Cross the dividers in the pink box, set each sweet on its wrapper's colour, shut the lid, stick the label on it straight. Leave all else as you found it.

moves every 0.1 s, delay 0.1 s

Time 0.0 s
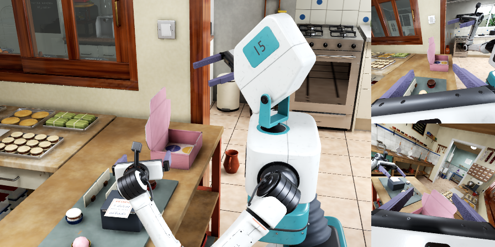C523 R509608632408521466462475589128e576665679 L462648543505520598599490497128e499695458

hold
R500498500 L500498500
R500493500e500493500 L500493500e500493500
R500487500e499487500 L500487500e501486500
R500481500e499482500 L500481500e501481500
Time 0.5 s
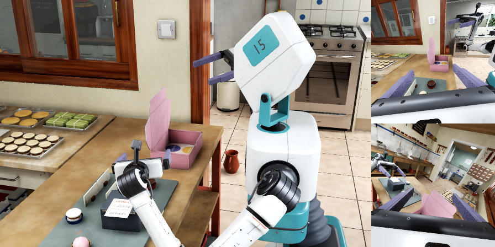C523 R508605632408521466462475589128e576662679 L462645543505520598599490497128e498692458

R500477500e502476501 L500476500e499477500
R500473500e504473501 L500473500e497475500
R500475500e503474501 L500475500e498476500
R500478500e500478500 L500479500e500479500
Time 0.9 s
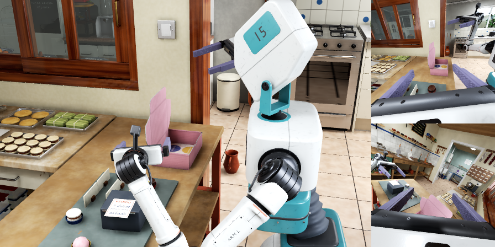C523 R509594632408521466462475589128e578650680 L462634543505520598599490497128e498682458

R500480500e498481500 L500480500e501480500
R500480500e498481500 L500480500e501480500
R500479500e500479500 L500479500e500479500
R500480500e500480500 L500480500e500480500
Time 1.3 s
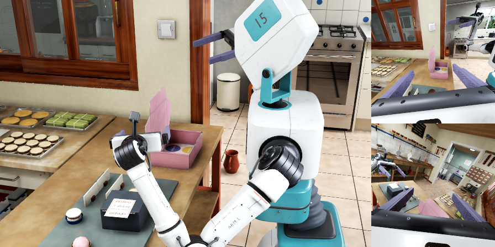C523 R509585632408521466462475589128e577641680 L462624543505520598599490497128e498672458

R500480500e500480500 L500480500e500480500
R500480500e499481500 L500481500e501481500
R500480500e499480500 L500480500e501480500
R500481500e499482499 L500481500e501481500
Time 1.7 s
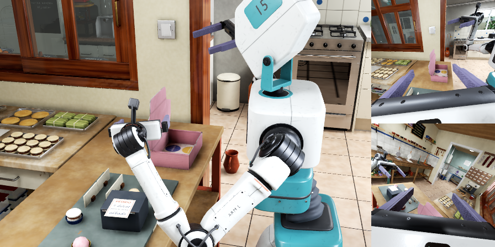C523 R509576632408521466462475589128e577632680 L462616543505520598599490497128e498663458

R500485500e496486499 L500485500e503483500
R500491500e496492499 L500491500e503489500
hold
hold
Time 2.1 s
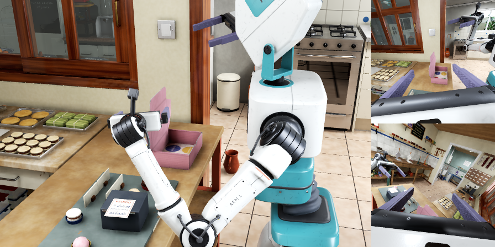C523 R509571632408521466462475589128e576628679 L462611543505520598599490497128e499658458

R500500500
hold
hold
B498500500
B488500500
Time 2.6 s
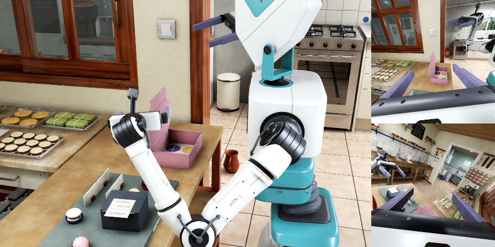C523 R509572632408521466462475589128e576628679 L462611543505520598599490497128e499659458

B474500500
B460500500
B450500500
B444500500
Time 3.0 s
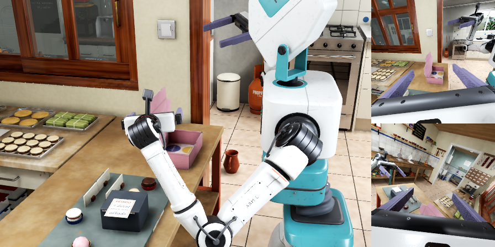C523 R524572629408521466461475589128e592628676 L478611540505520598599490496128e514659455

B442500500
B446500500
B454500500
B465500500
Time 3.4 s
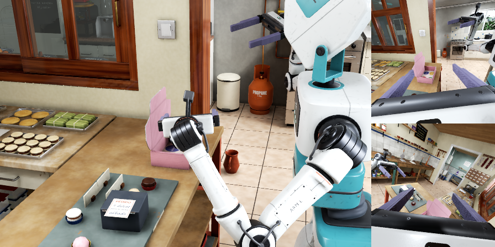C523 R548571624408520466462475589128e615628671 L502611535505520598600491497128e538659450

B479500500
B493500499
B500500491
B502500478
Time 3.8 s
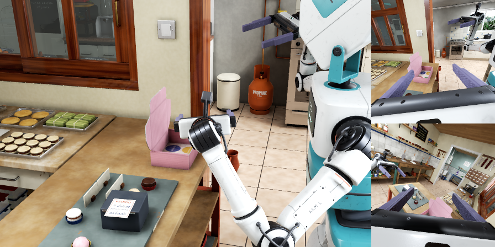C523 R554571624408521467463475589128e622628670 L507611535506520598599490496128e542659449

B501500464
R502499501 L502499501 B500500452
R501500501 B499500442
L500500501 B499500434
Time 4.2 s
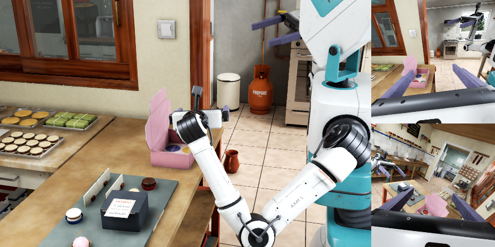C523 R567571633404521480475475594128e641628669 L508611551520520596598490482128e531659462

R501500500 B499500429
B500500428
B500500428
L500500500 B500500431
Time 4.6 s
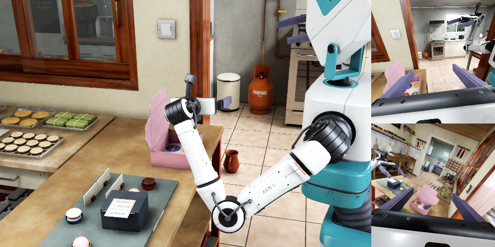C523 R591571642402521502496475597128e670628662 L515611576541520589591490461128e518659484

B500500437
B500500446
B500500456
B500500469
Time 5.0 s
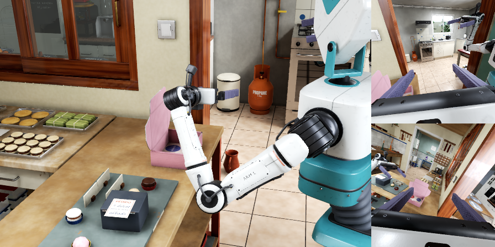C523 R610571646404521519513475596128e692628651 L524611594555520581583490446128e511659502

R499500500 L499500499 B500500482
B502500495
R498500500 L499500499 B511500507
B525500516
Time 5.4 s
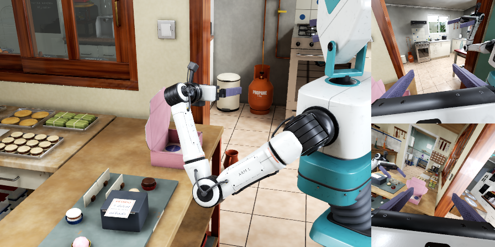C523 R612571647404520521515475595128e693628651 L525611597557520580582491444128e509659506

B540501523
L497502502 B550501529
L498501500 B556502532
B558502534
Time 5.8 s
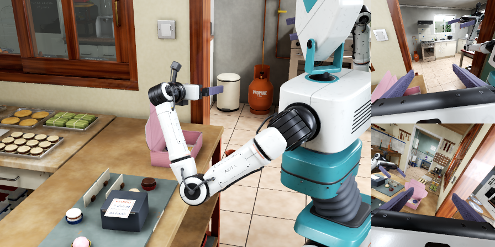C523 R586571660403521513507475596128e668628670 L504611602550520584587490451128e497659510

B556502533
B549501529
B539501523
B526500515
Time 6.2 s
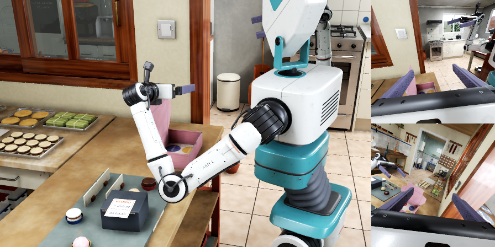C523 R558572671402521504498475597128e639628688 L481611606542520588591490459128e483659514

B512500507
R503499499 L502499500
hold
hold
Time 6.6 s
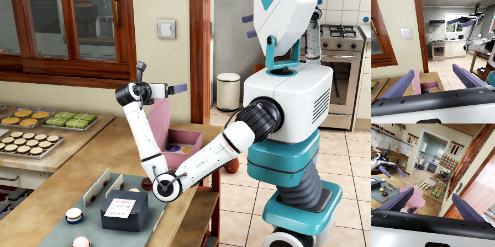C523 R555571672402521503497475597128e635628691 L479611606541520589591490460128e481659514

hold
hold
hold
R495512500499499497460 L490509493497499502460
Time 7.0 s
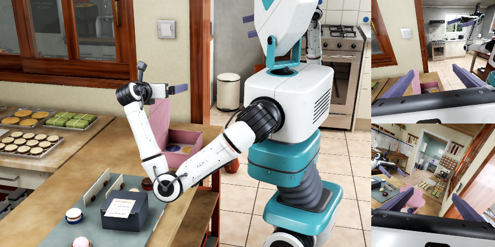C523 R555571672402521503497475597128e635628691 L479611606541520589591490460128e481659514

R489525501498498493460 L479519485493499503460
R485533501498497491460 L470527478490499504460
R485537501497497490460 L465532474489498506460
R486540500497497489460 L462534472488498507460
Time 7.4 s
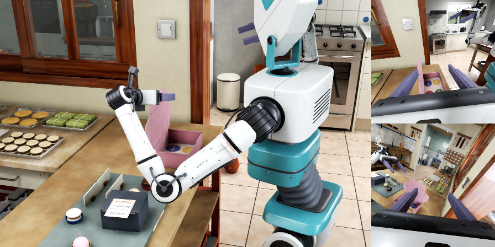C523 R549585673405533498491479597088e633633690 L467622597538534586593491463082e479655506

R488541500497497489500 L461534471487498507460
R490542500497497489500 L461534471487498506463
R493542498498497489500 L462534471487498506500e495481479
R496542497498497489500 L462534471487498507500e495480480
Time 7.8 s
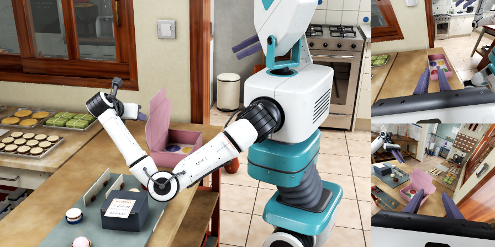C523 R544603672412548492483485597060e631640688 L450637585532553579594493467024e477648498

R499542497497497489500 L461534471488497507500e495479482
R502543496497497489500 L462535472487497507500e496482488
R505542495497497489500e509513490 L462535472487497507500
R508541495497497489500e516509489 L462536472487498506500
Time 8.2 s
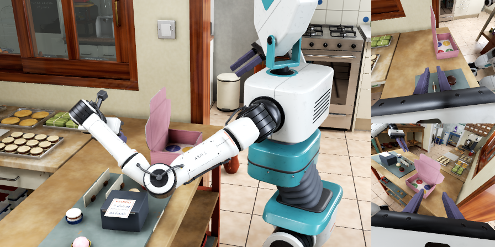C523 R545622670422560486476493597060e633648684 L433653572523570568596497471024e475641493

R510539494498497489500e513509489 L463537473488498506500
R508530495498497492500e512505491 L465539476490498506500
R505519497499498495500e514499494 L469540479492498505500
R503512499499499496500e510496497 L479530488495499503500
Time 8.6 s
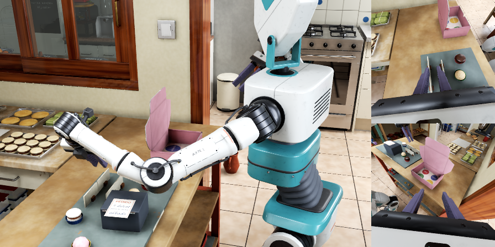C523 R548635668430569481472499596060e639650680 L418670560516581557597499474024e473638495

R502508499 L490518496
R501504499500500499500 L496511500
R501502499500500499500 L498508501
L499504501
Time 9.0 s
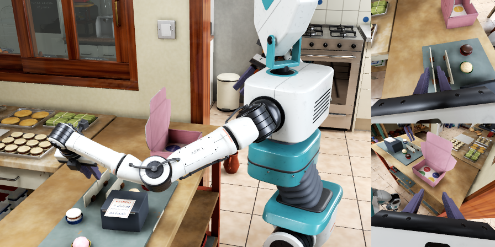C523 R549638668432571480471500596060e640650679 L415676559515582556597500474024e473639497

L500502500
hold
hold
hold
L500507502
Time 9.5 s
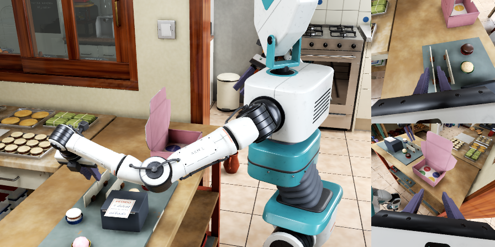C523 R549638668432571480471500596060e640650679 L415676559515582556597500474024e473639497

L500515505
L501520508
L502520509
L502517508
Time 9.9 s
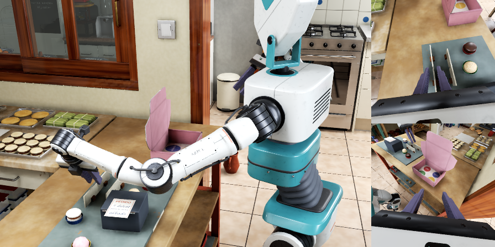C523 R549638668432571480471500596060e640650679 L415683562515582556597500474024e474642498

L502512506
L501507504
L501505502
L500503501
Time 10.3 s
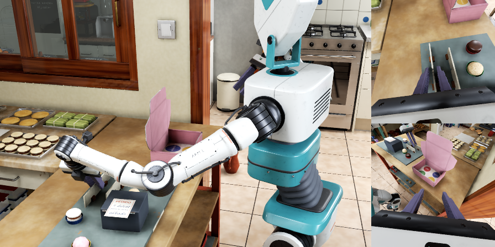C523 R549638668432571480471500596060e640650679 L416688564515582556597500474024e475643499

L500501501
hold
L500500500500500500476
L500500500
hold
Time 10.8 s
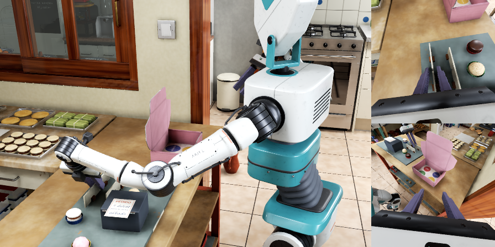C523 R549638668432571480471500596060e640650679 L416688564515582556597500474024e475644499

hold
hold
hold
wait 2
L500493500
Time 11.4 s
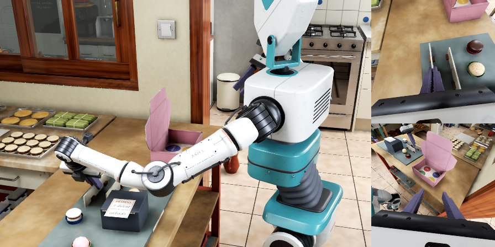C523 R549638668432571480471500596060e640650679 L416688564515582556597500474003e475643499

L501486500
L509476500
L519469501
L533471504
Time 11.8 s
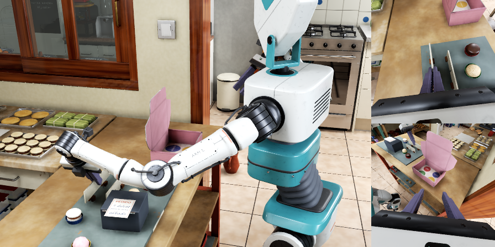C523 R549638668432571480471500596060e640650679 L418680565514582555597500474003e475642495

L545476508
L550481513e513508479
L551485517e511508486
L550488520e508507491
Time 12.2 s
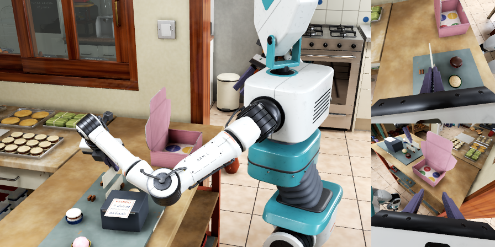C523 R549638668432571480471500596060e640650679 L438670569514582555597501475003e481645485

L550489523
L549491526
L547492529
L546494532
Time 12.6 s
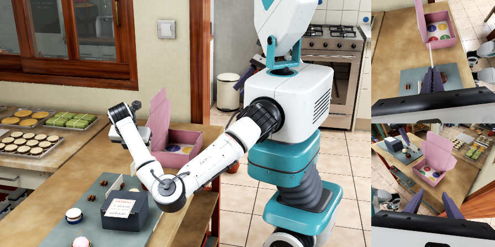C523 R549638668432571480471500596060e640650680 L459666580514582555597500474003e482647486

L544495534
L541496536
L538498539e494512539
L535500543
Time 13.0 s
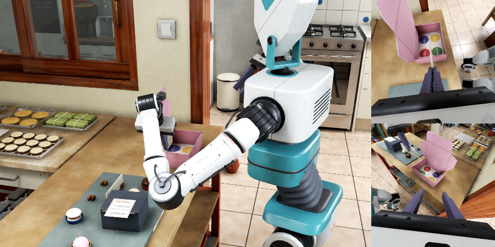C523 R549638668432571480472500596060e640650680 L478664595515582555597500474003e479651499

L531501546
L524503548
L517506550
L508509552501501500500
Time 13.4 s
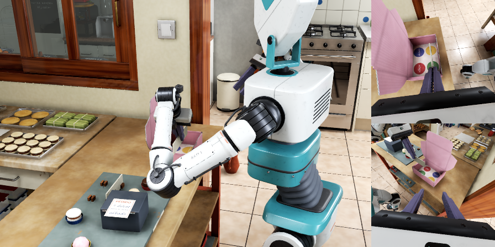C523 R549638668432571480472500596060e640650679 L490665616515582555597500474003e477654521

L500511551
L492511538
L487509524
R500499500 L487507514
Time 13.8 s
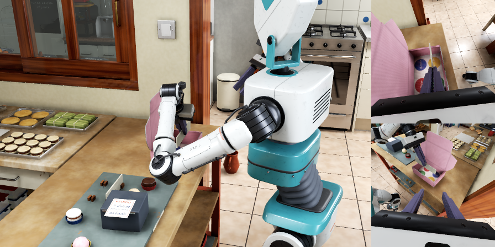C523 R549638668432571480472500596060e640650679 L490669635516582555596500473003e478653534

L491505509
L495503505
L497501502
hold
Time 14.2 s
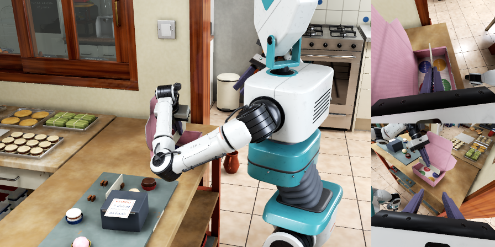C523 R549638668432571480471500596060e640650680 L486671639516582556596500473003e478652535

L500500500
hold
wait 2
L497507501e503505501
L495515502
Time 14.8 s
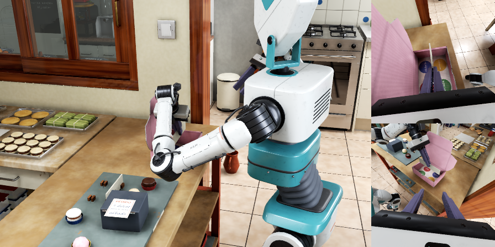C523 R549638668432571480471500596060e640650680 L486672639515582556596500473003e479653535

L496523502
L498529500
L500530499
L500527500
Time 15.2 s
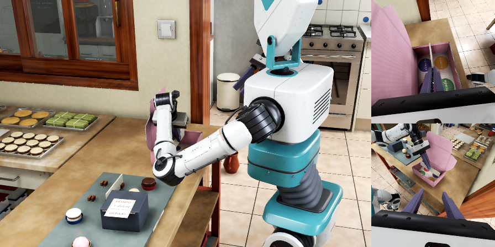C523 R549638668432571480471500596060e640650680 L485682639516582556596500473003e481658533

L500520500
L500513500
L500506500
L500503500
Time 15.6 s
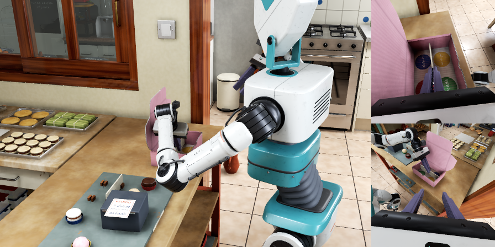C523 R549638668432571480471500596060e640650680 L485690639516582556596500473003e483660531

hold
hold
L500500500500500500517
hold
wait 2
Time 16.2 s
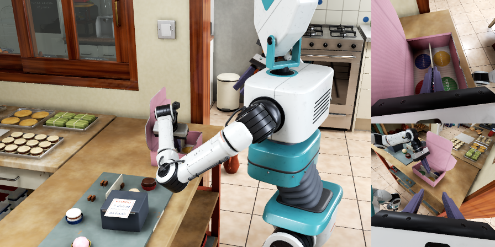C523 R549638668432571480471500596060e640650680 L485691639515582555596500473019e483660531

L500500500
hold
hold
hold
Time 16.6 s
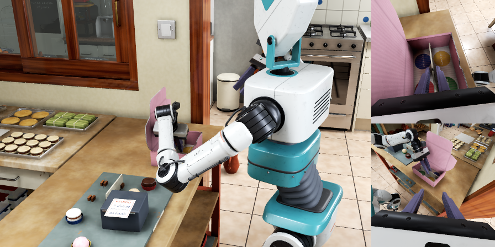C523 R549638668432571480471500596060e640650680 L485691639515582555596500473020e483660531

hold
hold
hold
L500490500
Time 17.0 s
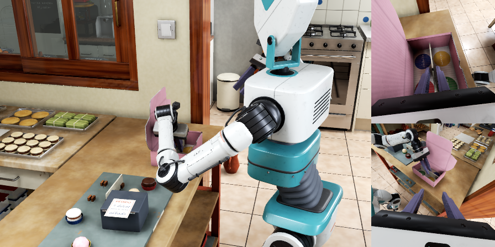C523 R549638668432571480471500596060e640650680 L485691639515582555596500473020e483660531

L500478499500500500504
L501466493
L500459485e491488498
L495466470
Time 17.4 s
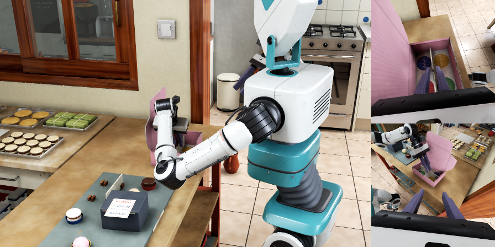C523 R549638668432571480471500596060e640650680 L485679637515582556596500473024e480656531

L489479455
L484488449
L481492449
L478495450
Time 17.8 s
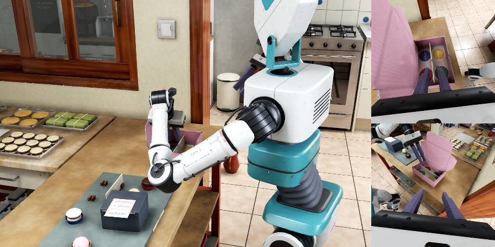C523 R549638668432571480471500596060e640650680 L480670618515582556596501473024e477653513

L476496450e504494455
L474497450e506493457
L473499452499499500500
L471500453
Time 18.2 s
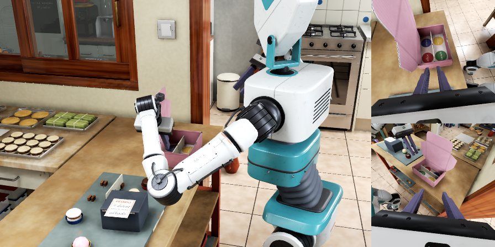C523 R549638668432571480471500596060e640650679 L469668596515582556596501473024e480650494

L469500454
L468501455
L467502456
L465504457
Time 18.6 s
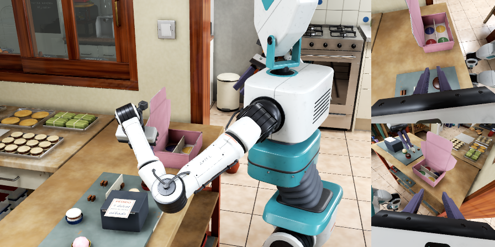C523 R549638668432571480471500596060e640650680 L456668575515582556597500474024e484643479

L464505459e505492487
L462507461e502495494
L463509464
L469511474
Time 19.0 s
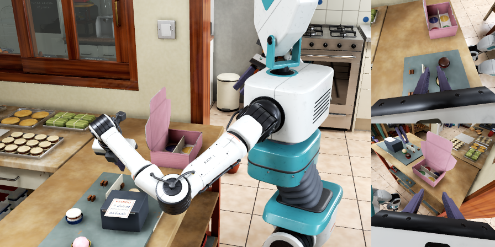C523 R549638668432571480471500596060e640650679 L440671557515582556597500474024e485640475

L476513485
L483512492
L489508495
L494504497
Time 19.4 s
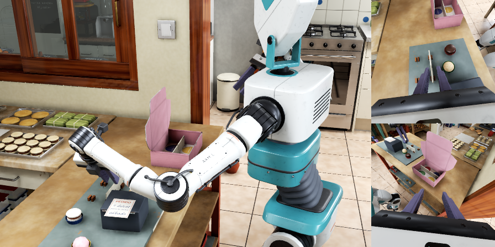C523 R549638668432571480471500596060e640650679 L430676551515582556597500474024e483641478

L497502499
hold
L499500500
hold
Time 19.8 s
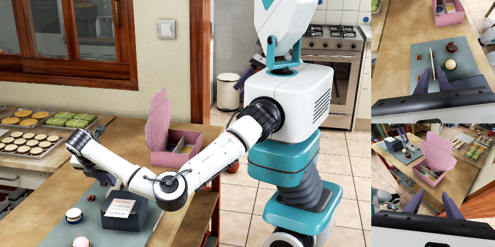C523 R549638668432571480471500596060e640650680 L429676550514582555597500474024e483641478

hold
L501508503
L501515506
L502520508
L502520509
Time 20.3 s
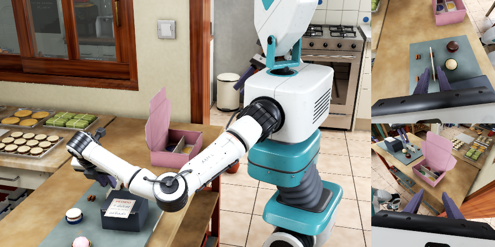C523 R549638668432571480471500596060e640650680 L429680552515582555597500474024e483643479

L502517508
L501512505
L501508504
L501505503
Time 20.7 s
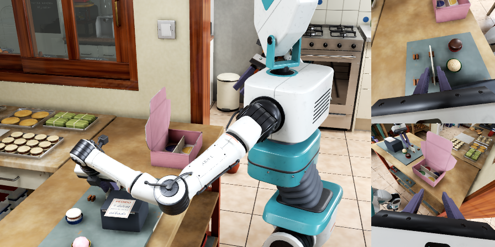C523 R549638668432571480471500596060e640650680 L430687555514582555597500474024e484645480

hold
L500501500
L500501500500500500476
hold
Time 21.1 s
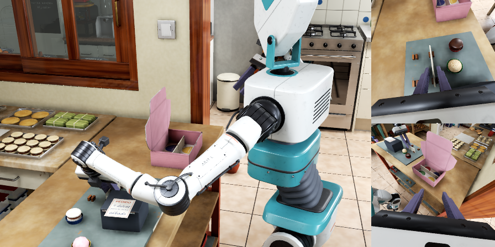C523 R549638668432571480471500596060e640650680 L430688555515582555597500474024e484646481

hold
hold
hold
hold
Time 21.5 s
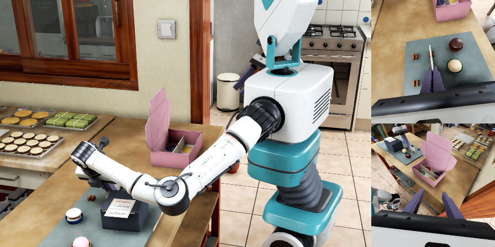C523 R549638668432571480471500596060e640650680 L430688555515582555597500474003e484646481

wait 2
L500494500
L500486500
L500476500
L500468500
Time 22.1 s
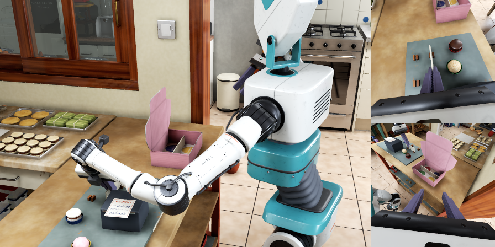C523 R549638668432571480471500596060e640650680 L430684555515582555597500474003e483644480

L501464500
L504465500500499499500
L518470504498495500500e503494491
L533476509497491501500
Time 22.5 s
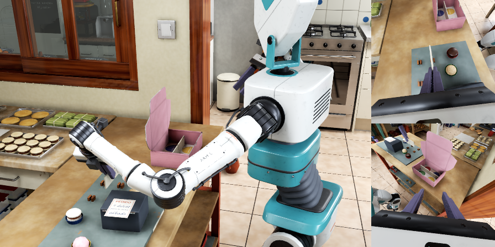C523 R549638668432571480471500596060e640650680 L431669555514582555597500476003e482639479

L539484514497486500500
L539490518497483499500
L537495522497482499500
L536496524497482499500
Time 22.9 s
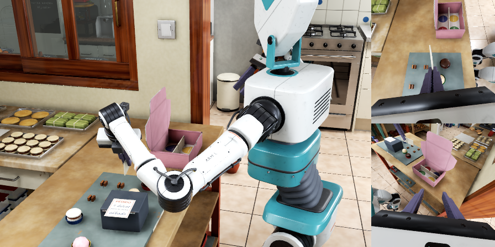C523 R549638668432571480471500596060e640650680 L448663562501586552600500498003e486636471

L536498525498481499500
L535499526498481499500
L533500528499481499500
L531500530499481499500
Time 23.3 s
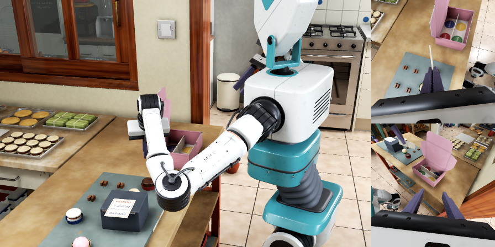C523 R549638668432571480472500596060e640650680 L464662574487588546596501527003e482640479

L531501531499481498500
L530502532499481499500e478500555
L528503534500481500500e478486555
L526503535500481499500e481481558
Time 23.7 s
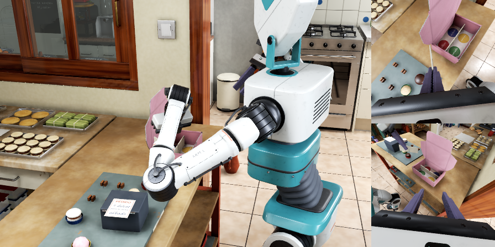C523 R549638668432571480472500596060e640650680 L477662588474588539585501553003e472641503

L525504536501481499500e486478561
L523505537501481500500e492476563
L520506538501481500500e498475561
R500500500 L517506539502481501500e504471559
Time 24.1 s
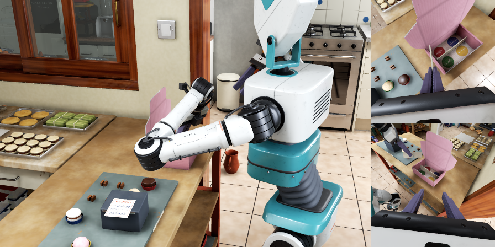C523 R549638668432571480472500596060e640650680 L487664604464588531566501575003e468630532

L514507540502481502500e509468556
L511508540502481502500e514468552
L506508541503482503500e519468548
L501509540503483504500e523471544
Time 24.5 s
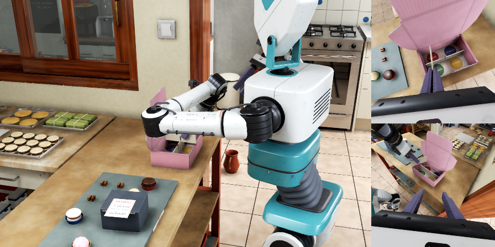C523 R549638668432571480472500596060e640650680 L492667622453586520541501591003e474616556

L496508532502489503500e519478530
L492507523502495502500e510489514
L492506514e505501507
L495504509501499501500e503504504
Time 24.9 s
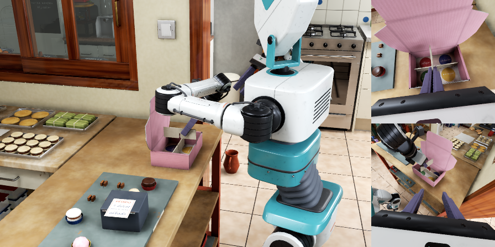C523 R549638668432571480472500596060e640650680 L490671635445582515527500596003e480610566

L498502506e503501504
L499501503
hold
hold
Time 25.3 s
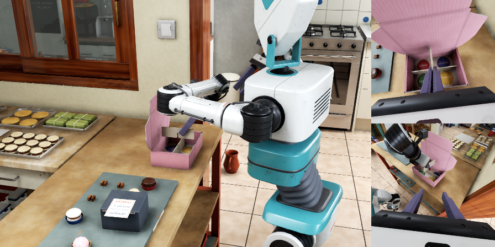C523 R549638668432571480471500596060e640650679 L489671637445582515526500596003e481610567

hold
hold
L499507500
L499514500500501500500
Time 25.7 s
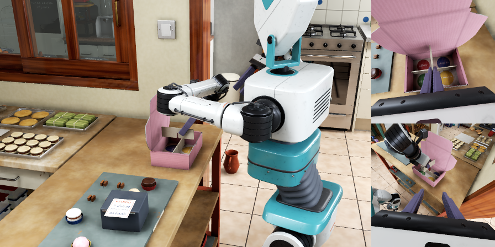C523 R549638668432571480471500596060e640650679 L488673637445582515526500596003e481611567

L499518500
L500518500
L500516500
L500514500
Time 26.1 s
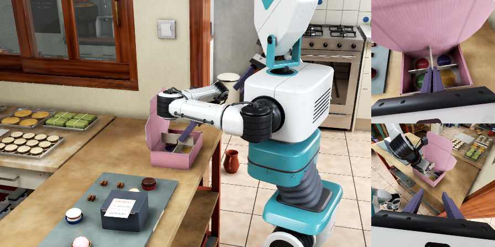C523 R549638668432571480471500596060e640650679 L488680637445582515527500596003e481615566

L500513500
L500512500
L500512500
L500512500
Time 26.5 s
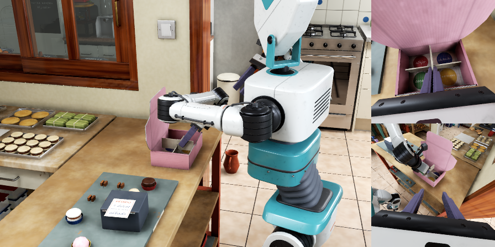C523 R549638668432571480471500596060e640650679 L488686637445582515527500596003e482618567

L500511500
L500509500
L501507500
L501505500
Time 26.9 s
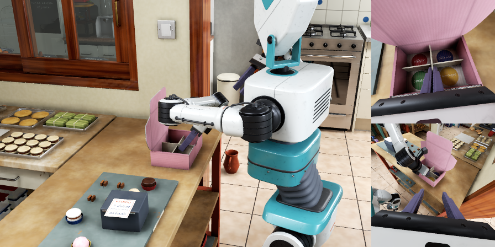C523 R549638668432571480471500596060e640650679 L488690637445582515527500596003e482620567

L500503500
hold
hold
L500500500500500500517
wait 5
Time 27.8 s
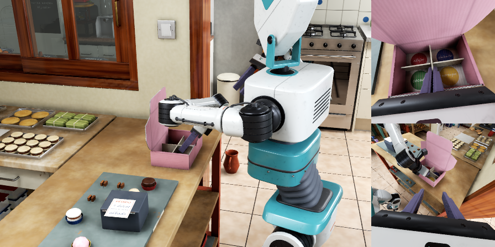C523 R549638668432571480471500596060e640650679 L488691637445582516527500596003e482621567

hold
hold
hold
hold
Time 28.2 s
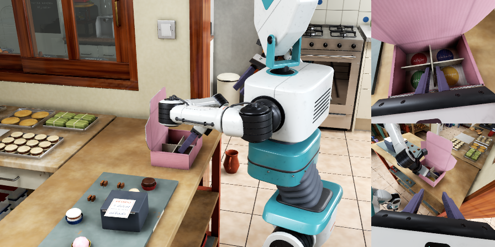C523 R549638668432571480471500596060e640650679 L488691637445582516527500596020e482621567

L500493500
L500484500500500500540
L499469497500500500540
L496459490500499500540
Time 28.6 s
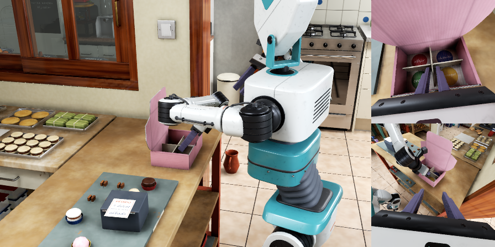C523 R549638668432571480471500596060e640650679 L488686637445582516528500596020e481617566

L487465475500499500540
L479478461500499500540
L473488454500498499523
L471493452
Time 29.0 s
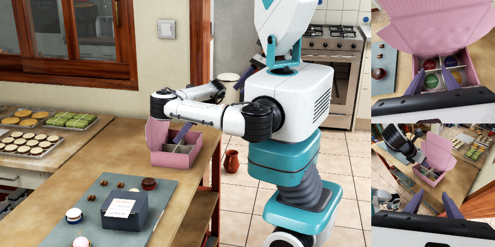C523 R549638668432571480471500596060e640650679 L482672624445582516526499596060e472611551

L471495452499498500500e482493450
L470496453499498500500e486494448
L469497454499498499500e490496445
L469498454499498499500e494496442
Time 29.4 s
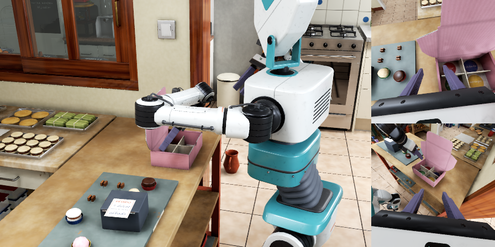C523 R549638668432571480471500596060e640650679 L469670603445582514524499597066e465608527

L469499454499498500500
L468499454499498500500
L467500455499498500500
L467501455500498500500
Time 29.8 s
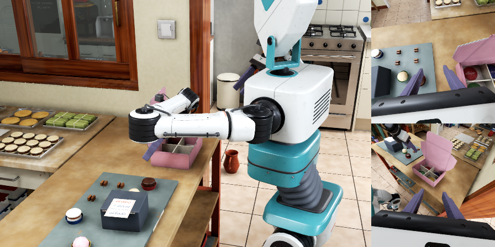C523 R549638668432571480471500596060e640650680 L455669583445583512522500598066e467609501

L467501456500498499500e518500446
L467501456499498499500e520500452
L466502456499498500500e523501455
L466503456500498500500
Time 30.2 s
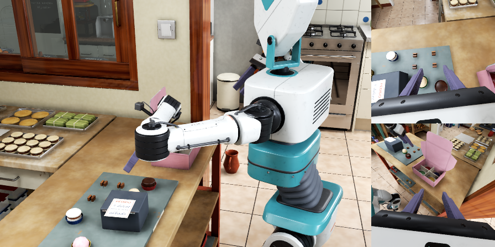C523 R549638668432571480471500596060e640650679 L441670563446584511519500598066e476609478

L466503457500498500500
L465503457500498500500
L465505458500498500500
L464507459
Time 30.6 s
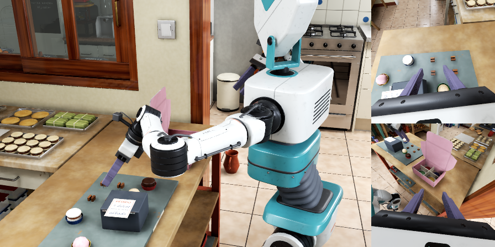C523 R549638668432571480471500596060e640650680 L425671543446584510516499599066e487611465

L464509459499499500500
L466511462
L474511473
L484510485
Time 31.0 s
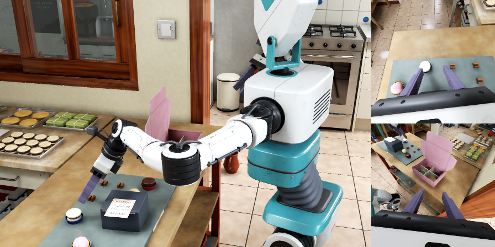C523 R549638668432571480471500596060e640650680 L410676526447584508515500599066e491612461

L491508492500499501500
L494506495
L497503497
L499501499
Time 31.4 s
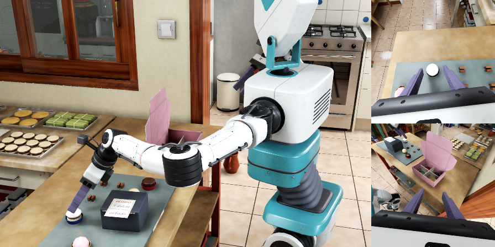C523 R549638668432571480471500596060e640650680 L406679523446584508515500599066e491613461

hold
hold
L497508499
L494516498500499500500
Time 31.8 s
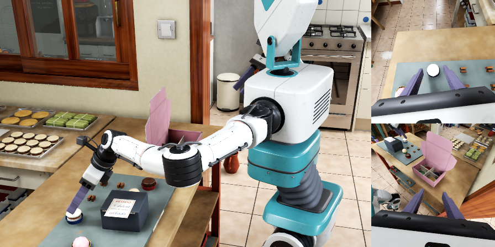C523 R549638668432571480471500596060e640650680 L406680522446584508515500599066e491613461

L494520499
L496520500
L498516500
L498511500
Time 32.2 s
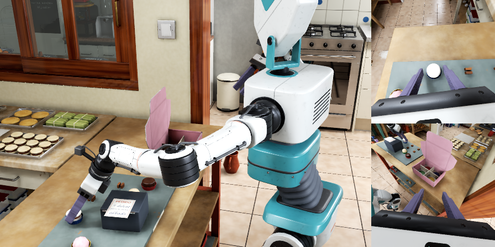C523 R549638668432571480471500596060e640650680 L404689522446584507514500599066e489614463

L499507501
L500505501
L500503500
hold
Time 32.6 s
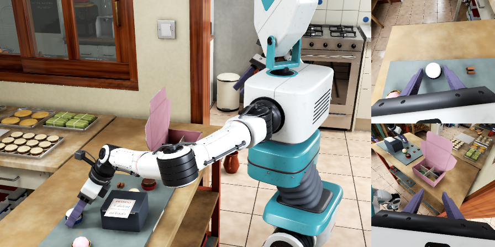C523 R549638668432571480471500596060e640650680 L404691522446584507514500599066e488614463

hold
L499500500500500500486
hold
hold
hold
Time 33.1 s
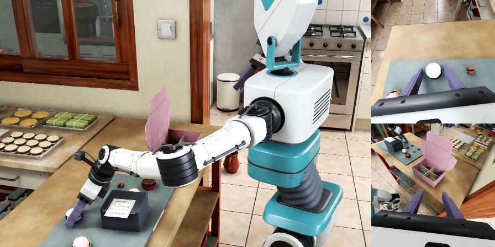C523 R549638668432571480471500596060e640650680 L403691522446584507514500599053e488614463

hold
hold
L500494500
L502486501
L507474502
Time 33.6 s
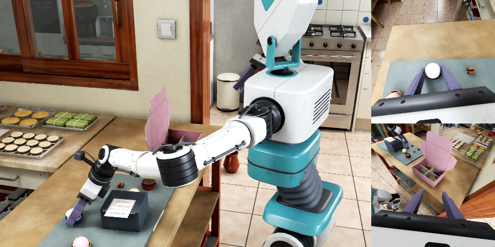C523 R549638668432571480471500596060e640650680 L403689522446584508514500599053e489614463

L514466504
L525464511
L534467520500501500500
L538473527500502500500
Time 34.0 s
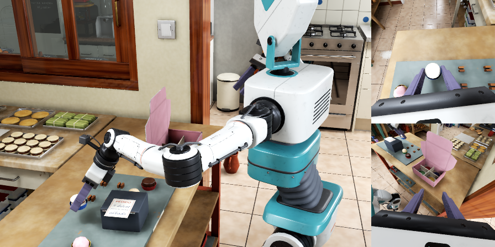C523 R549638668432571480471500596060e640650680 L412675526446584508514500599053e492612460

L540479531
L540482535500501499500e488494511
Re500500498 L539485537500502499500e483491517
L538488539
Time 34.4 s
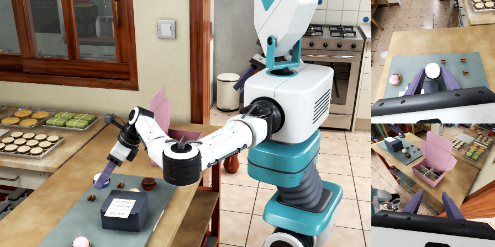C523 R549638668432571480471500596060e640650679 L429665540446584509516500599053e488610464

L537489540500501500500
L536491542500502500500
L534492543e472490543
L533494544500501499500e473487549
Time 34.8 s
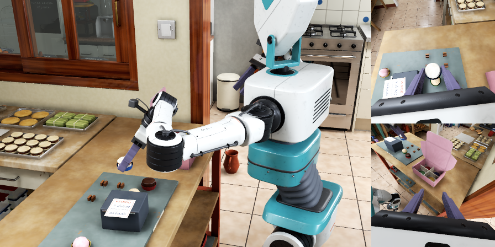C523 R549638668432571480471500596060e640650679 L445661558446583510519500598053e476607479

L532494545500502499500e477487554
L531495546
L529497547500502500500
L528498548
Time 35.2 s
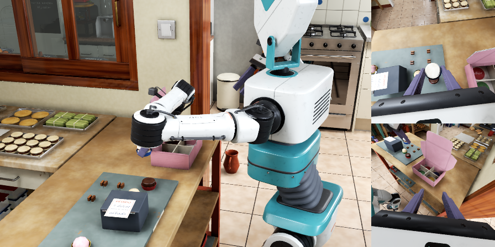C523 R549638668432571480472500596060e640650680 L459659578446584511520500598053e467602505

L527499549
L525500550501502499500e501496558
L523501551e506494555
L521503551500502500500e510499555
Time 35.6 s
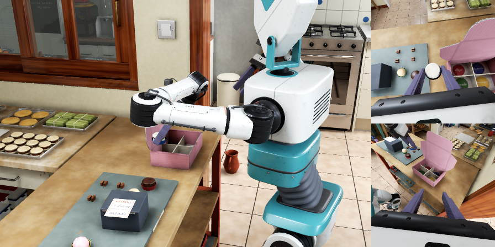C523 R549638668432571480472500596060e640650680 L470658600447584512522500597053e467600531

L519504552500502500500e513502551
L517505553501502500500
L514506553501502501500
L510509553501502501500
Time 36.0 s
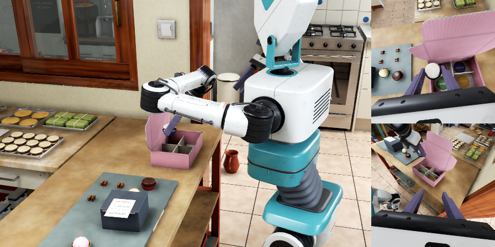C523 R549638668432571480472500596060e640650680 L478660623447584513524501597053e474601554

L507513553501502500500
L501518552501502500500
L497521547
L495520531
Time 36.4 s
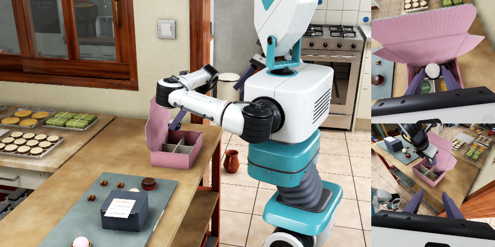C523 R549638668432571480472500596060e640650680 L480667646448584513526501597053e485606571

L494515515
L494510506
L496506503
L498504502
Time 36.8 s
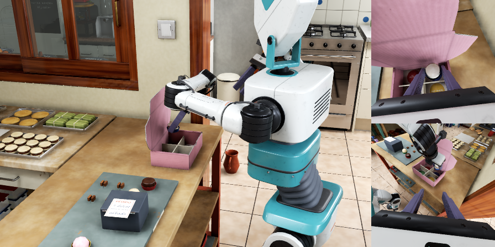C523 R549638668432571480471500596060e640650680 L478673653447584514526500597053e487609573

hold
hold
hold
L500508500
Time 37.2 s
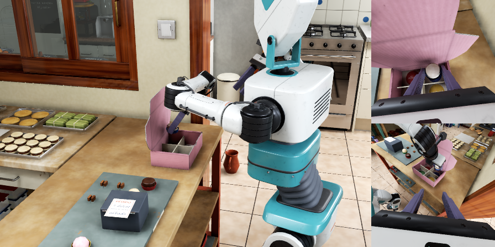C523 R549638668432571480471500596060e640650680 L478674653447584515526500596053e487610573

L500516500
L499524500
L499530501
L500531500
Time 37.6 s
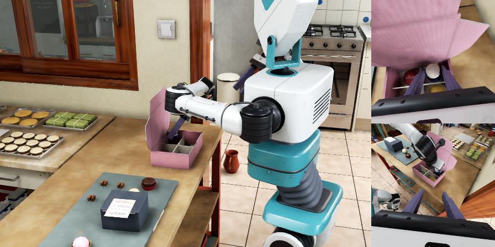C523 R549638668432571480471500596060e640650680 L478684653447584514526500596053e488615574

L501527500
L501519500
L500511500
L500506500
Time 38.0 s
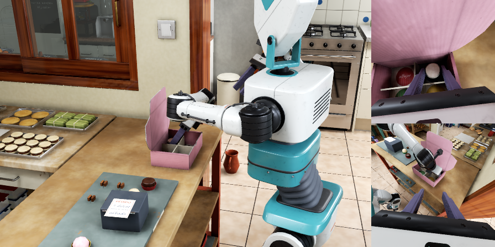C523 R549638668432571480471500596060e640650680 L478693653447584514526500596053e489620574

hold
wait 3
L500500500500500500508
hold
hold
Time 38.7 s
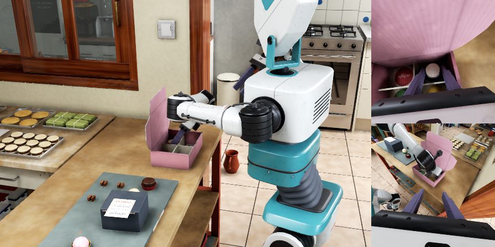C523 R549638668432571480471500596060e640650680 L478693653447584515526500596053e489620574

hold
hold
hold
hold
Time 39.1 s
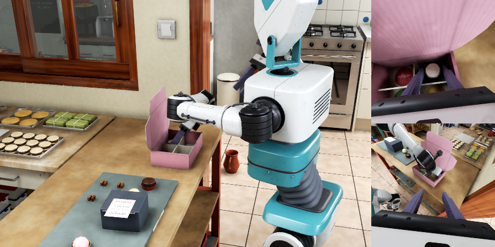C523 R549638668432571480471500596060e640650680 L478693653447584515526500596061e489620574

L500488500
L500475499500500500505
L499461496500499500500
L497454491500498500500
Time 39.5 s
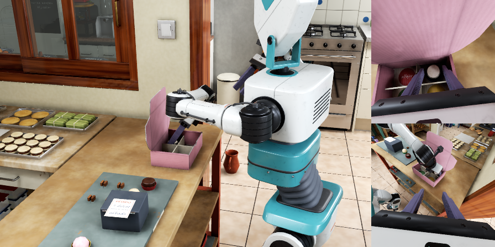C523 R549638668432571480471500596060e640650680 L478683653447584515526500597061e487615573

L494462474500495500500
L491476457500493500500
L488486447499491500500
L487492444499491499500e476491463
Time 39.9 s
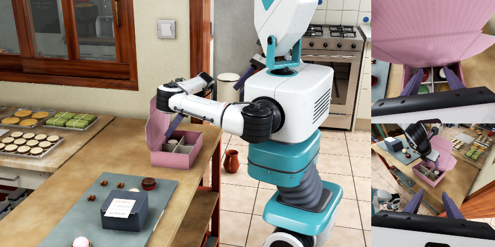C523 R549638668432571480471500596060e640650679 L474671636446584510517499599066e478608562

L488496444499491500500
L488499443499491500500
L487500444499491500500
L487502444499490500500e487488461
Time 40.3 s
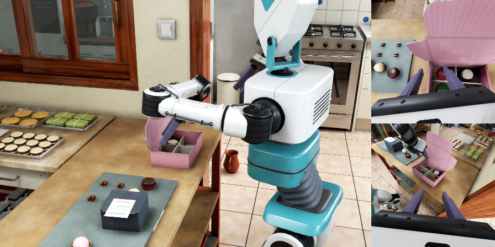C523 R549638668432571480471500596060e640650680 L469669612445584503505499600066e469606544

L488504443499490500500e490485460
L489506443499491499500
L489509444499491499500
L489511447499491500500
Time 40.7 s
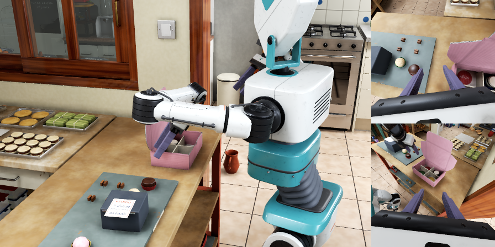C523 R549638668432571480471500596060e640650679 L464671587446584496491499600066e465603525

L491514457499494500500
L494517470
L496514480
L497509487499499500500
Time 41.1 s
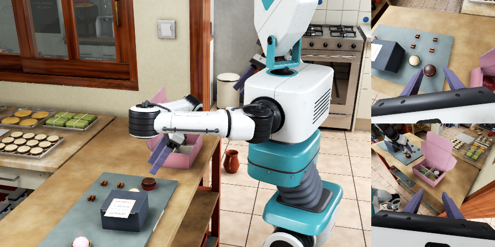C523 R549638668432571480471500596060e640650680 L461678573446584493486500599066e465607511

L498506493
L499503497
L500501499
hold
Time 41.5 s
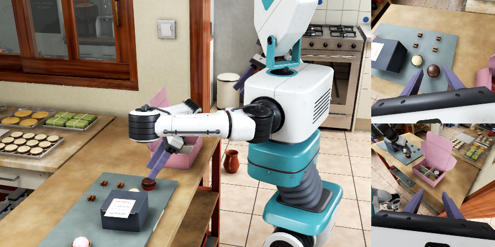C523 R549638668432571480471500596060e640650680 L461679570446584492485500599066e465608510

hold
L498507498
L496515497e500504498
L495520498
L496521499
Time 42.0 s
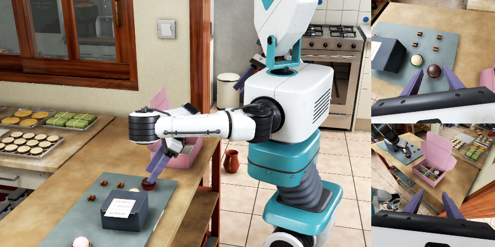C523 R549638668432571480471500596060e640650679 L460685570446584492485500599066e465609509

L497517499
L499511500501500500500
L499507500
L499504500
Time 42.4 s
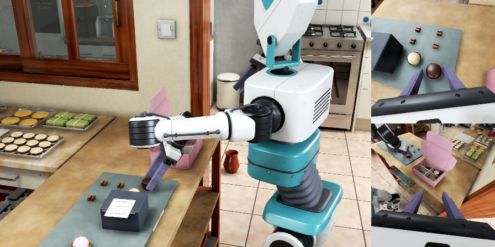C523 R549638668432571480471500596060e640650679 L459690569446584492485500599066e465613509

L500503500
hold
hold
L500500500500500500487
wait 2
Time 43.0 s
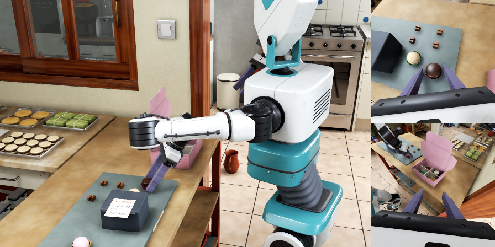C523 R549638668432571480471500596060e640650679 L459691569446584492485500599066e465613509

hold
hold
hold
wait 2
L500492500
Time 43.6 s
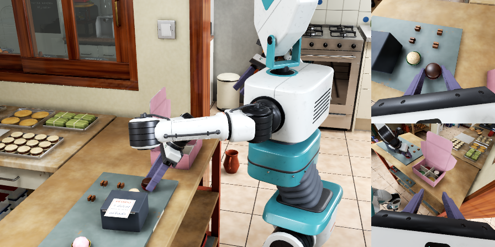C523 R549638668432571480471500596060e640650679 L459691569446584492485500599053e465613509

L500482501
L505471507500503500500
L511463517500506500500e500479512
L516466530500508500500
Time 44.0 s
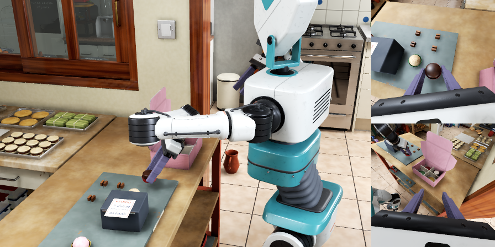C523 R549638668432571480471500596060e640650679 L461680573446584495490499599053e465607511

L519473542500510500500
L518481550499511500500
L516488553499512500500
L513492555500512500500e507492542
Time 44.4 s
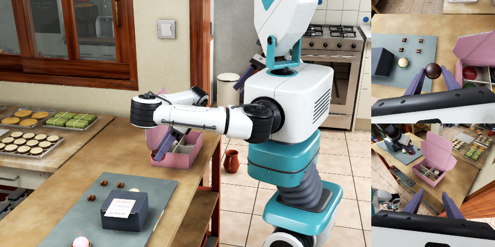C523 R549638668432571480472500596060e640650680 L468670594446584503506501600053e466603529

L511496555501512500500
L508500556501512500500
L505504554501511500500
L500507542501507500500
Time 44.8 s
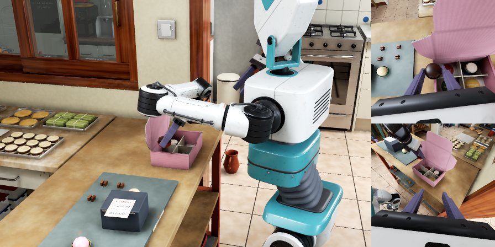C523 R549638668432571480472500596060e640650680 L472670618447584512523501597053e470602546

L498509528501504500500
L497509517
L497506511
L498503507
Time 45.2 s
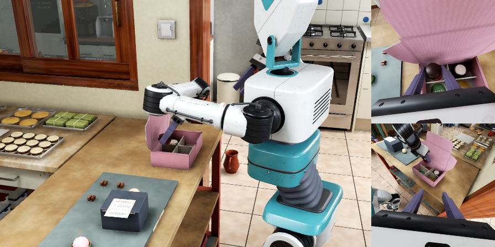C523 R549638668432571480472500596060e640650680 L471673627448584514526500596053e473605552

L499501503
hold
hold
hold
L500508500
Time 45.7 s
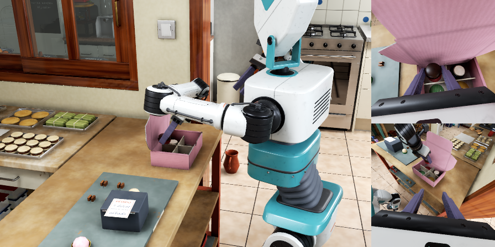C523 R549638668432571480471500596060e640650680 L471674628448584514526500596053e473605552

L500517500
L500525500
L501529500
L501530500
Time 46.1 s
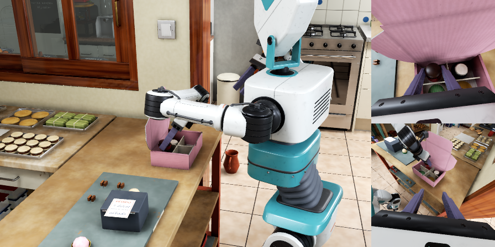C523 R549638668432571480471500596060e640650680 L471684628448584514526500596053e473610553

L500527500
L500519500e501506502
L500512500e501504501
L500505500e500502500
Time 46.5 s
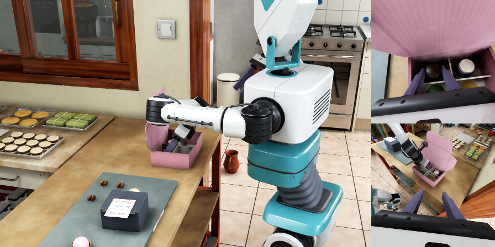C523 R549638668432571480471500596060e640650679 L471693628448584514526500596053e473615554

L500503500
L500501500
hold
hold
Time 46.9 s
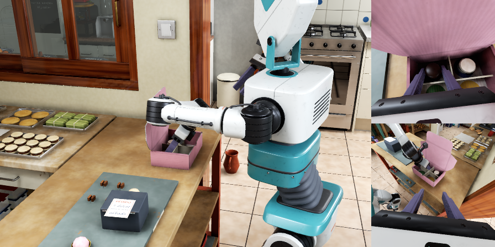C523 R549638668432571480472500596060e640650680 L471693628448584514526500596053e474615555

hold
L500500500500500500508
hold
hold
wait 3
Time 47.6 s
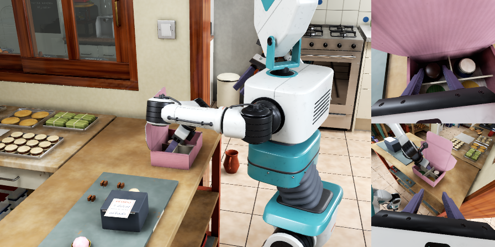C523 R549638668432571480471500596060e640650680 L471693628448584514526500596061e473615555

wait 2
L500492500
L500482500500500500505
L500466499
L499454495
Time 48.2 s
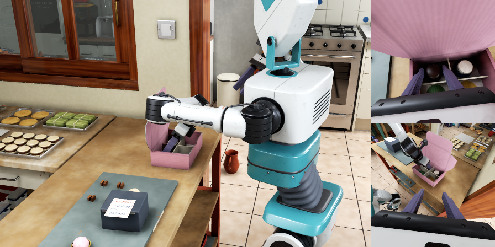C523 R549638668432571480471500596060e640650680 L471685628448584515527500596066e473611553

L496456479500498499500
L493466463500496498500
L488476453499495498500
L486483449499495498500e489488455
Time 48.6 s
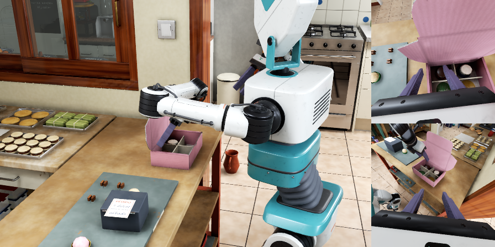C523 R549638668432571480471500596060e640650680 L468669614449585512522499598066e468602540

L485488448499495498500e491491451
L484490447499495498500e494494447
L483492447499495498500e498496446
L482493447500495498500
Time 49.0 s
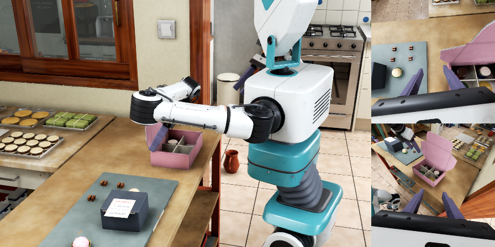C523 R549638668432571480471500596060e640650679 L461664591450586509515499599066e466599516

L482495447499495498500
L481496447499495498500
L481498448499495498500
L481499448499495498500
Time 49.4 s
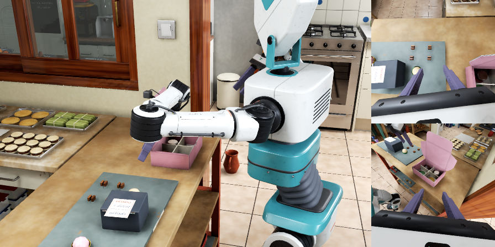C523 R549638668432571480471500596060e640650679 L453662568453588505508498600066e471602490

L480500448499495498500
L480501448499495498500
L480502448499495498500
L479503448499495498500
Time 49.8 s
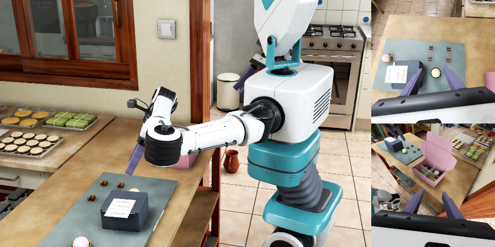C523 R549638668432571480471500596060e640650679 L445663544456590502501499600066e483607469

L478504449500495498500
L478506449500495498500
L478507450499495499500
L478509450499495499500
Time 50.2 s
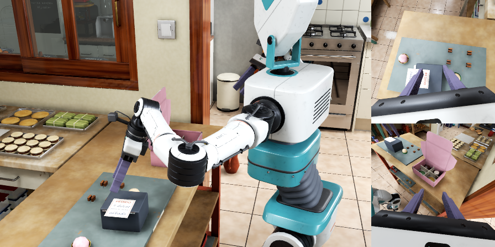C523 R549638668432571480471500596060e640650679 L435665522458591498494499600066e497611456

L477511451499495498500
L477512452500495498500e518507490
L476516453500496499500e516508492
L477518456e511505495
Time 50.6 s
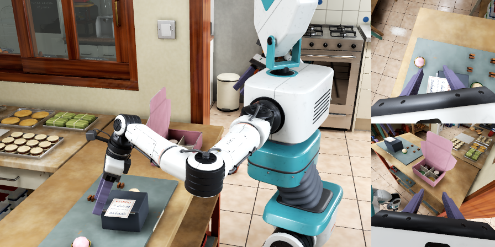C523 R549638668432571480471500596060e640650680 L425671500462592496487499599066e505614451

L482518468e506501497
L488516481e503501499
L493513490
L495508494
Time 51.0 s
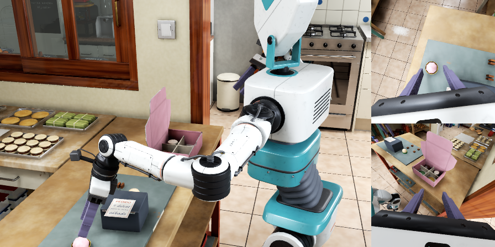C523 R549638668432571480471500596060e640650679 L419678490461592496487499599066e507615450

L498505496
L499502499
hold
hold
L498508499
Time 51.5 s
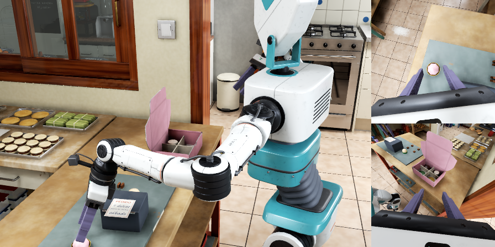C523 R549638668432571480471500596060e640650679 L419679489461592495487499599066e507615450

L495516498
L495520499
L497520500
L498516500
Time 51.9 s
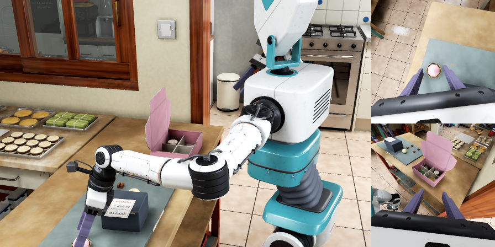C523 R549638668432571480471500596060e640650679 L417686488461592495487500599066e505614451

L499512499
L499508500
L499505500
hold
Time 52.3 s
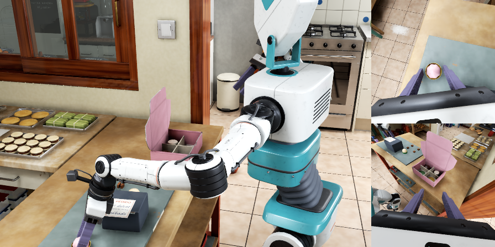C523 R549638668432571480471500596060e640650679 L416691488461592495487499599066e504614451

L500501500
L500500500500500500486
hold
hold
hold
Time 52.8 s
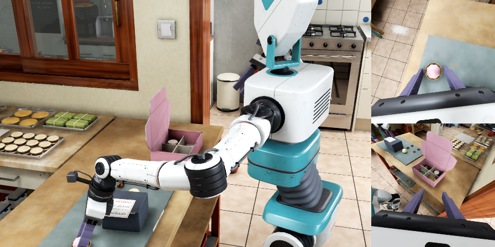C523 R549638668432571480471500596060e640650679 L416692488461592495487500599056e504614451

hold
hold
L500494500
L500486501
L502473503
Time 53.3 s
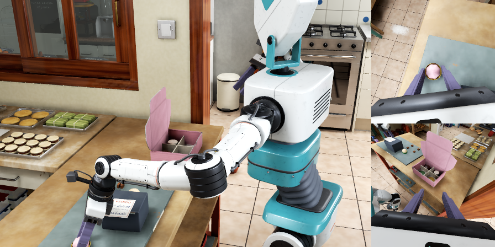C523 R549638668432571480471500596060e640650679 L416690488461592495487500599053e505614451

L504463508
L510460518500502500500
L516462530500503499500
L519467538499503499500
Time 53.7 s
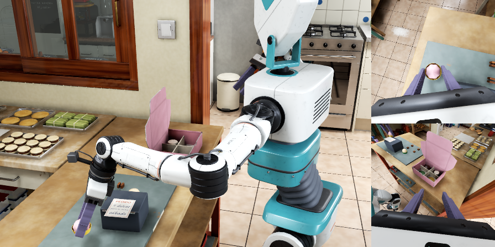C523 R549638668432571480471500596060e640650679 L420674494461592496489499599053e505613451

L521474543499504500500
L523479546500504500500
L524483547501503500500
L524486548500504499500
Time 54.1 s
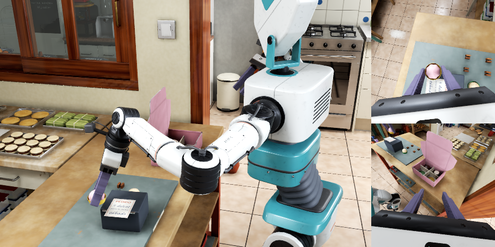C523 R549638668432571480471500596060e640650679 L429663513460592498494500600053e498611455

L524488548500504499500
L525489549500504500500e475488524
L525491549500504500500e473485528
L525492549501504499500e474484530
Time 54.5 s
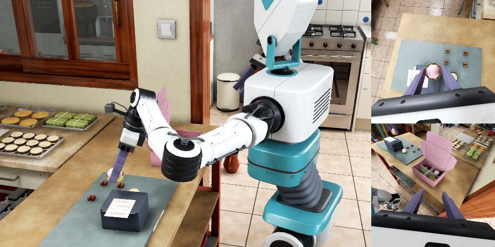C523 R549638668432571480472500596060e640650679 L440657535460592500500500600053e486606466

L525494549501504499500
L525495549500504500500
L525496550500504500500
L525497550500504499500
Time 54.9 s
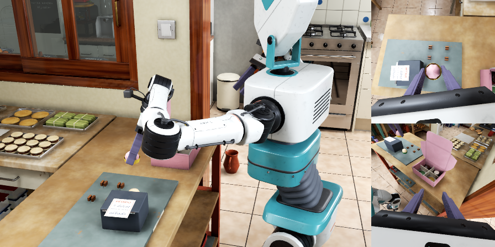C523 R549638668432571480472500596060e640650680 L451655557460592502506501600053e474600484

L525498549501504499500e484484549
L526499549501504500500
L525499550501504500500
L525500550500504500500
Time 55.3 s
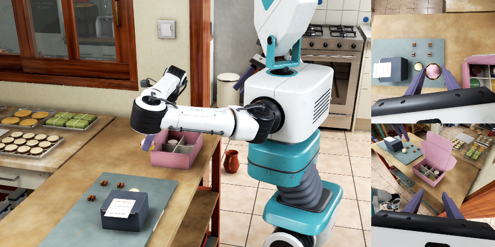C523 R549638668432571480472500596060e640650680 L462654579461592504511500599053e468594507

L525502549500504500500
L526503549501504500500
L526503550501504500500
L525505550501505500500e510497550
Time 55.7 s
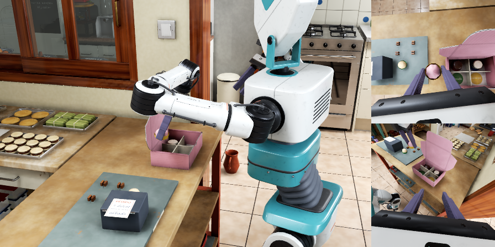C523 R549638668432571480472500596060e640650680 L473655601461592506517501599053e468592532

L525506549501505500500e514497548
L525507548501504500500
L525510548501504500500
L524513548501504500500
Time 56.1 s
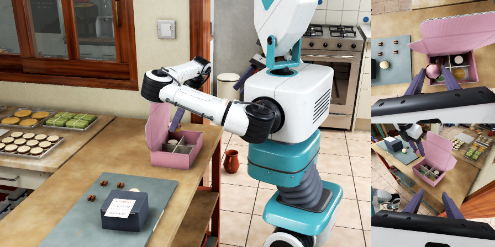C523 R549638668432571480472500596060e640650680 L484658623462592508523501597053e476593554

L523516547501503500500
L522521545501502500500
L520526540
L512524525
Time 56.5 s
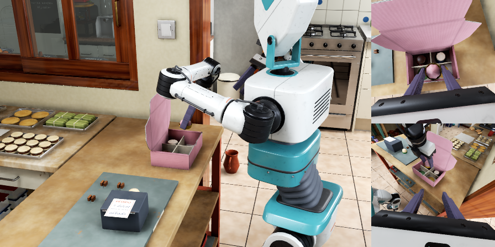C523 R549638668432571480472500596060e640650680 L494666643462592510526501597053e487599572

L504518510
L500512503
L500509502
L500505501
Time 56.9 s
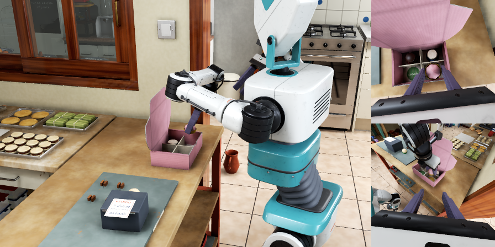C523 R549638668432571480471500596060e640650680 L497673648462592510526500596053e489602574

L500502500
hold
hold
L499507500
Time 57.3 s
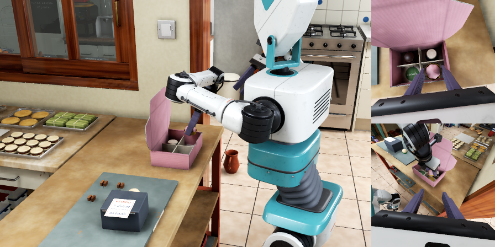C523 R549638668432571480471500596060e640650680 L497674648462592511526500596053e489603574

L499516500
L499525500
L500530500
L500530500
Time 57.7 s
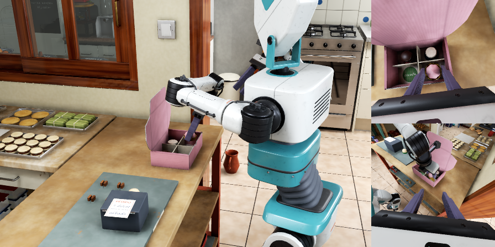C523 R549638668432571480471500596060e640650680 L496684648462592510526500596053e489608575

L500527500
L500519500
L501512500
L500506500
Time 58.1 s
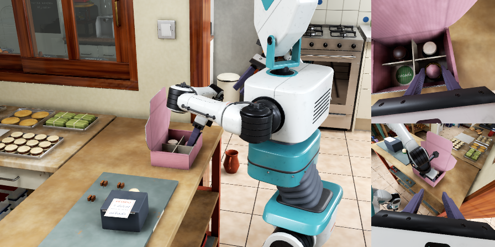C523 R549638668432571480471500596060e640650680 L497693648462592511526500596053e490613576

hold
hold
L500500500
hold
hold
L500500500500500500508
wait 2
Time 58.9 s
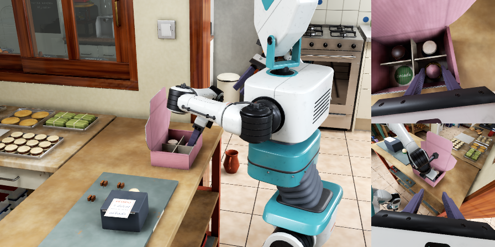C523 R549638668432571480471500596060e640650680 L496694648462592511526500596060e490613576

hold
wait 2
L500490500
L500477500500500500505
L499462497
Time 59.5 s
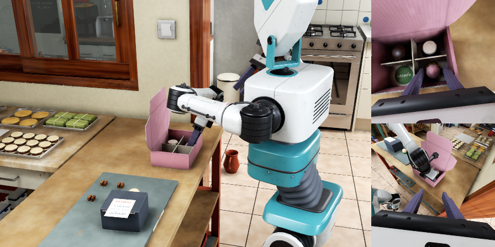C523 R549638668432571480471500596060e640650680 L496691648462592511526500596061e489610575

L496454492
L488462477500498500500
L480476461499497500500
L476487453499497500500
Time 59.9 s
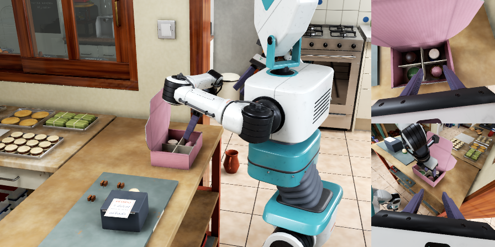C523 R549638668432571480471500596060e640650680 L493674641462592510525499597066e482601566

L475492451500497500500
L475494450500497500500e476491454
L475496450499496500500e479492452
L474498449499496499500e483497452
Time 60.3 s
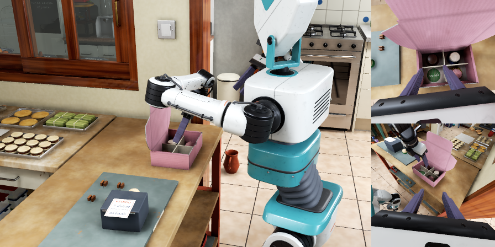C523 R549638668432571480471500596060e640650680 L482670619461592510521499598066e471597546

L474500449499497499500e486498449
L475501449499497500500
L475501450499497500500
L475502451499497500500
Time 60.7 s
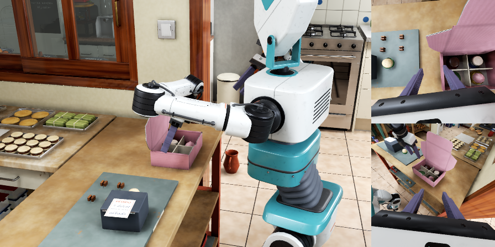C523 R549638668432571480471500596060e640650679 L471670597461592507516499599066e466598521

L475503450499496500500
L475504450499496500500
L475506451499497500500
L475508451499497500500e515508447
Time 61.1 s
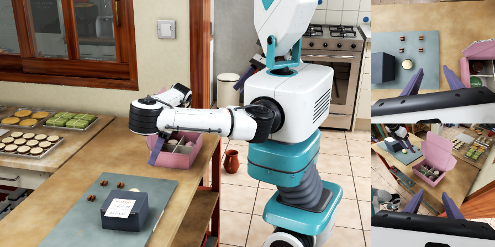C523 R549638668432571480471500596060e640650679 L461671575461592505512499599066e469601496

L477510453499497500500e518508452
L482512463
L487514475
L491512484
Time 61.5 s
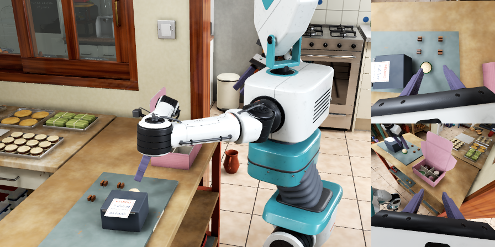C523 R549638668432571480471500596060e640650679 L452676557461592504509500600066e476606479

L494508489
L497505493
hold
hold
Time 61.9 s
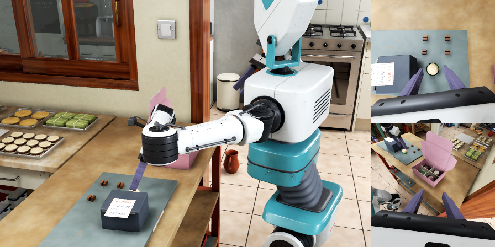C523 R549638668432571480471500596060e640650679 L449679552461592503509500600066e478607476

L500500500
hold
hold
L498508499
L496516498
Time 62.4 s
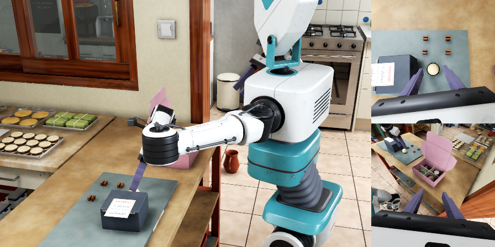C523 R549638668432571480471500596060e640650679 L449681552461592503509500600066e478607476

L496520498500501500500
L497521500
L498517500
L498511500
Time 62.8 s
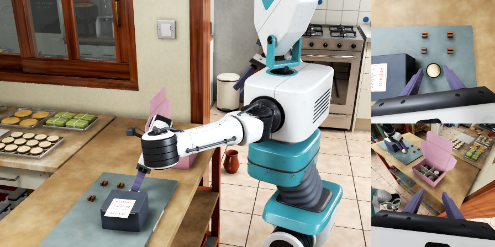C523 R549638668432571480471500596060e640650679 L448689552461592504510500600066e478610476

L499507500
L500505501
L500503500
hold
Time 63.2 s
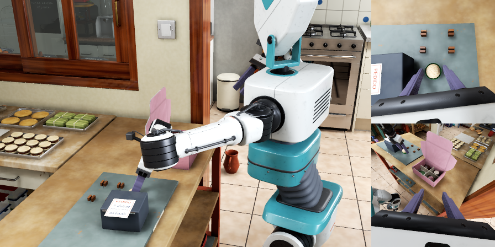C523 R549638668432571480471500596060e640650679 L447691552461592504510500600066e477611477

hold
L500500500500500500486
hold
hold
hold
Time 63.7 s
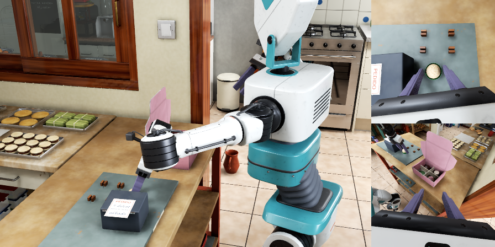C523 R549638668432571480471500596060e640650679 L447692552461592504510500600053e477611477

hold
hold
L500493500
L501485501
L505474508e498489504
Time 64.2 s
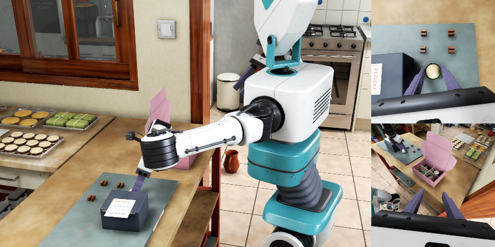C523 R549638668432571480471500596060e640650679 L447690552461592504509500600053e478610476

L509466516500501500500e494485511
L517468528500502500500e488484523
L524475539500503500500
L526482545500504500500
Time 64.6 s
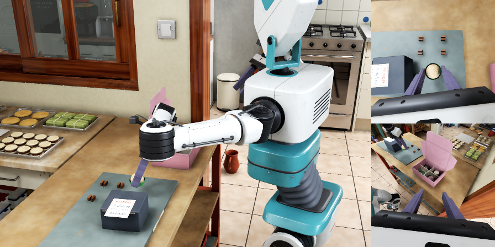C523 R549638668432571480472500596060e640650680 L453676561461592505512500599053e472603486

L527486547500504500500
L528490547500504500500
L529493547500504500500e491490555
L529496547500504500500e496491557
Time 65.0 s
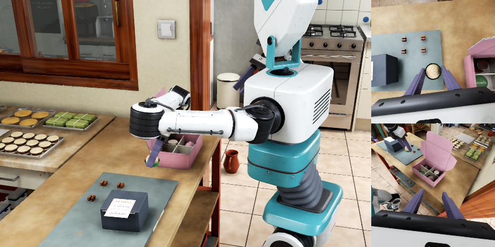C523 R549638668432571480472500596060e640650680 L465671582461592507518500598053e466599510

L529497548501504500500e500495555
L529499548501504499500e504498553
L529501547500503499500e509498555
L529503547501503500500e512500552
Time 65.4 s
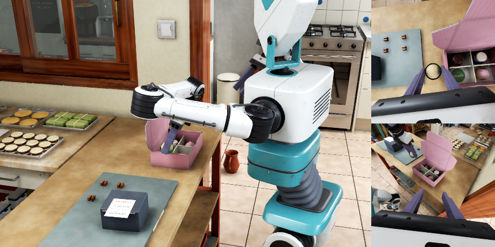C523 R549638668432571480472500596060e640650680 L478670603462592508523500597053e468597535

L527505545501504500500
L520507533
L512508521
L506507512
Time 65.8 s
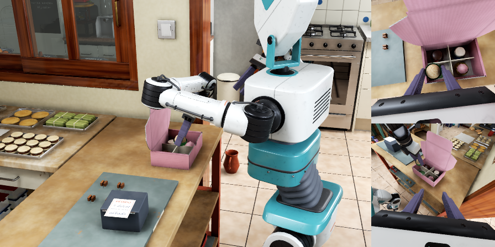C523 R549638668432571480472500596060e640650679 L488672620463592510527501596053e473599552

L504505507
L503503504
L501501502
hold
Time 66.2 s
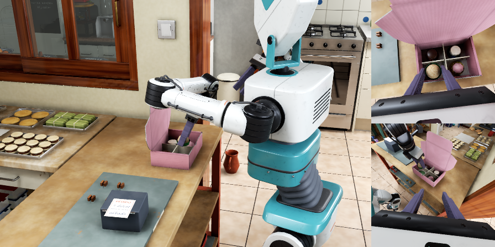C523 R549638668432571480471500596060e640650679 L490674623462592510527500596053e474600554

hold
L500508500
L501516500
L500524500
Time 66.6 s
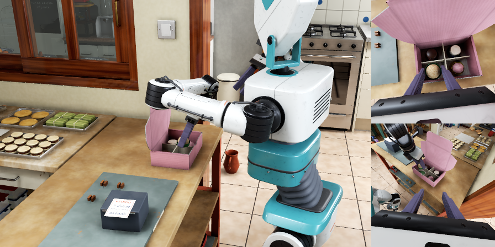C523 R549638668432571480471500596060e640650679 L490678623463592510527500596053e474602554

L500529500
L500531500
L500528500
L500519500
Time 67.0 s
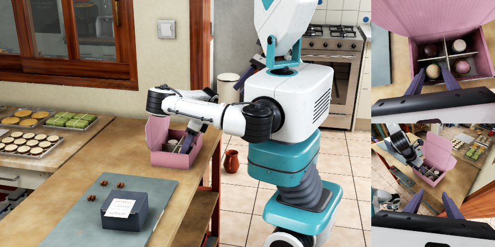C523 R549638668432571480471500596060e640650679 L490691623463592510527500596053e474609556

L500511500
L500505500
L500503500
hold
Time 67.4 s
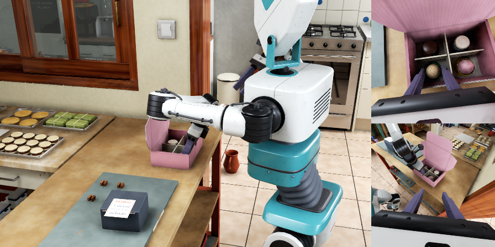C523 R549638668432571480471500596060e640650679 L490694623463592510527500596053e474611556

hold
L500500500500500500508
hold
hold
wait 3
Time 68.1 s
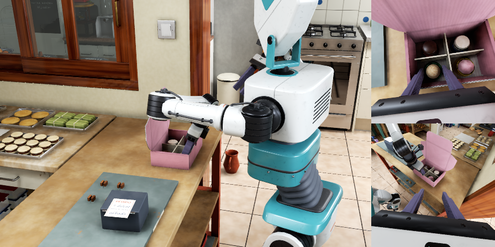C523 R549638668432571480471500596060e640650679 L490694623462592511527500596061e474611556

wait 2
R496494499503496498466 L500493500
R492489498505493496500 L500488500
R494492498e498476513 L500491499
R499497499501499499500e490500505 Le500495500
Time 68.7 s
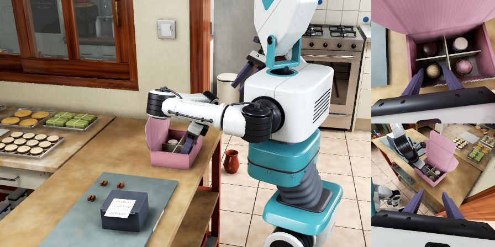C523 R547635667437575479466497594043e640641685 L490691623463592511527500596061e474609556

Re485512501
R494499501501498499500e489498505 L500488501500500500465
R483498500504494496500e489476515 L500469500
R478497500506491494500e487462520 L500459500499503500500
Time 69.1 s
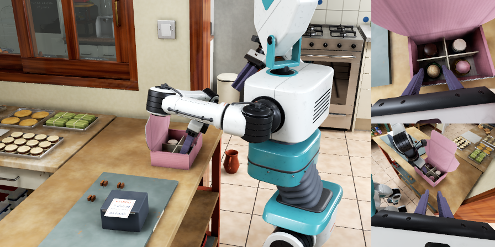C523 R544634667440577478461495592026e634638688 L490684623462592511527500596061e474605555

R478497502506491495500e478471516 L501465500497509499500
R479498503506492495500e465487513 L502471500496513498500
R476499502506492495500e456491511 L501472499495515497500
R473499502507491494500e458486510 L500470498494517497500
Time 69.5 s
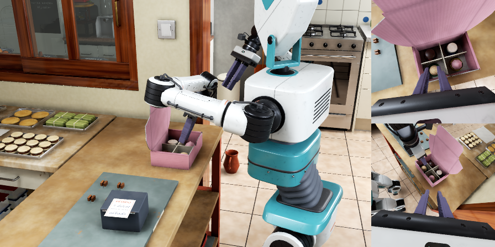C523 R534634668450584478449491585026e620630694 L490670623467594512543504590026e473597551

R473499502508490493500e460481508 L499468497494518497500
R474500502508490493500e462480505 L498468497494518497500
R473501502507490494500e465481502 L497469496494517497500
R473501503507490494500e468478500 L496469495494517497500
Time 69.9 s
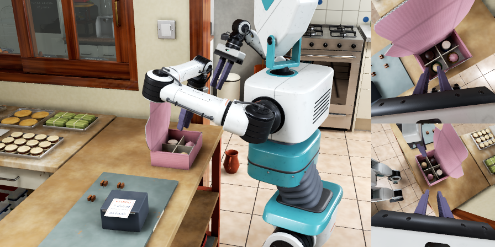C523 R522634669463591481435489575026e602621696 L490655621475596511566509574026e473591547

R474501503508490494500e469476498 L494469496495518498500
R474501503508490494500e470474497 L492469495495518498500
R473502503507490494500e471474494 L490470494494518497500e500495495
R473502504507490494500e471474491 L488472493494518497500e501493495
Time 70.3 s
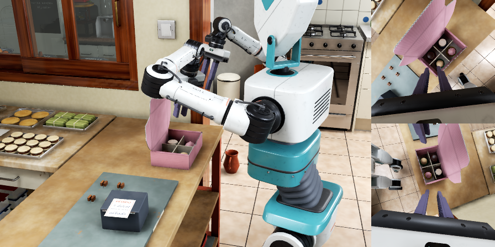C523 R510634670475596487422488562026e588610695 L486641619482598509584511553026e473587543

R473502504507490494500e471473489 L486473493494518497500
R473501503508490494500e471473486 L484473493494518497500e503488496
R473502504508490494500e471473483 L480476493494518498500e505485496
R473503505507490494500e470478481 L477479492494518498500e506484496
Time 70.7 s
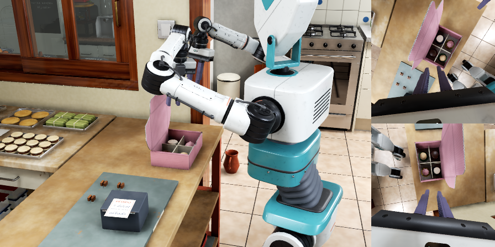C523 R498635672487599495413491548026e575598688 L479630616488599505596510527026e474581541

R473502505507490494500 L475483493494518497500e506486497
R473503504508490494500 L472489493494518497500e505490500
R472505504508490494500 L471498493495518498500e503495502
R472505504508490494500 L471508494495518498500e500503504
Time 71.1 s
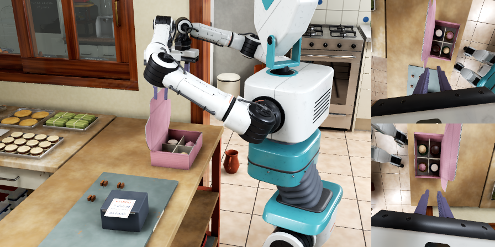C523 R486637674497600504406496533026e559592676 L467625612493600499600507499026e476577541

R476507503505493496500 L476519496494518498500e498510507
R481508502 L482527497494518498500
R486508502 L489526499496513499500
R490506501501500501500 L495522500
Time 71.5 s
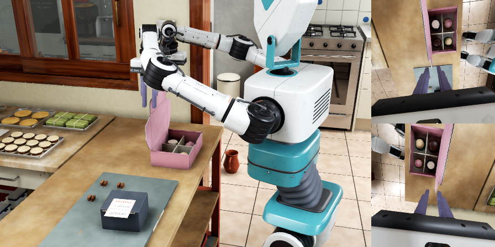C523 R477640675501600508404498527026e549592666 L459635611496600492597502474026e475582544

R494503500 L498517500500501500500
R497501500 L499511500
R499501500500500500500 L499506500
L500503500
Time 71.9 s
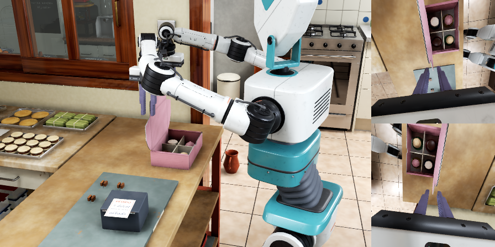C523 R476641675500600509404498527026e548593664 L458640611496600492596502473026e474585543

R500500500
hold
hold
R500506500 L499507501
R500514500 L499515501
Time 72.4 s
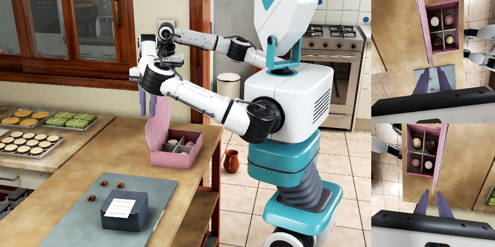C523 R476641675500600509404498527026e548593665 L458641611496600492596502473026e473586543

R499522500 L499521500
R499525500 L499524500
R499520500 L499520500
R500514500 L500515500
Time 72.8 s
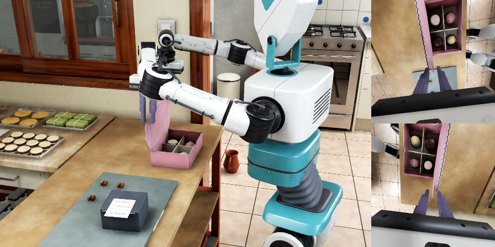C523 R475650675501600509404498527026e549598667 L458650611496600492596502473026e472590542

R500509500 L500509500
R500507500 L500506500
R500504500 L500504500
hold
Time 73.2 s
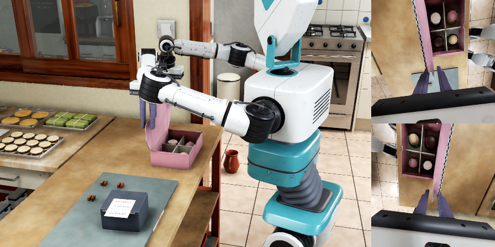C523 R475654675500600509404498527026e549600668 L458654611496600492596502473026e471591542

hold
R500500500500500500474 L500500500500500500474
hold
hold
hold
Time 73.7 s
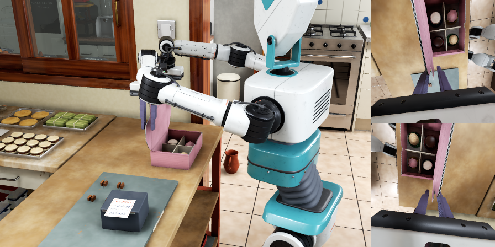C523 R475654675500600509404498527026e549600668 L458654611496600492596502473011e471591542

hold
hold
R500500500500501500500
R501500500500504500500 L501500500500496500500
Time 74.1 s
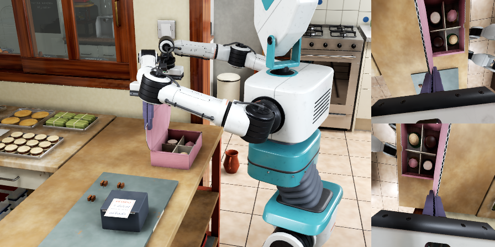C523 R475654675501600509404498527002e549600668 L458654611496600492596502473002e471591542

R502500499500507500500 L502500500500492500500
R503500499500512501500 L503500500501488500500
R504500498500517501500 L505500500501483500500
R504500498499519500500 L505500500501481500500
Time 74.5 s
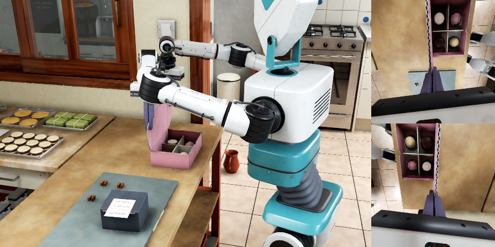C523 R477654674502600509410498544002e550600669 L459655611497600492600502492002e471591542

R504500497499519500500 L505500500501481500500
R504500497500519500500 L505500501501481499500
R504500496500519500500 L505500501501481499500
R503500496499519500500 L505500501500481500500
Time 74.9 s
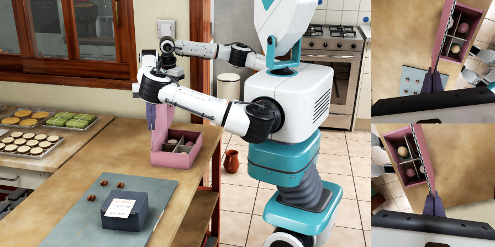C523 R479654673504600507426498568002e550600669 L461655611500600492598502520002e471591542

R503500496499519500500 L505500502500481500500
R503500496500519500500 L505500502501481500500
R502500495500519501500 L505500502501481500500
R502500495500519500500 L505500503501481500500e502494501
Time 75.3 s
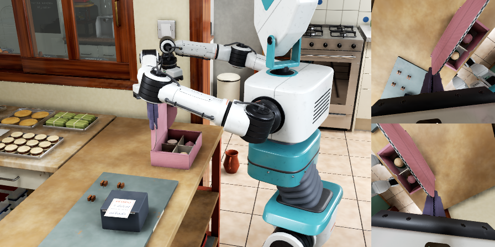C523 R480654671505600505449498586002e550600669 L463655612502600493588502547002e471591542

R502500495499519500500 L504500503500481499500e502495501
R502500495500519500500 L504500503501481500500
R502500495500519501500 L504500503501481500500
R503501495500519502500 L505500504501481501500
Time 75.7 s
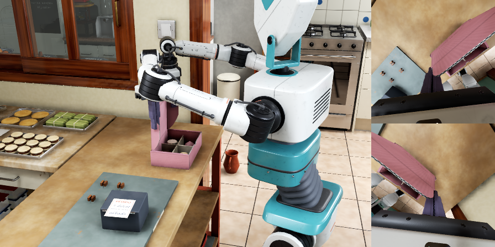C523 R481654669506600503475499597002e550600670 L465655613504600495571501571002e472589542

R503501495500519503500 L505500504501481502500
R503501494500519504500 L506501503502482502500
R503501494500518505500 L507501503502482503500
R505502494500517507500 L508502502503483505500
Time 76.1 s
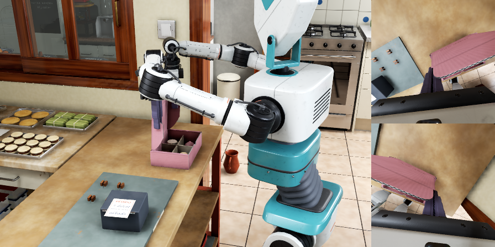C523 R482655667502600502504498600002e555601674 L468655614500600498548502588002e472587541

R506503494501516509500 L510503502504484507500
R509505494501514512500 L511504501505486510500
R510506494501512514500 L513506500506488512500
R512508494502509516500 L514507499507492514500
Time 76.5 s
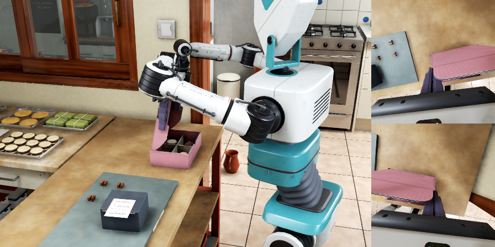C523 R486657664484599504525500597002e566604684 L472657615484599504528501596002e473583538

R513510495503505517500 L514509497507495515500
R513511496504503517500 L514511497506497516500
R513512497505501516500 L513512497505498516500
R511513497505500516500 L511513496505499516500
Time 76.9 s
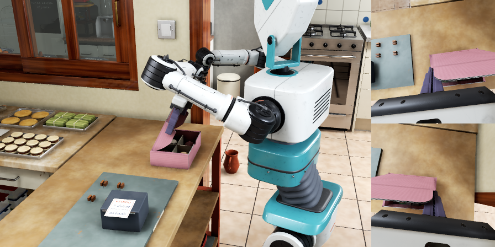C523 R491661662459591511529502596002e583610693 L478662614459590511524499597002e476578541

R510513497505500516500 L510513496505500516500
R509512497505501514500 L509512497505500514500e513495523
R507511498504501512500 L507510498504500512500
R504508499502500509500 L505507499503500509500
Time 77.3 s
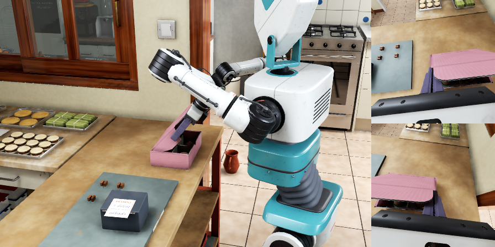C523 R496667661439578516529502596002e596617696 L482667612440578517524498597002e481576551

R502506500502500505500 L504505500502500505500
R501502500501500502500 L502503500502500502500
hold
R499500500
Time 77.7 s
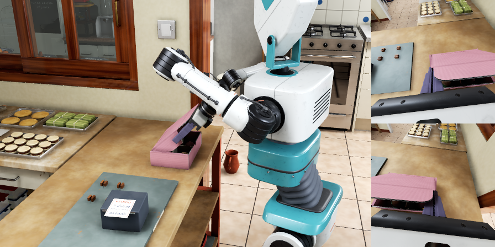C523 R496668661435574517528503596002e599619696 L483668612436574518524497597002e483577554

hold
R500500500500501500510 L501500501
hold
hold
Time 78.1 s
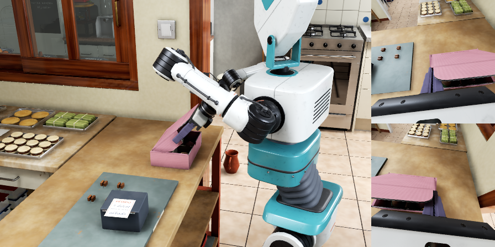C523 R496668661435574517529503596011e598619696 L483668612436574518524497597002e483577554

hold
R501499500
R507494498
R513488496
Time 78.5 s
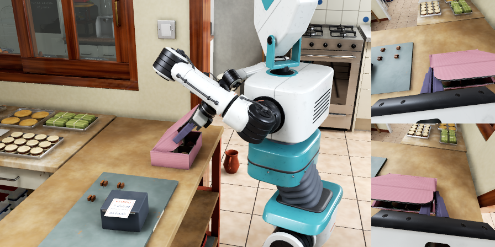C523 R497667661436574518529503596012e599618696 L483668612436574518524497597002e483577555

R517483495
R519482498
R517485511
R510489523500499500488
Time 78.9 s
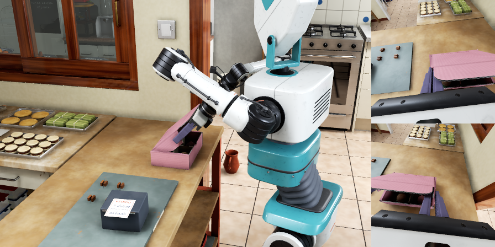C523 R505660661435574518529502596012e606615697 L483668612436575518525497597002e483577554

R492487523500498499500e510491501
R473483517500496498500e486489501
R460485507501490497500e471492500
R456491498501484497500e465495498
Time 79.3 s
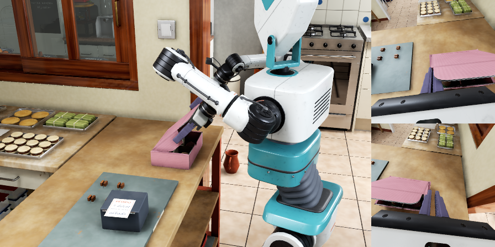C523 R496653669436576512521502598000e603611697 L483668612436575518524497597002e483577554

R455497491501482496500
R455502488502482496500
R457507484502481496500
R460512481501481496500
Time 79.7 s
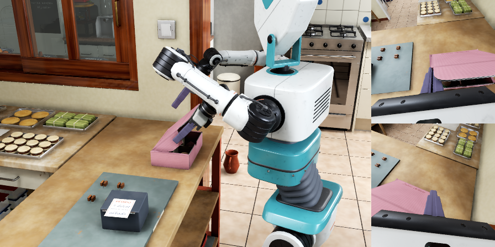C523 R476654663441580496493499600000e585611694 L483668612436575518524497597002e483577555

R463517478501482496500
R466522475502482496500
R472527473502482496500
R477531472501482496500
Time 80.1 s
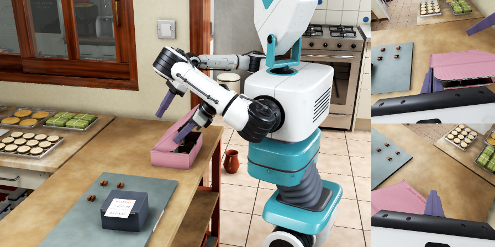C523 R461663652450584482465499594000e567614685 L483668612436575518524497597002e483577555

R483536471501486497500
R488539471501490498500
R497534477501495499500
R505526485
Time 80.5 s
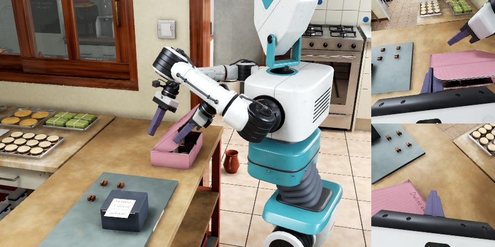C523 R456679640457587475451500587000e558621677 L483668612436575518524497597002e483577555

R508516492
R506509497
R503503499
hold
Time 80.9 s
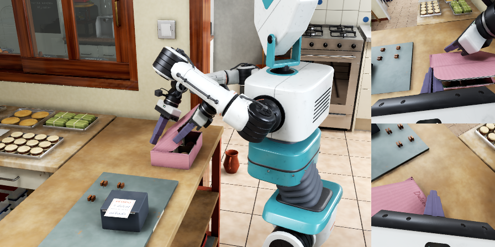C523 R459683638456587476451500587000e559623678 L483668612436575518524497597002e482577555

hold
R500500500
L500500500500500500510
hold
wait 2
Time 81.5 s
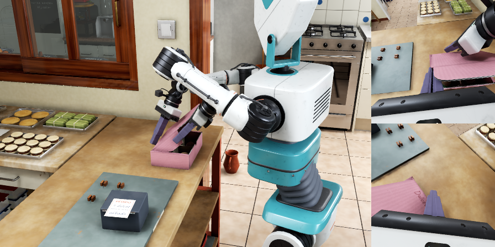C523 R459683638456587476451500587000e560623679 L483668612436575518524497597012e482577555

L501499500
L506495498
L512488496
L523478493
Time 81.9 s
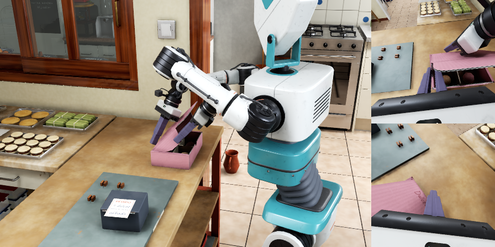C523 R459683638457587476451500587000e559623678 L486666612436575518524497597012e483575555

L532469491
L536463490499500499500
L534463492498500497488
L523468506497501494500
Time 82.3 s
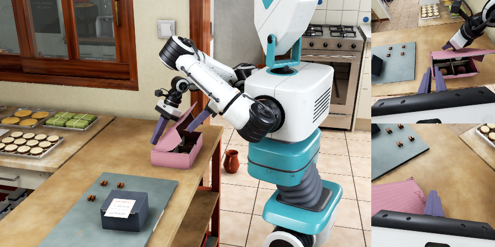C523 R459683638457587476451500587000e559623678 L500650608437576518525497597012e489567554

L510476521496501492500
L500483532497500492500
L496489536498501493500
L496493531498501494500
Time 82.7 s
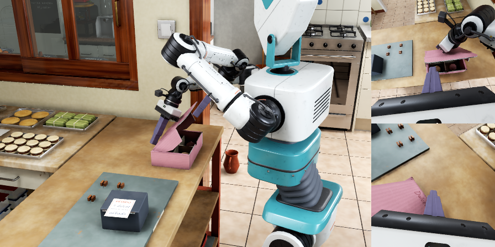C523 R459683638457587476451500587000e559623678 L502642620447584514526500597000e489568556

L496495523499501496500
L497496515500501498500
L498498510500501499500
L499499506500501499500
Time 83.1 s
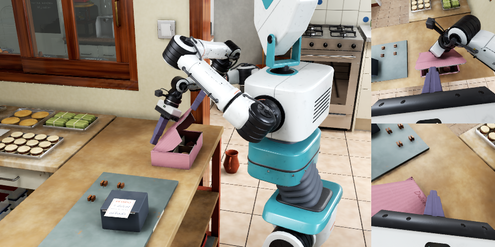C523 R459683638457587476451500587000e559623678 L501640628451586513527500596000e490569559

L500499503
L500500501
hold
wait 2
L499503500
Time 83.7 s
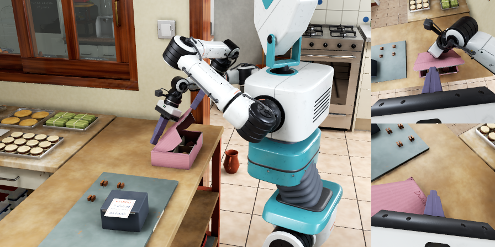C523 R459683638457587476451500587000e559623678 L501640628452587514527500596000e490570559

L497506501
L496507501
L497506501
L500506500
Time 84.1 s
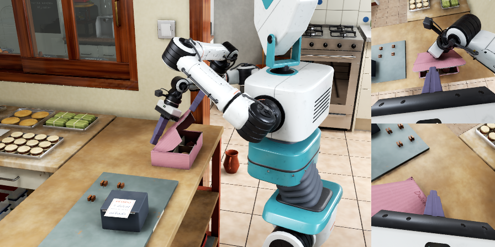C523 R459683638457587476451500587000e559623678 L499643629452587514527500596000e489571559

L503508499500500501500
L505512499
L507514498500500501500e506502505
Re500498501 L508516497501500502500
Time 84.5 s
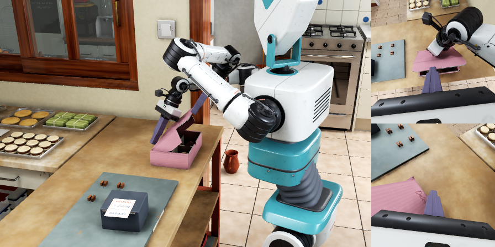C523 R459683638456587476451500587000e559624679 L502646628450586514527500596000e491571561

L507519497501500502500
L505521498500499503500
L501521499500499503500
L498521500501500504500
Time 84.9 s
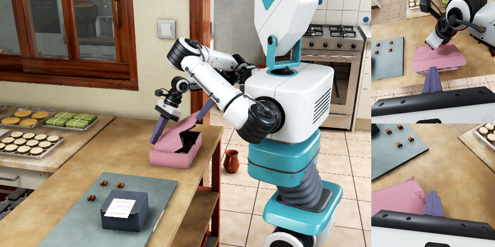C523 R458683638455586476451499587000e559623679 L506654627447584515527500596000e493573565

L494522501501500505500
L491522501501499505500
L487521503502499505500
L485521503502499506500
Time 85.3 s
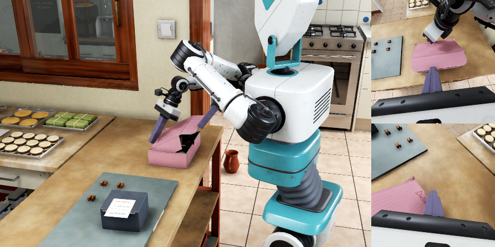C523 R458683639455586476452498587000e559623679 L506662627442580516527500596000e495576569

L488520502501500506500
L491517502501500505500
L492516502502500505500
L493514501501500504500
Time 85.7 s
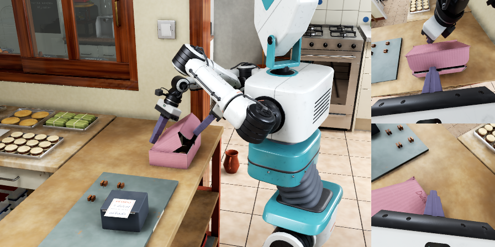C523 R458682638455586476451499587000e560623679 L502669628436575518527500596000e497580573

L494510501501500503500
hold
L498503500
hold
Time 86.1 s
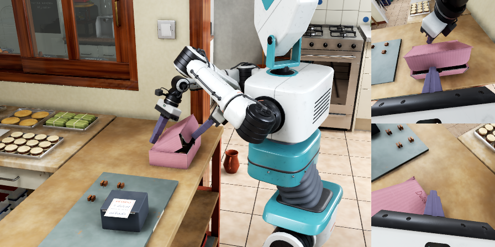C523 R458682638455586476451499587000e560623679 L501672628434573519527499596000e498581575

hold
L509494497499500500500
L519485494498501499500
L514474496494506498500
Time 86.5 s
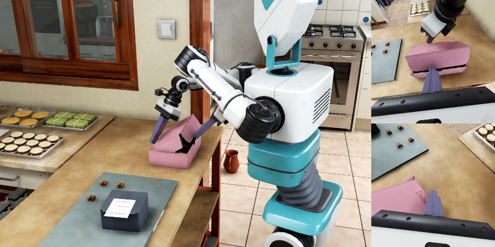C523 R458682638456586476451499587000e560623679 L505668627435574519528501596000e499579575

L502465499489511496500
L495461501487514495500
L493462502488514495500
L494470502488514497500
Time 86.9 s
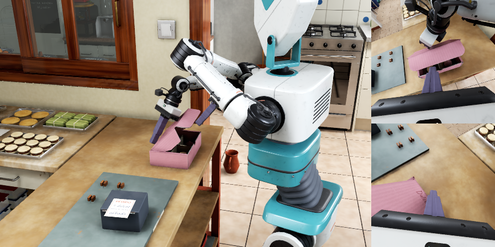C523 R459683638456586475451500587000e559623679 L505652627443581517546514588000e494572565

L494479502488515499540
L495487502489515500540
L496493501490516501540
L496497501490516502540
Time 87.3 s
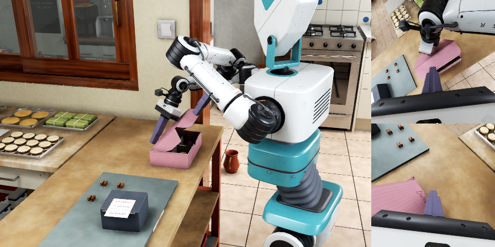C523 R459683638456586475451500587000e559623679 L502646628448584516565527571000e492570561

L495500502490516502540
L495500502490516502523
L496500501490516502500
L496500501490516502500
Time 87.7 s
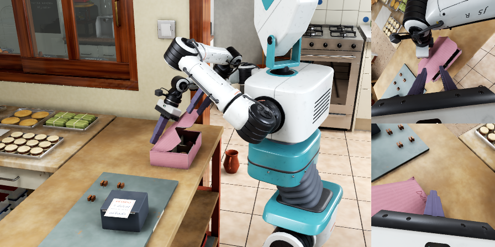C523 R459683638456586475451500587000e559623679 L501645628449585515579539548042e491571560

L496501501490516502500
L496501501490516502500
L496502501490516502500
L496502501490516502500
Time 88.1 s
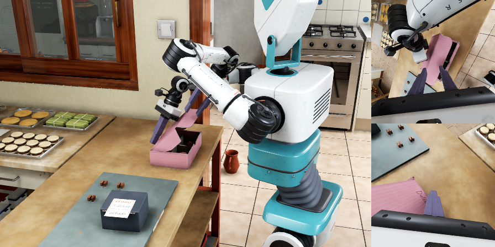C523 R459683638456586475451500587000e559623679 L499646629450586514586546520042e489572560

L496502502491516502500
L496501501491516502500
L497501501491516502500
L497501501492513502500
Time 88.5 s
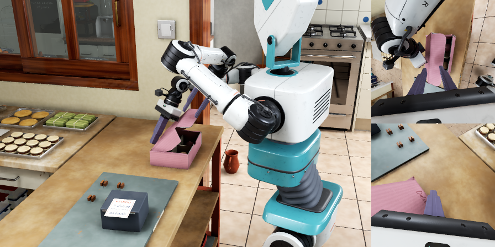C523 R459683638456586475451500587000e559623679 L497646629451586514586550492042e488573559

L498501501494510501500
L499501500496507501500
L499500500497505501500
L499500500e502497499
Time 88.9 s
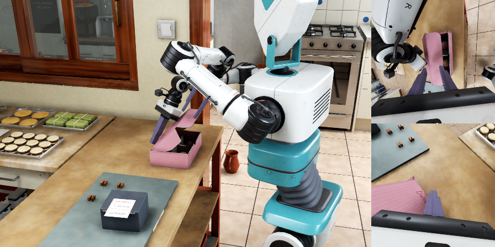C523 R459683638456586475451500587000e559623679 L496647629452586514584550478042e488574559

hold
L500500501500500500500
hold
hold
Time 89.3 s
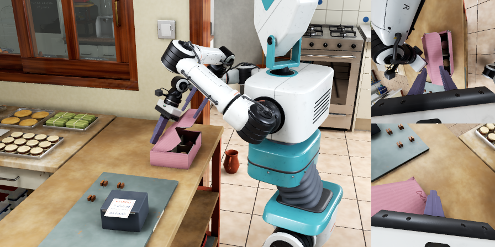C523 R459683638456587475451500587000e559623679 L496647630452586513583550477042e489573559

hold
L496507500
L493513501
L495517501
L499519500
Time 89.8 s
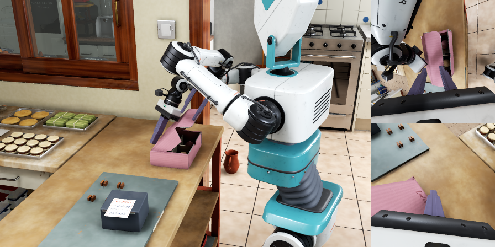C523 R459683638456587475451500587000e559623679 L495650630452586513583550477042e487575560

L500521500
L499521500
L497520501
L494519502
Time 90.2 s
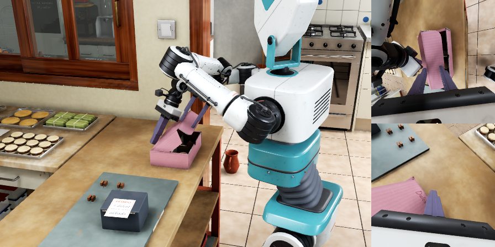C523 R459683638456586476451500587000e559623679 L495659630452587514584550477042e486579562

L494518502
L495518501
L495516501
L496515501
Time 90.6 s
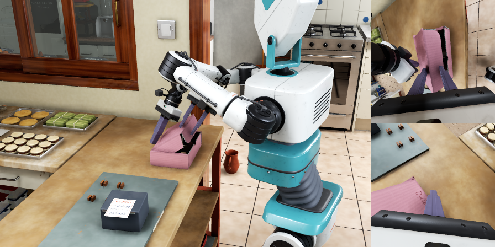C523 R459683638456586476451500587000e559623679 L493666630452587513584550477043e486583563

L497514501
L498514501
L499513500
L499511500
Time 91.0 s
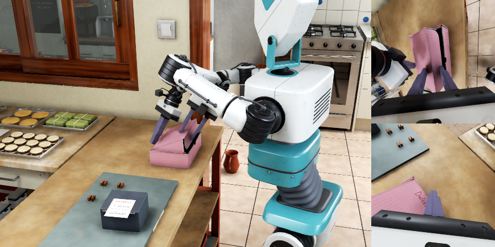C523 R459683638456586476451500587000e559623679 L494672630452587513583550477043e486586565

L499507500
L498504500
hold
hold
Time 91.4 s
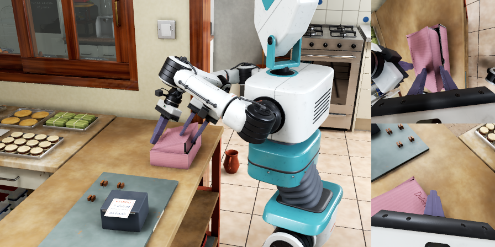C523 R459683638456586476451500587000e559623679 L494674630451586514583550477043e486586565

R499491505 L497501500500500499504
R500481513 L498502500
R506472526 L500502500499500497500
R515470536 L502502500498500494500
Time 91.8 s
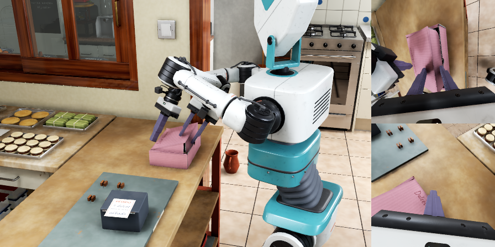C523 R459678642456587476451500587000e562620681 L493674630452587514584550477047e485587565

R521470540 L503502499497500489500
R525471538 L504501499496500486500
R534475530499500501500 L503500499496500485500
R542480522498500503500 L503501499496500486500
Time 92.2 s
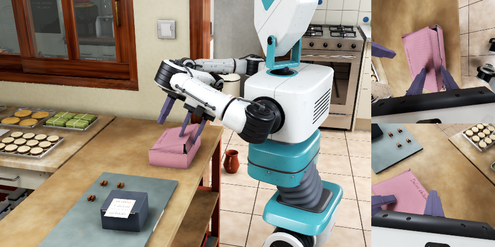C523 R469665659456586475451500587000e575615690 L494674630467594509591534475047e481590561

R549484515498499503500 L503504499497500490500
R551487510498499503500 L504507499498500494500
R552488507497500504500 L504509499499500497500
R553488507497500504500 L503511499
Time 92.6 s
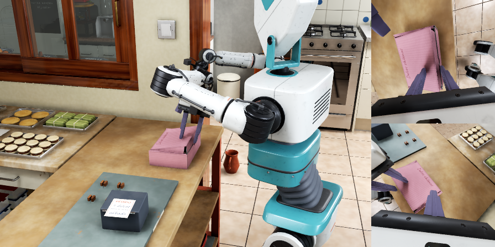C523 R491658665451583473451499587000e600615697 L496676630479598506594522474048e479593559

R553488507497500503500 L503511499
R552488507497499503500 L502510499
R552488507497499504500 L501509500
R551489507497500504500 L501508500
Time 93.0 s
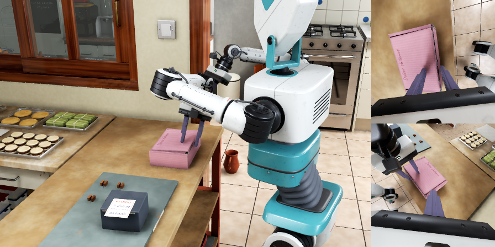C523 R514652669446578470451499587000e627614695 L496680629480598506594521474047e479595560

R542491506497500502500 L501506500
R530493504498499501500 L501504500
R520495503499499501500
R514497502499500501500
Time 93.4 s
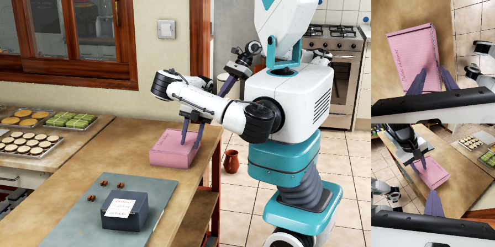C523 R530648671442575468451499587000e644611689 L496682629479598506594522474047e479596560

R509499501 L501498500
R504500500 L500493499
R501500501 L498482495
L497474490e497482487
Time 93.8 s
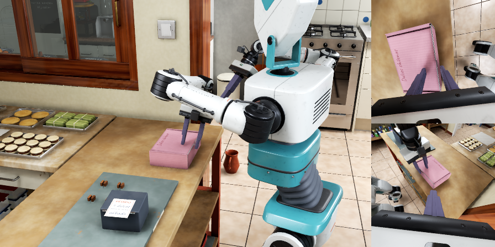C523 R534647672442574467451500587000e647611687 L497680629480598506594521474047e478594559

L496475489
L497481491
L498490495
hold
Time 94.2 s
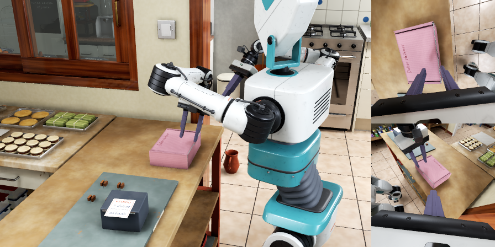C523 R534647672442574467451500587000e647611687 L495670625480598506594521474047e477588554

L500500500
L500500500
L499498498500501500497
L494491486500506498500
L487484472501512497500
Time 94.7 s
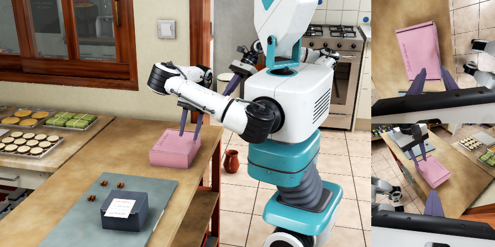C523 R534647672442574467451500587000e647611687 L495669623480598506594521472046e476588551

L482485460501516496500
L480490453501518497500
L479494452501518497500
L478496451501518497500
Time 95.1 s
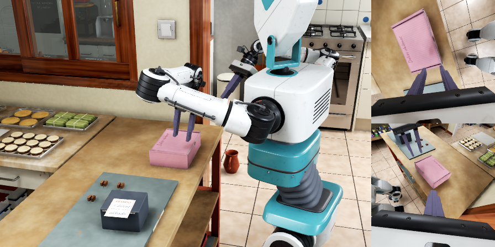C523 R534647672442574467451500587000e647611687 L487664605487598513585518450044e468589523

L478497451501518497500e499513432
L478498451502518497500e507512433
L479498451502518498500
L479498451502518498500
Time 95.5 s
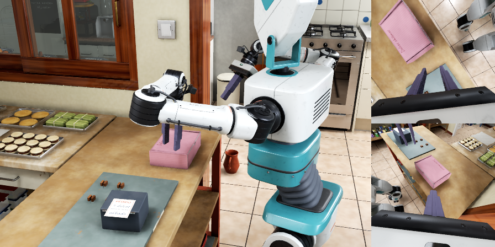C523 R534647672442574467451500587000e647611687 L478662584496598519569517430044e471595493

L478499451503518498500
L477500451503518499500
L478500450504518500500
L478500451504518499500
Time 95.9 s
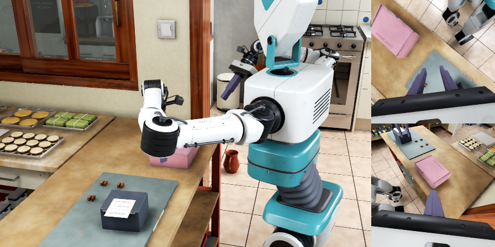C523 R534647672442574467451500587000e647611687 L468662562504597525548520415044e483605469

L478501451504518499500
L478502451505518500500
L478502451505518501500
L478502451505518501500
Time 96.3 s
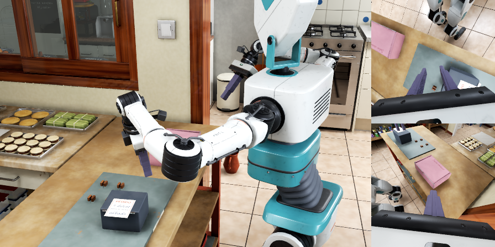C523 R534647672442574467451500587000e647611687 L459662540512594531524528407044e495610458

L478502452506518501500
L478503451506518501500
L478505451506518501500
L479506454506516501500
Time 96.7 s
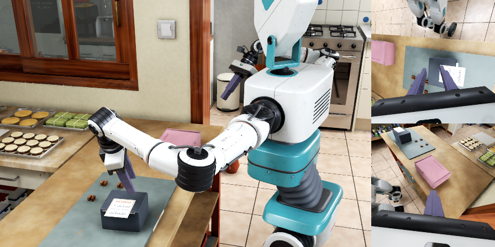C523 R534647672442574467451500587000e647611687 L449663518520591536498537407044e499612455

L484507463504510501500
L489508475501505501500
L493507484500502501500
L495505489
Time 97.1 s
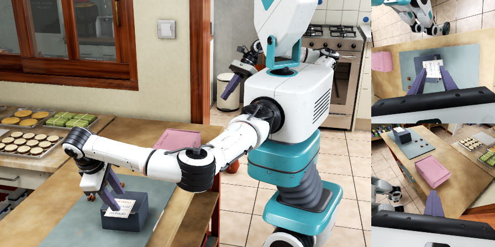C523 R534647672442574467451500587000e647611687 L443666503524589539486543411044e498612455

L497503493
L498501497
hold
hold
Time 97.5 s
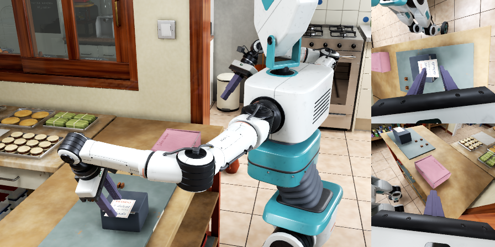C523 R534647672442575467451500587000e647611687 L442667501524589539485543411044e498612455

L500500501500501500500
hold
hold
L501507503
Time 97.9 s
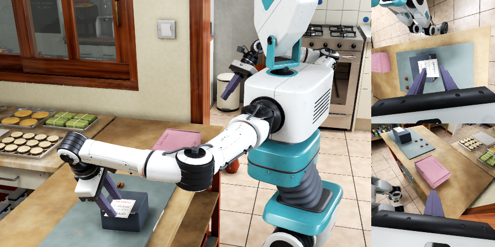C523 R534647672442575467451500587000e647611687 L442667501524589538485543411044e498612455

L502514506500501500500
L502516507
L501515507
L501512506
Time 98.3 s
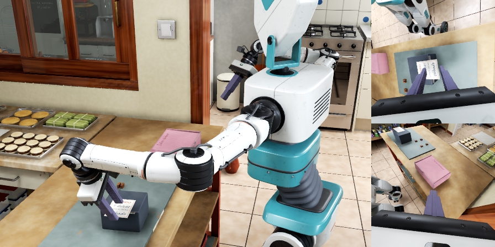C523 R534647672442575467451500587000e647611687 L443673504525589538484543411044e497612456

L501508505
L501503504
L500499504
L500494503
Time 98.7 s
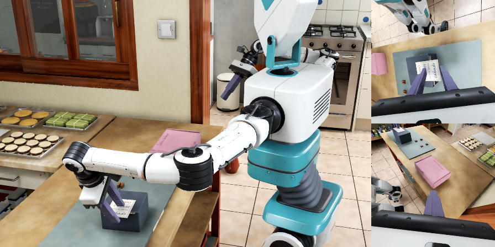C523 R534647672442575467451500587000e647611687 L443675506525589538484543411044e497612456

L500491502
L501490503
L501490504500500500490
L501491505
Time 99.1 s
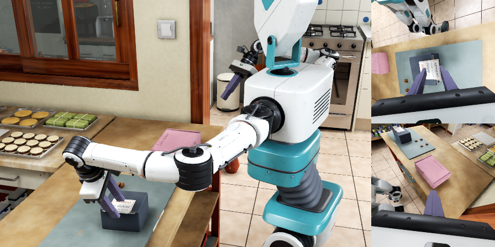C523 R534647672442575467451500587000e647611687 L443671507525589538484543411044e497612456

L501492505500500500479
L500496501
L499500497500500500470
L499502496
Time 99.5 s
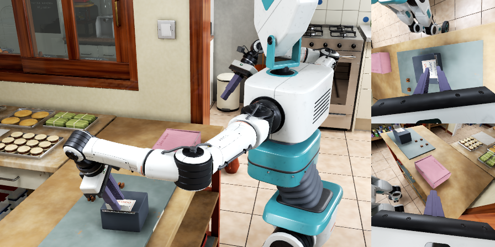C523 R534647672442575467451500587000e647611687 L443669508525589538484542411013e497612456

L499502495
L499502494
L499502495
L499502497
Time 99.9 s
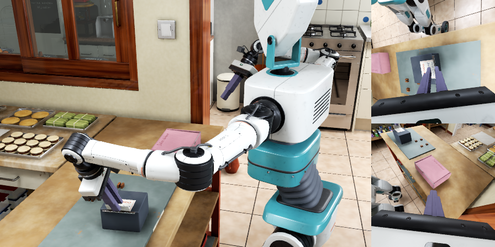C523 R534647672442575467451500587000e647611687 L443670505525589538484543411013e497612456

L500501499
hold
L500500500500500500487
hold
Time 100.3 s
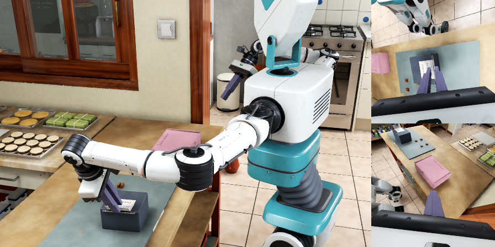C523 R534647672442575467451500587000e647611687 L443670505525589538484543411013e498612455

hold
hold
hold
hold
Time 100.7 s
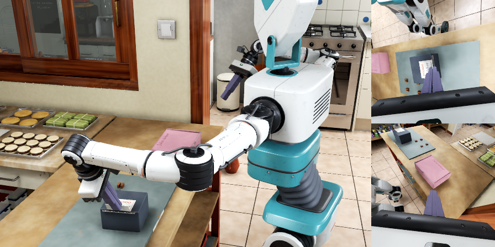C523 R534647672442575467451500587000e647611687 L443670505525589538484543411000e498612455

hold
hold
L500495500
L500490501
L500485503
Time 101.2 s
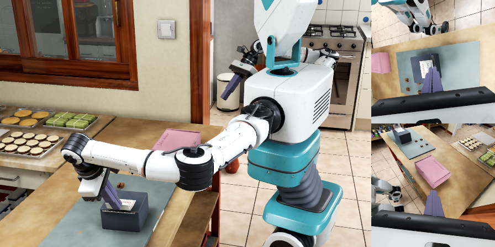C523 R534647672442575467451500587000e647611687 L443668506525589538484543411000e497612456

L501480504
L502473507
L502468513500499500500
L502472527499494501500
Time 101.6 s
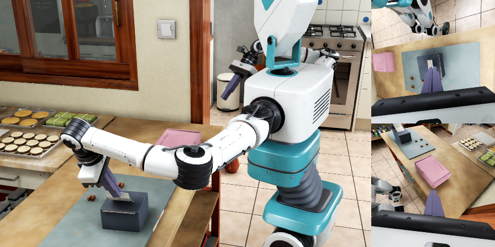C523 R534647672442575467451500587000e647611687 L443657509524589538485542411000e496611457

L502480540498489502500
L504489549498485503500
L506495553498483503500
L509498554499482503500
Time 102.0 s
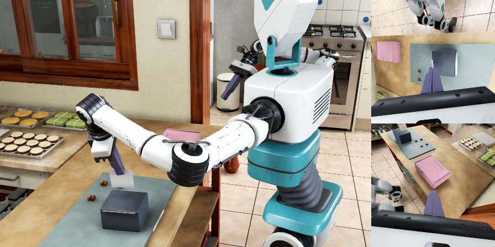C523 R534647672442575467451500587000e647611687 L445651529512592538502538408000e494610458

L511500554500482503500
L512501553501482503500
L512501553501482503500e486493514
L513501553502481503500e484489518
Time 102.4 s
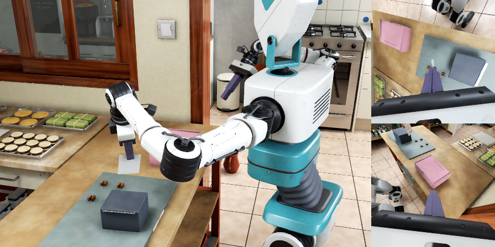C523 R534647672442575467451500587000e647610687 L450651553497592539525539411000e488608463

R498501499500499500500 L514501553502481503500e480490522
R484506494500496500500 L515501552503482503500
R470511489500492500500 L516502552503482503500
R463515486499491500500 L516503552504482503500
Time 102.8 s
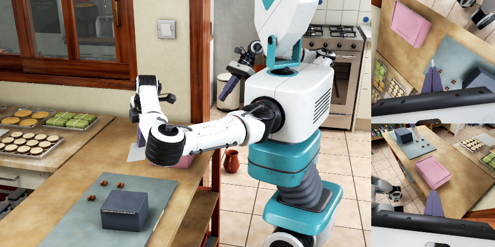C523 R527650669444575464445500584000e639613691 L456652576481590539546543422000e478603477

R462515486500491500500 L517503551505482503500e477487547
R463514486500491501500 L518503550505483503500e480485553
R463514487500490501500 L519502550506483503500
R463514487500490500500 L519503550506482503500
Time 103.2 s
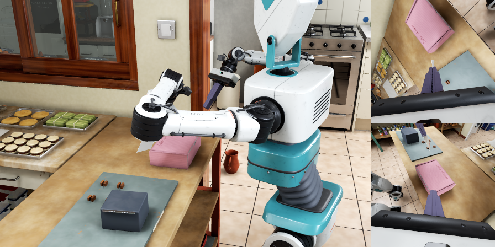C523 R511656663450574455433500575000e618618696 L464653599466586538562551440000e468597501

R463514486501491500500 L520504550507483503500
R463514486501491501500 L521504549508483503500
R464513487500491501500 L523505548508484503500
R470512489500493500500e462505494 L524506548508484504500
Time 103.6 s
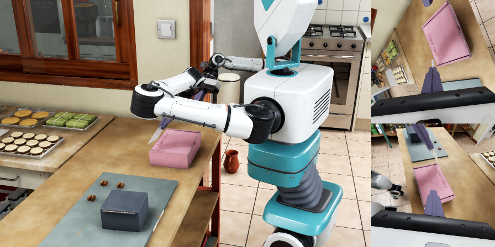C523 R494662657458574448423500564000e597623696 L473655621452581535572559463000e468596532

R476510491500495500500e471502494 L525507545508485504500
R482506494500496501500e479501495 L522507534505491502500
R488504496501497501500 L516507522503497501500
R493502497 L511507513502499500500
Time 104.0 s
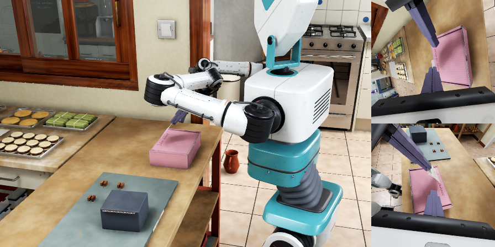C523 R486666654461574445419500558000e587624693 L482658636444576533574564479000e475597554

R497501498500500500500 L508505509
R499500500 L504502506
L502501503500500500500
hold
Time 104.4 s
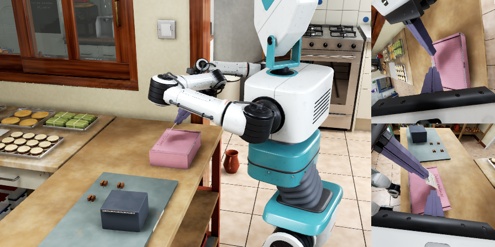C523 R485666653461574445418500558000e586624693 L484660639444576534574564480000e476598558

hold
hold
R495504495 L501507499
R490507489 L503513498
R488509485 L506515498
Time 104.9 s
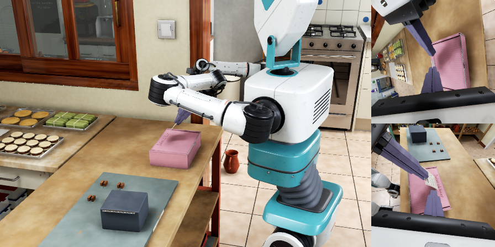C523 R484667652461574445419500558000e584624692 L485662639444576533574564480000e476600558

R488509485 L509515498
R489509486 L510514497
R490509487 L510514497
R492510487 L508514498
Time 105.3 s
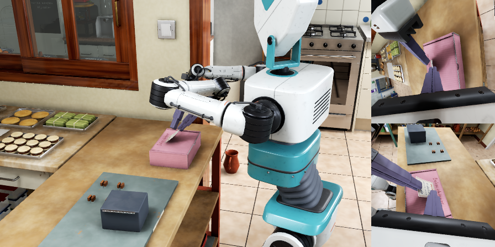C523 R479671645462574445418500558000e579626690 L488668638444576534574564480000e477603560

R494511488 L507514498
R496511489 L505513498
R497510490 L503510499
R498509494 L501505500
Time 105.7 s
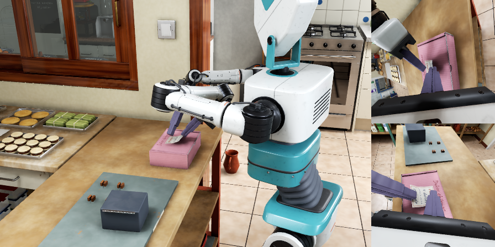C523 R476676640461574445419500558000e576629688 L491674637444576534574564480000e478606562

R500507498
R500505500
R500504500
hold
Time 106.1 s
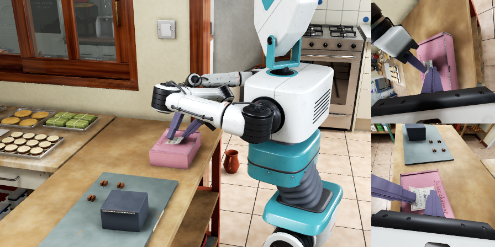C523 R476678639461574445418500558000e576630688 L491675637444576533574564480000e478606562

hold
L500500500500500500512
hold
hold
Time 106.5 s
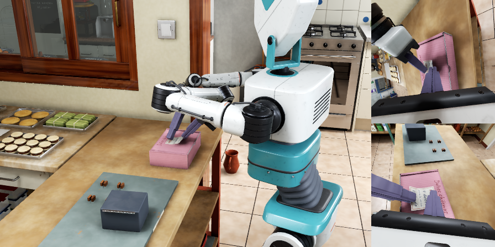C523 R476678639461574445419500558000e576630688 L491674637444576534574564480002e478606562

hold
L502500500
L505500499
L510500497
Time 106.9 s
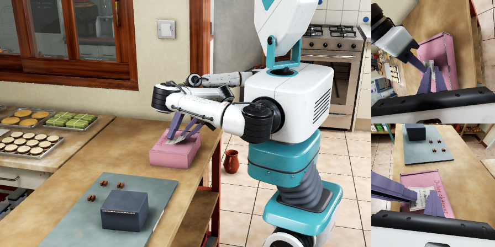C523 R476678639461574445419500558000e576630688 L492674637444576534574564480012e478606562

L516499495
L515493489500500499528
L508484479499500496500e492488487
R500502500 L497477469498500492500e482484469
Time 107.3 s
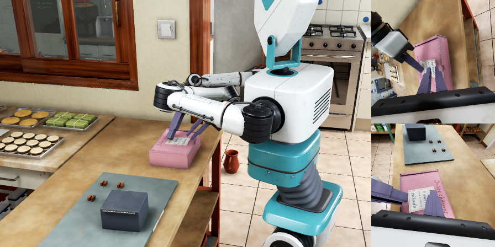C523 R476678639461574445418500558000e576630688 L498672633445576534575563479012e478604561

L487474461497500490500e476485453
R500499500 L480474458496500489500e476487443
R500492500 L477476457496500489500
R499488500501503500536 L477477456496500489500
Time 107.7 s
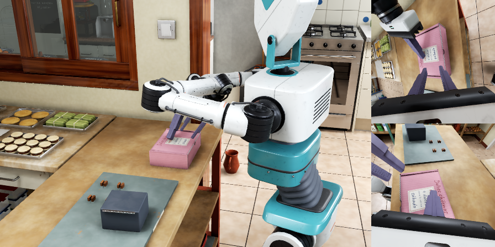C523 R476678639461574445419500558000e576629688 L492661616457585531583550477040e468599537

R499490501501510499500 L478478456496500489500
R499494501501516498500 L482482463497499491500
R499497501501518498500 L488489476498499495500
R499500501501518498500 L494495487498500497500
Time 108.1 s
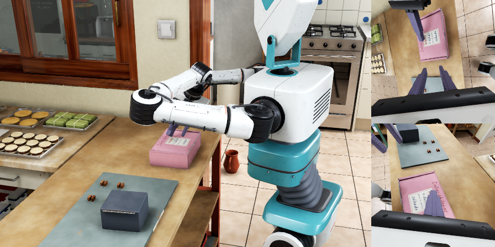C523 R476674639454576454430501571014e579625690 L484652599470591527590537476040e466598515

R499501502501519498500 L496497492
R499501501501519498500 L497498495
R499501501501519497500 L499499497
R499500501501519497500
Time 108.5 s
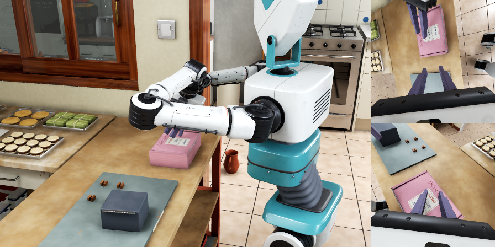C523 R475674640446578470453501588036e580622691 L482651595472592526590535475040e466598512

R500500501501519498500
R500501501501519498500
R500502502501519498500 L500500500500500499500
R500501502500517498500e488496495
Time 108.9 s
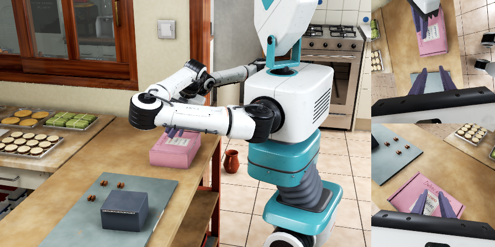C523 R475675640442581488480500598036e576621690 L482651595472592526590535475040e466598512

R501500501500512498500
R501504501501507499500 L500500500
R501511500
R500513500
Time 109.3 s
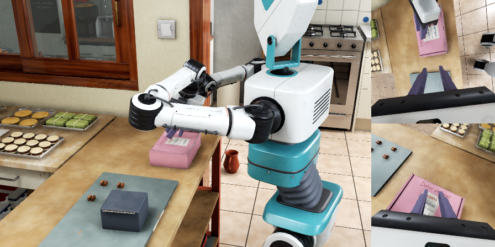C523 R475676641442582498495499600036e573621688 L482651595473593526591534475040e466598512

R500508500
R500499500
R500490500
R507487498
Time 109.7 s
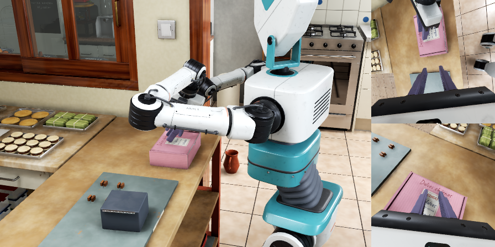C523 R475678641442582498495500600036e573621688 L482651595473593526591534475040e466599512

R521494494
R523504493
R512511496
R502511499
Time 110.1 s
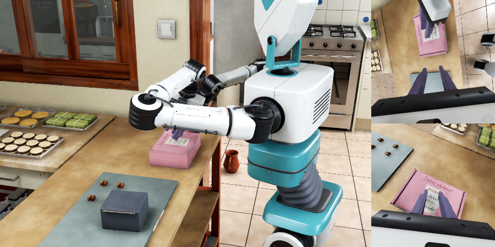C523 R482677639442582498495499600036e578622690 L483651595473593526591534475040e466599512

R499507500
R500499500
R500490500 L500500500
R507487498
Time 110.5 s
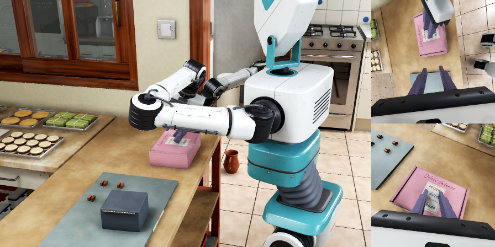C523 R483678639442582498495499600036e578622690 L482651595473593526591534475040e466599512

R521494494e512494506
R523504494
R512511497
R502512499
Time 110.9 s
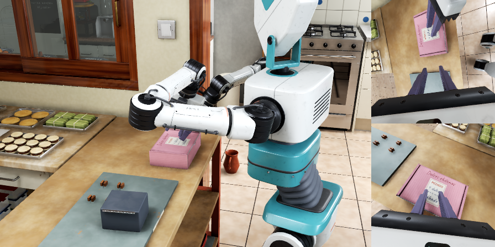C523 R490677637442582498495499600036e581622692 L483651595472593526591534475040e466598512

R499507500
R500498500
R500490500
R501480503
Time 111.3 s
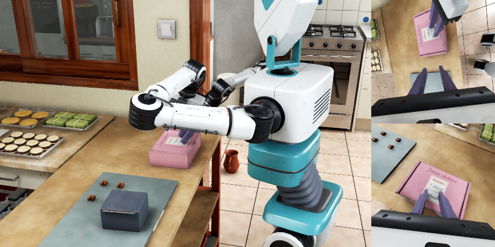C523 R490678637442582498495499600036e581621692 L482651595473593526591534475040e466598512

R504474508
R510471517499497500524
R518470529500493499500
R523471536500490500500
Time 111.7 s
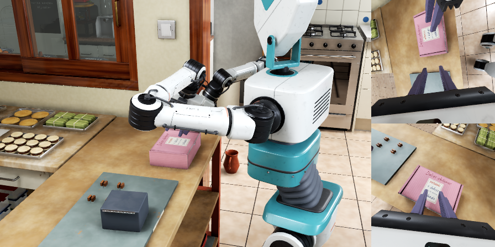C523 R493667642443582496492500600036e591615695 L482651595473593526591534475040e466599512

R525473538500489500500
R522478533500491500500
R514486521500494500500
R507494511500496499500e512494500 Le500500500
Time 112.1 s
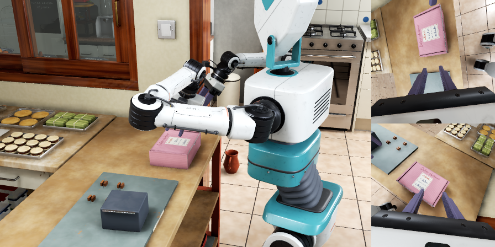C523 R503656658443581487478500598060e609612697 L482651595473593526591534475040e466599512

R504496507
R503497504500499500500
hold
hold
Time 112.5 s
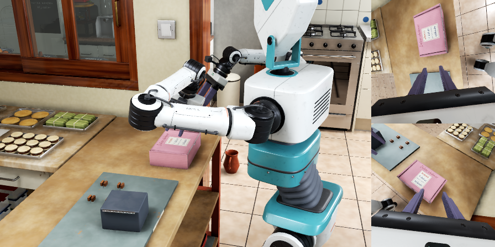C523 R504654660444582486475500597060e611611697 L482651595473593526591534475040e466599512

hold
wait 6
R500500501
hold
hold
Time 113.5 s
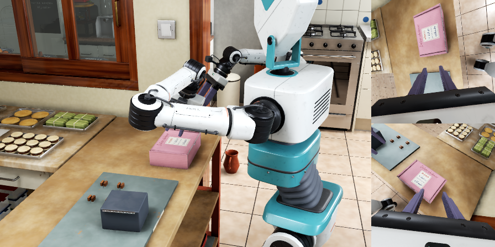C523 R504654660444582486475500597060e611611697 L482651595473593526591534475040e466598512

hold
hold
hold
hold
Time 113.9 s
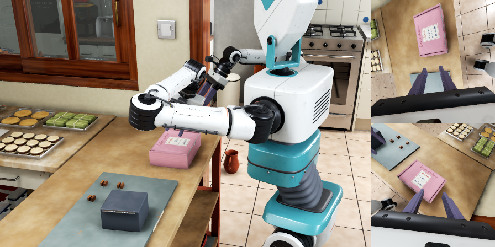C523 R504654660444582486475500597060e611611697 L482651595473593526591534475040e466599512

done
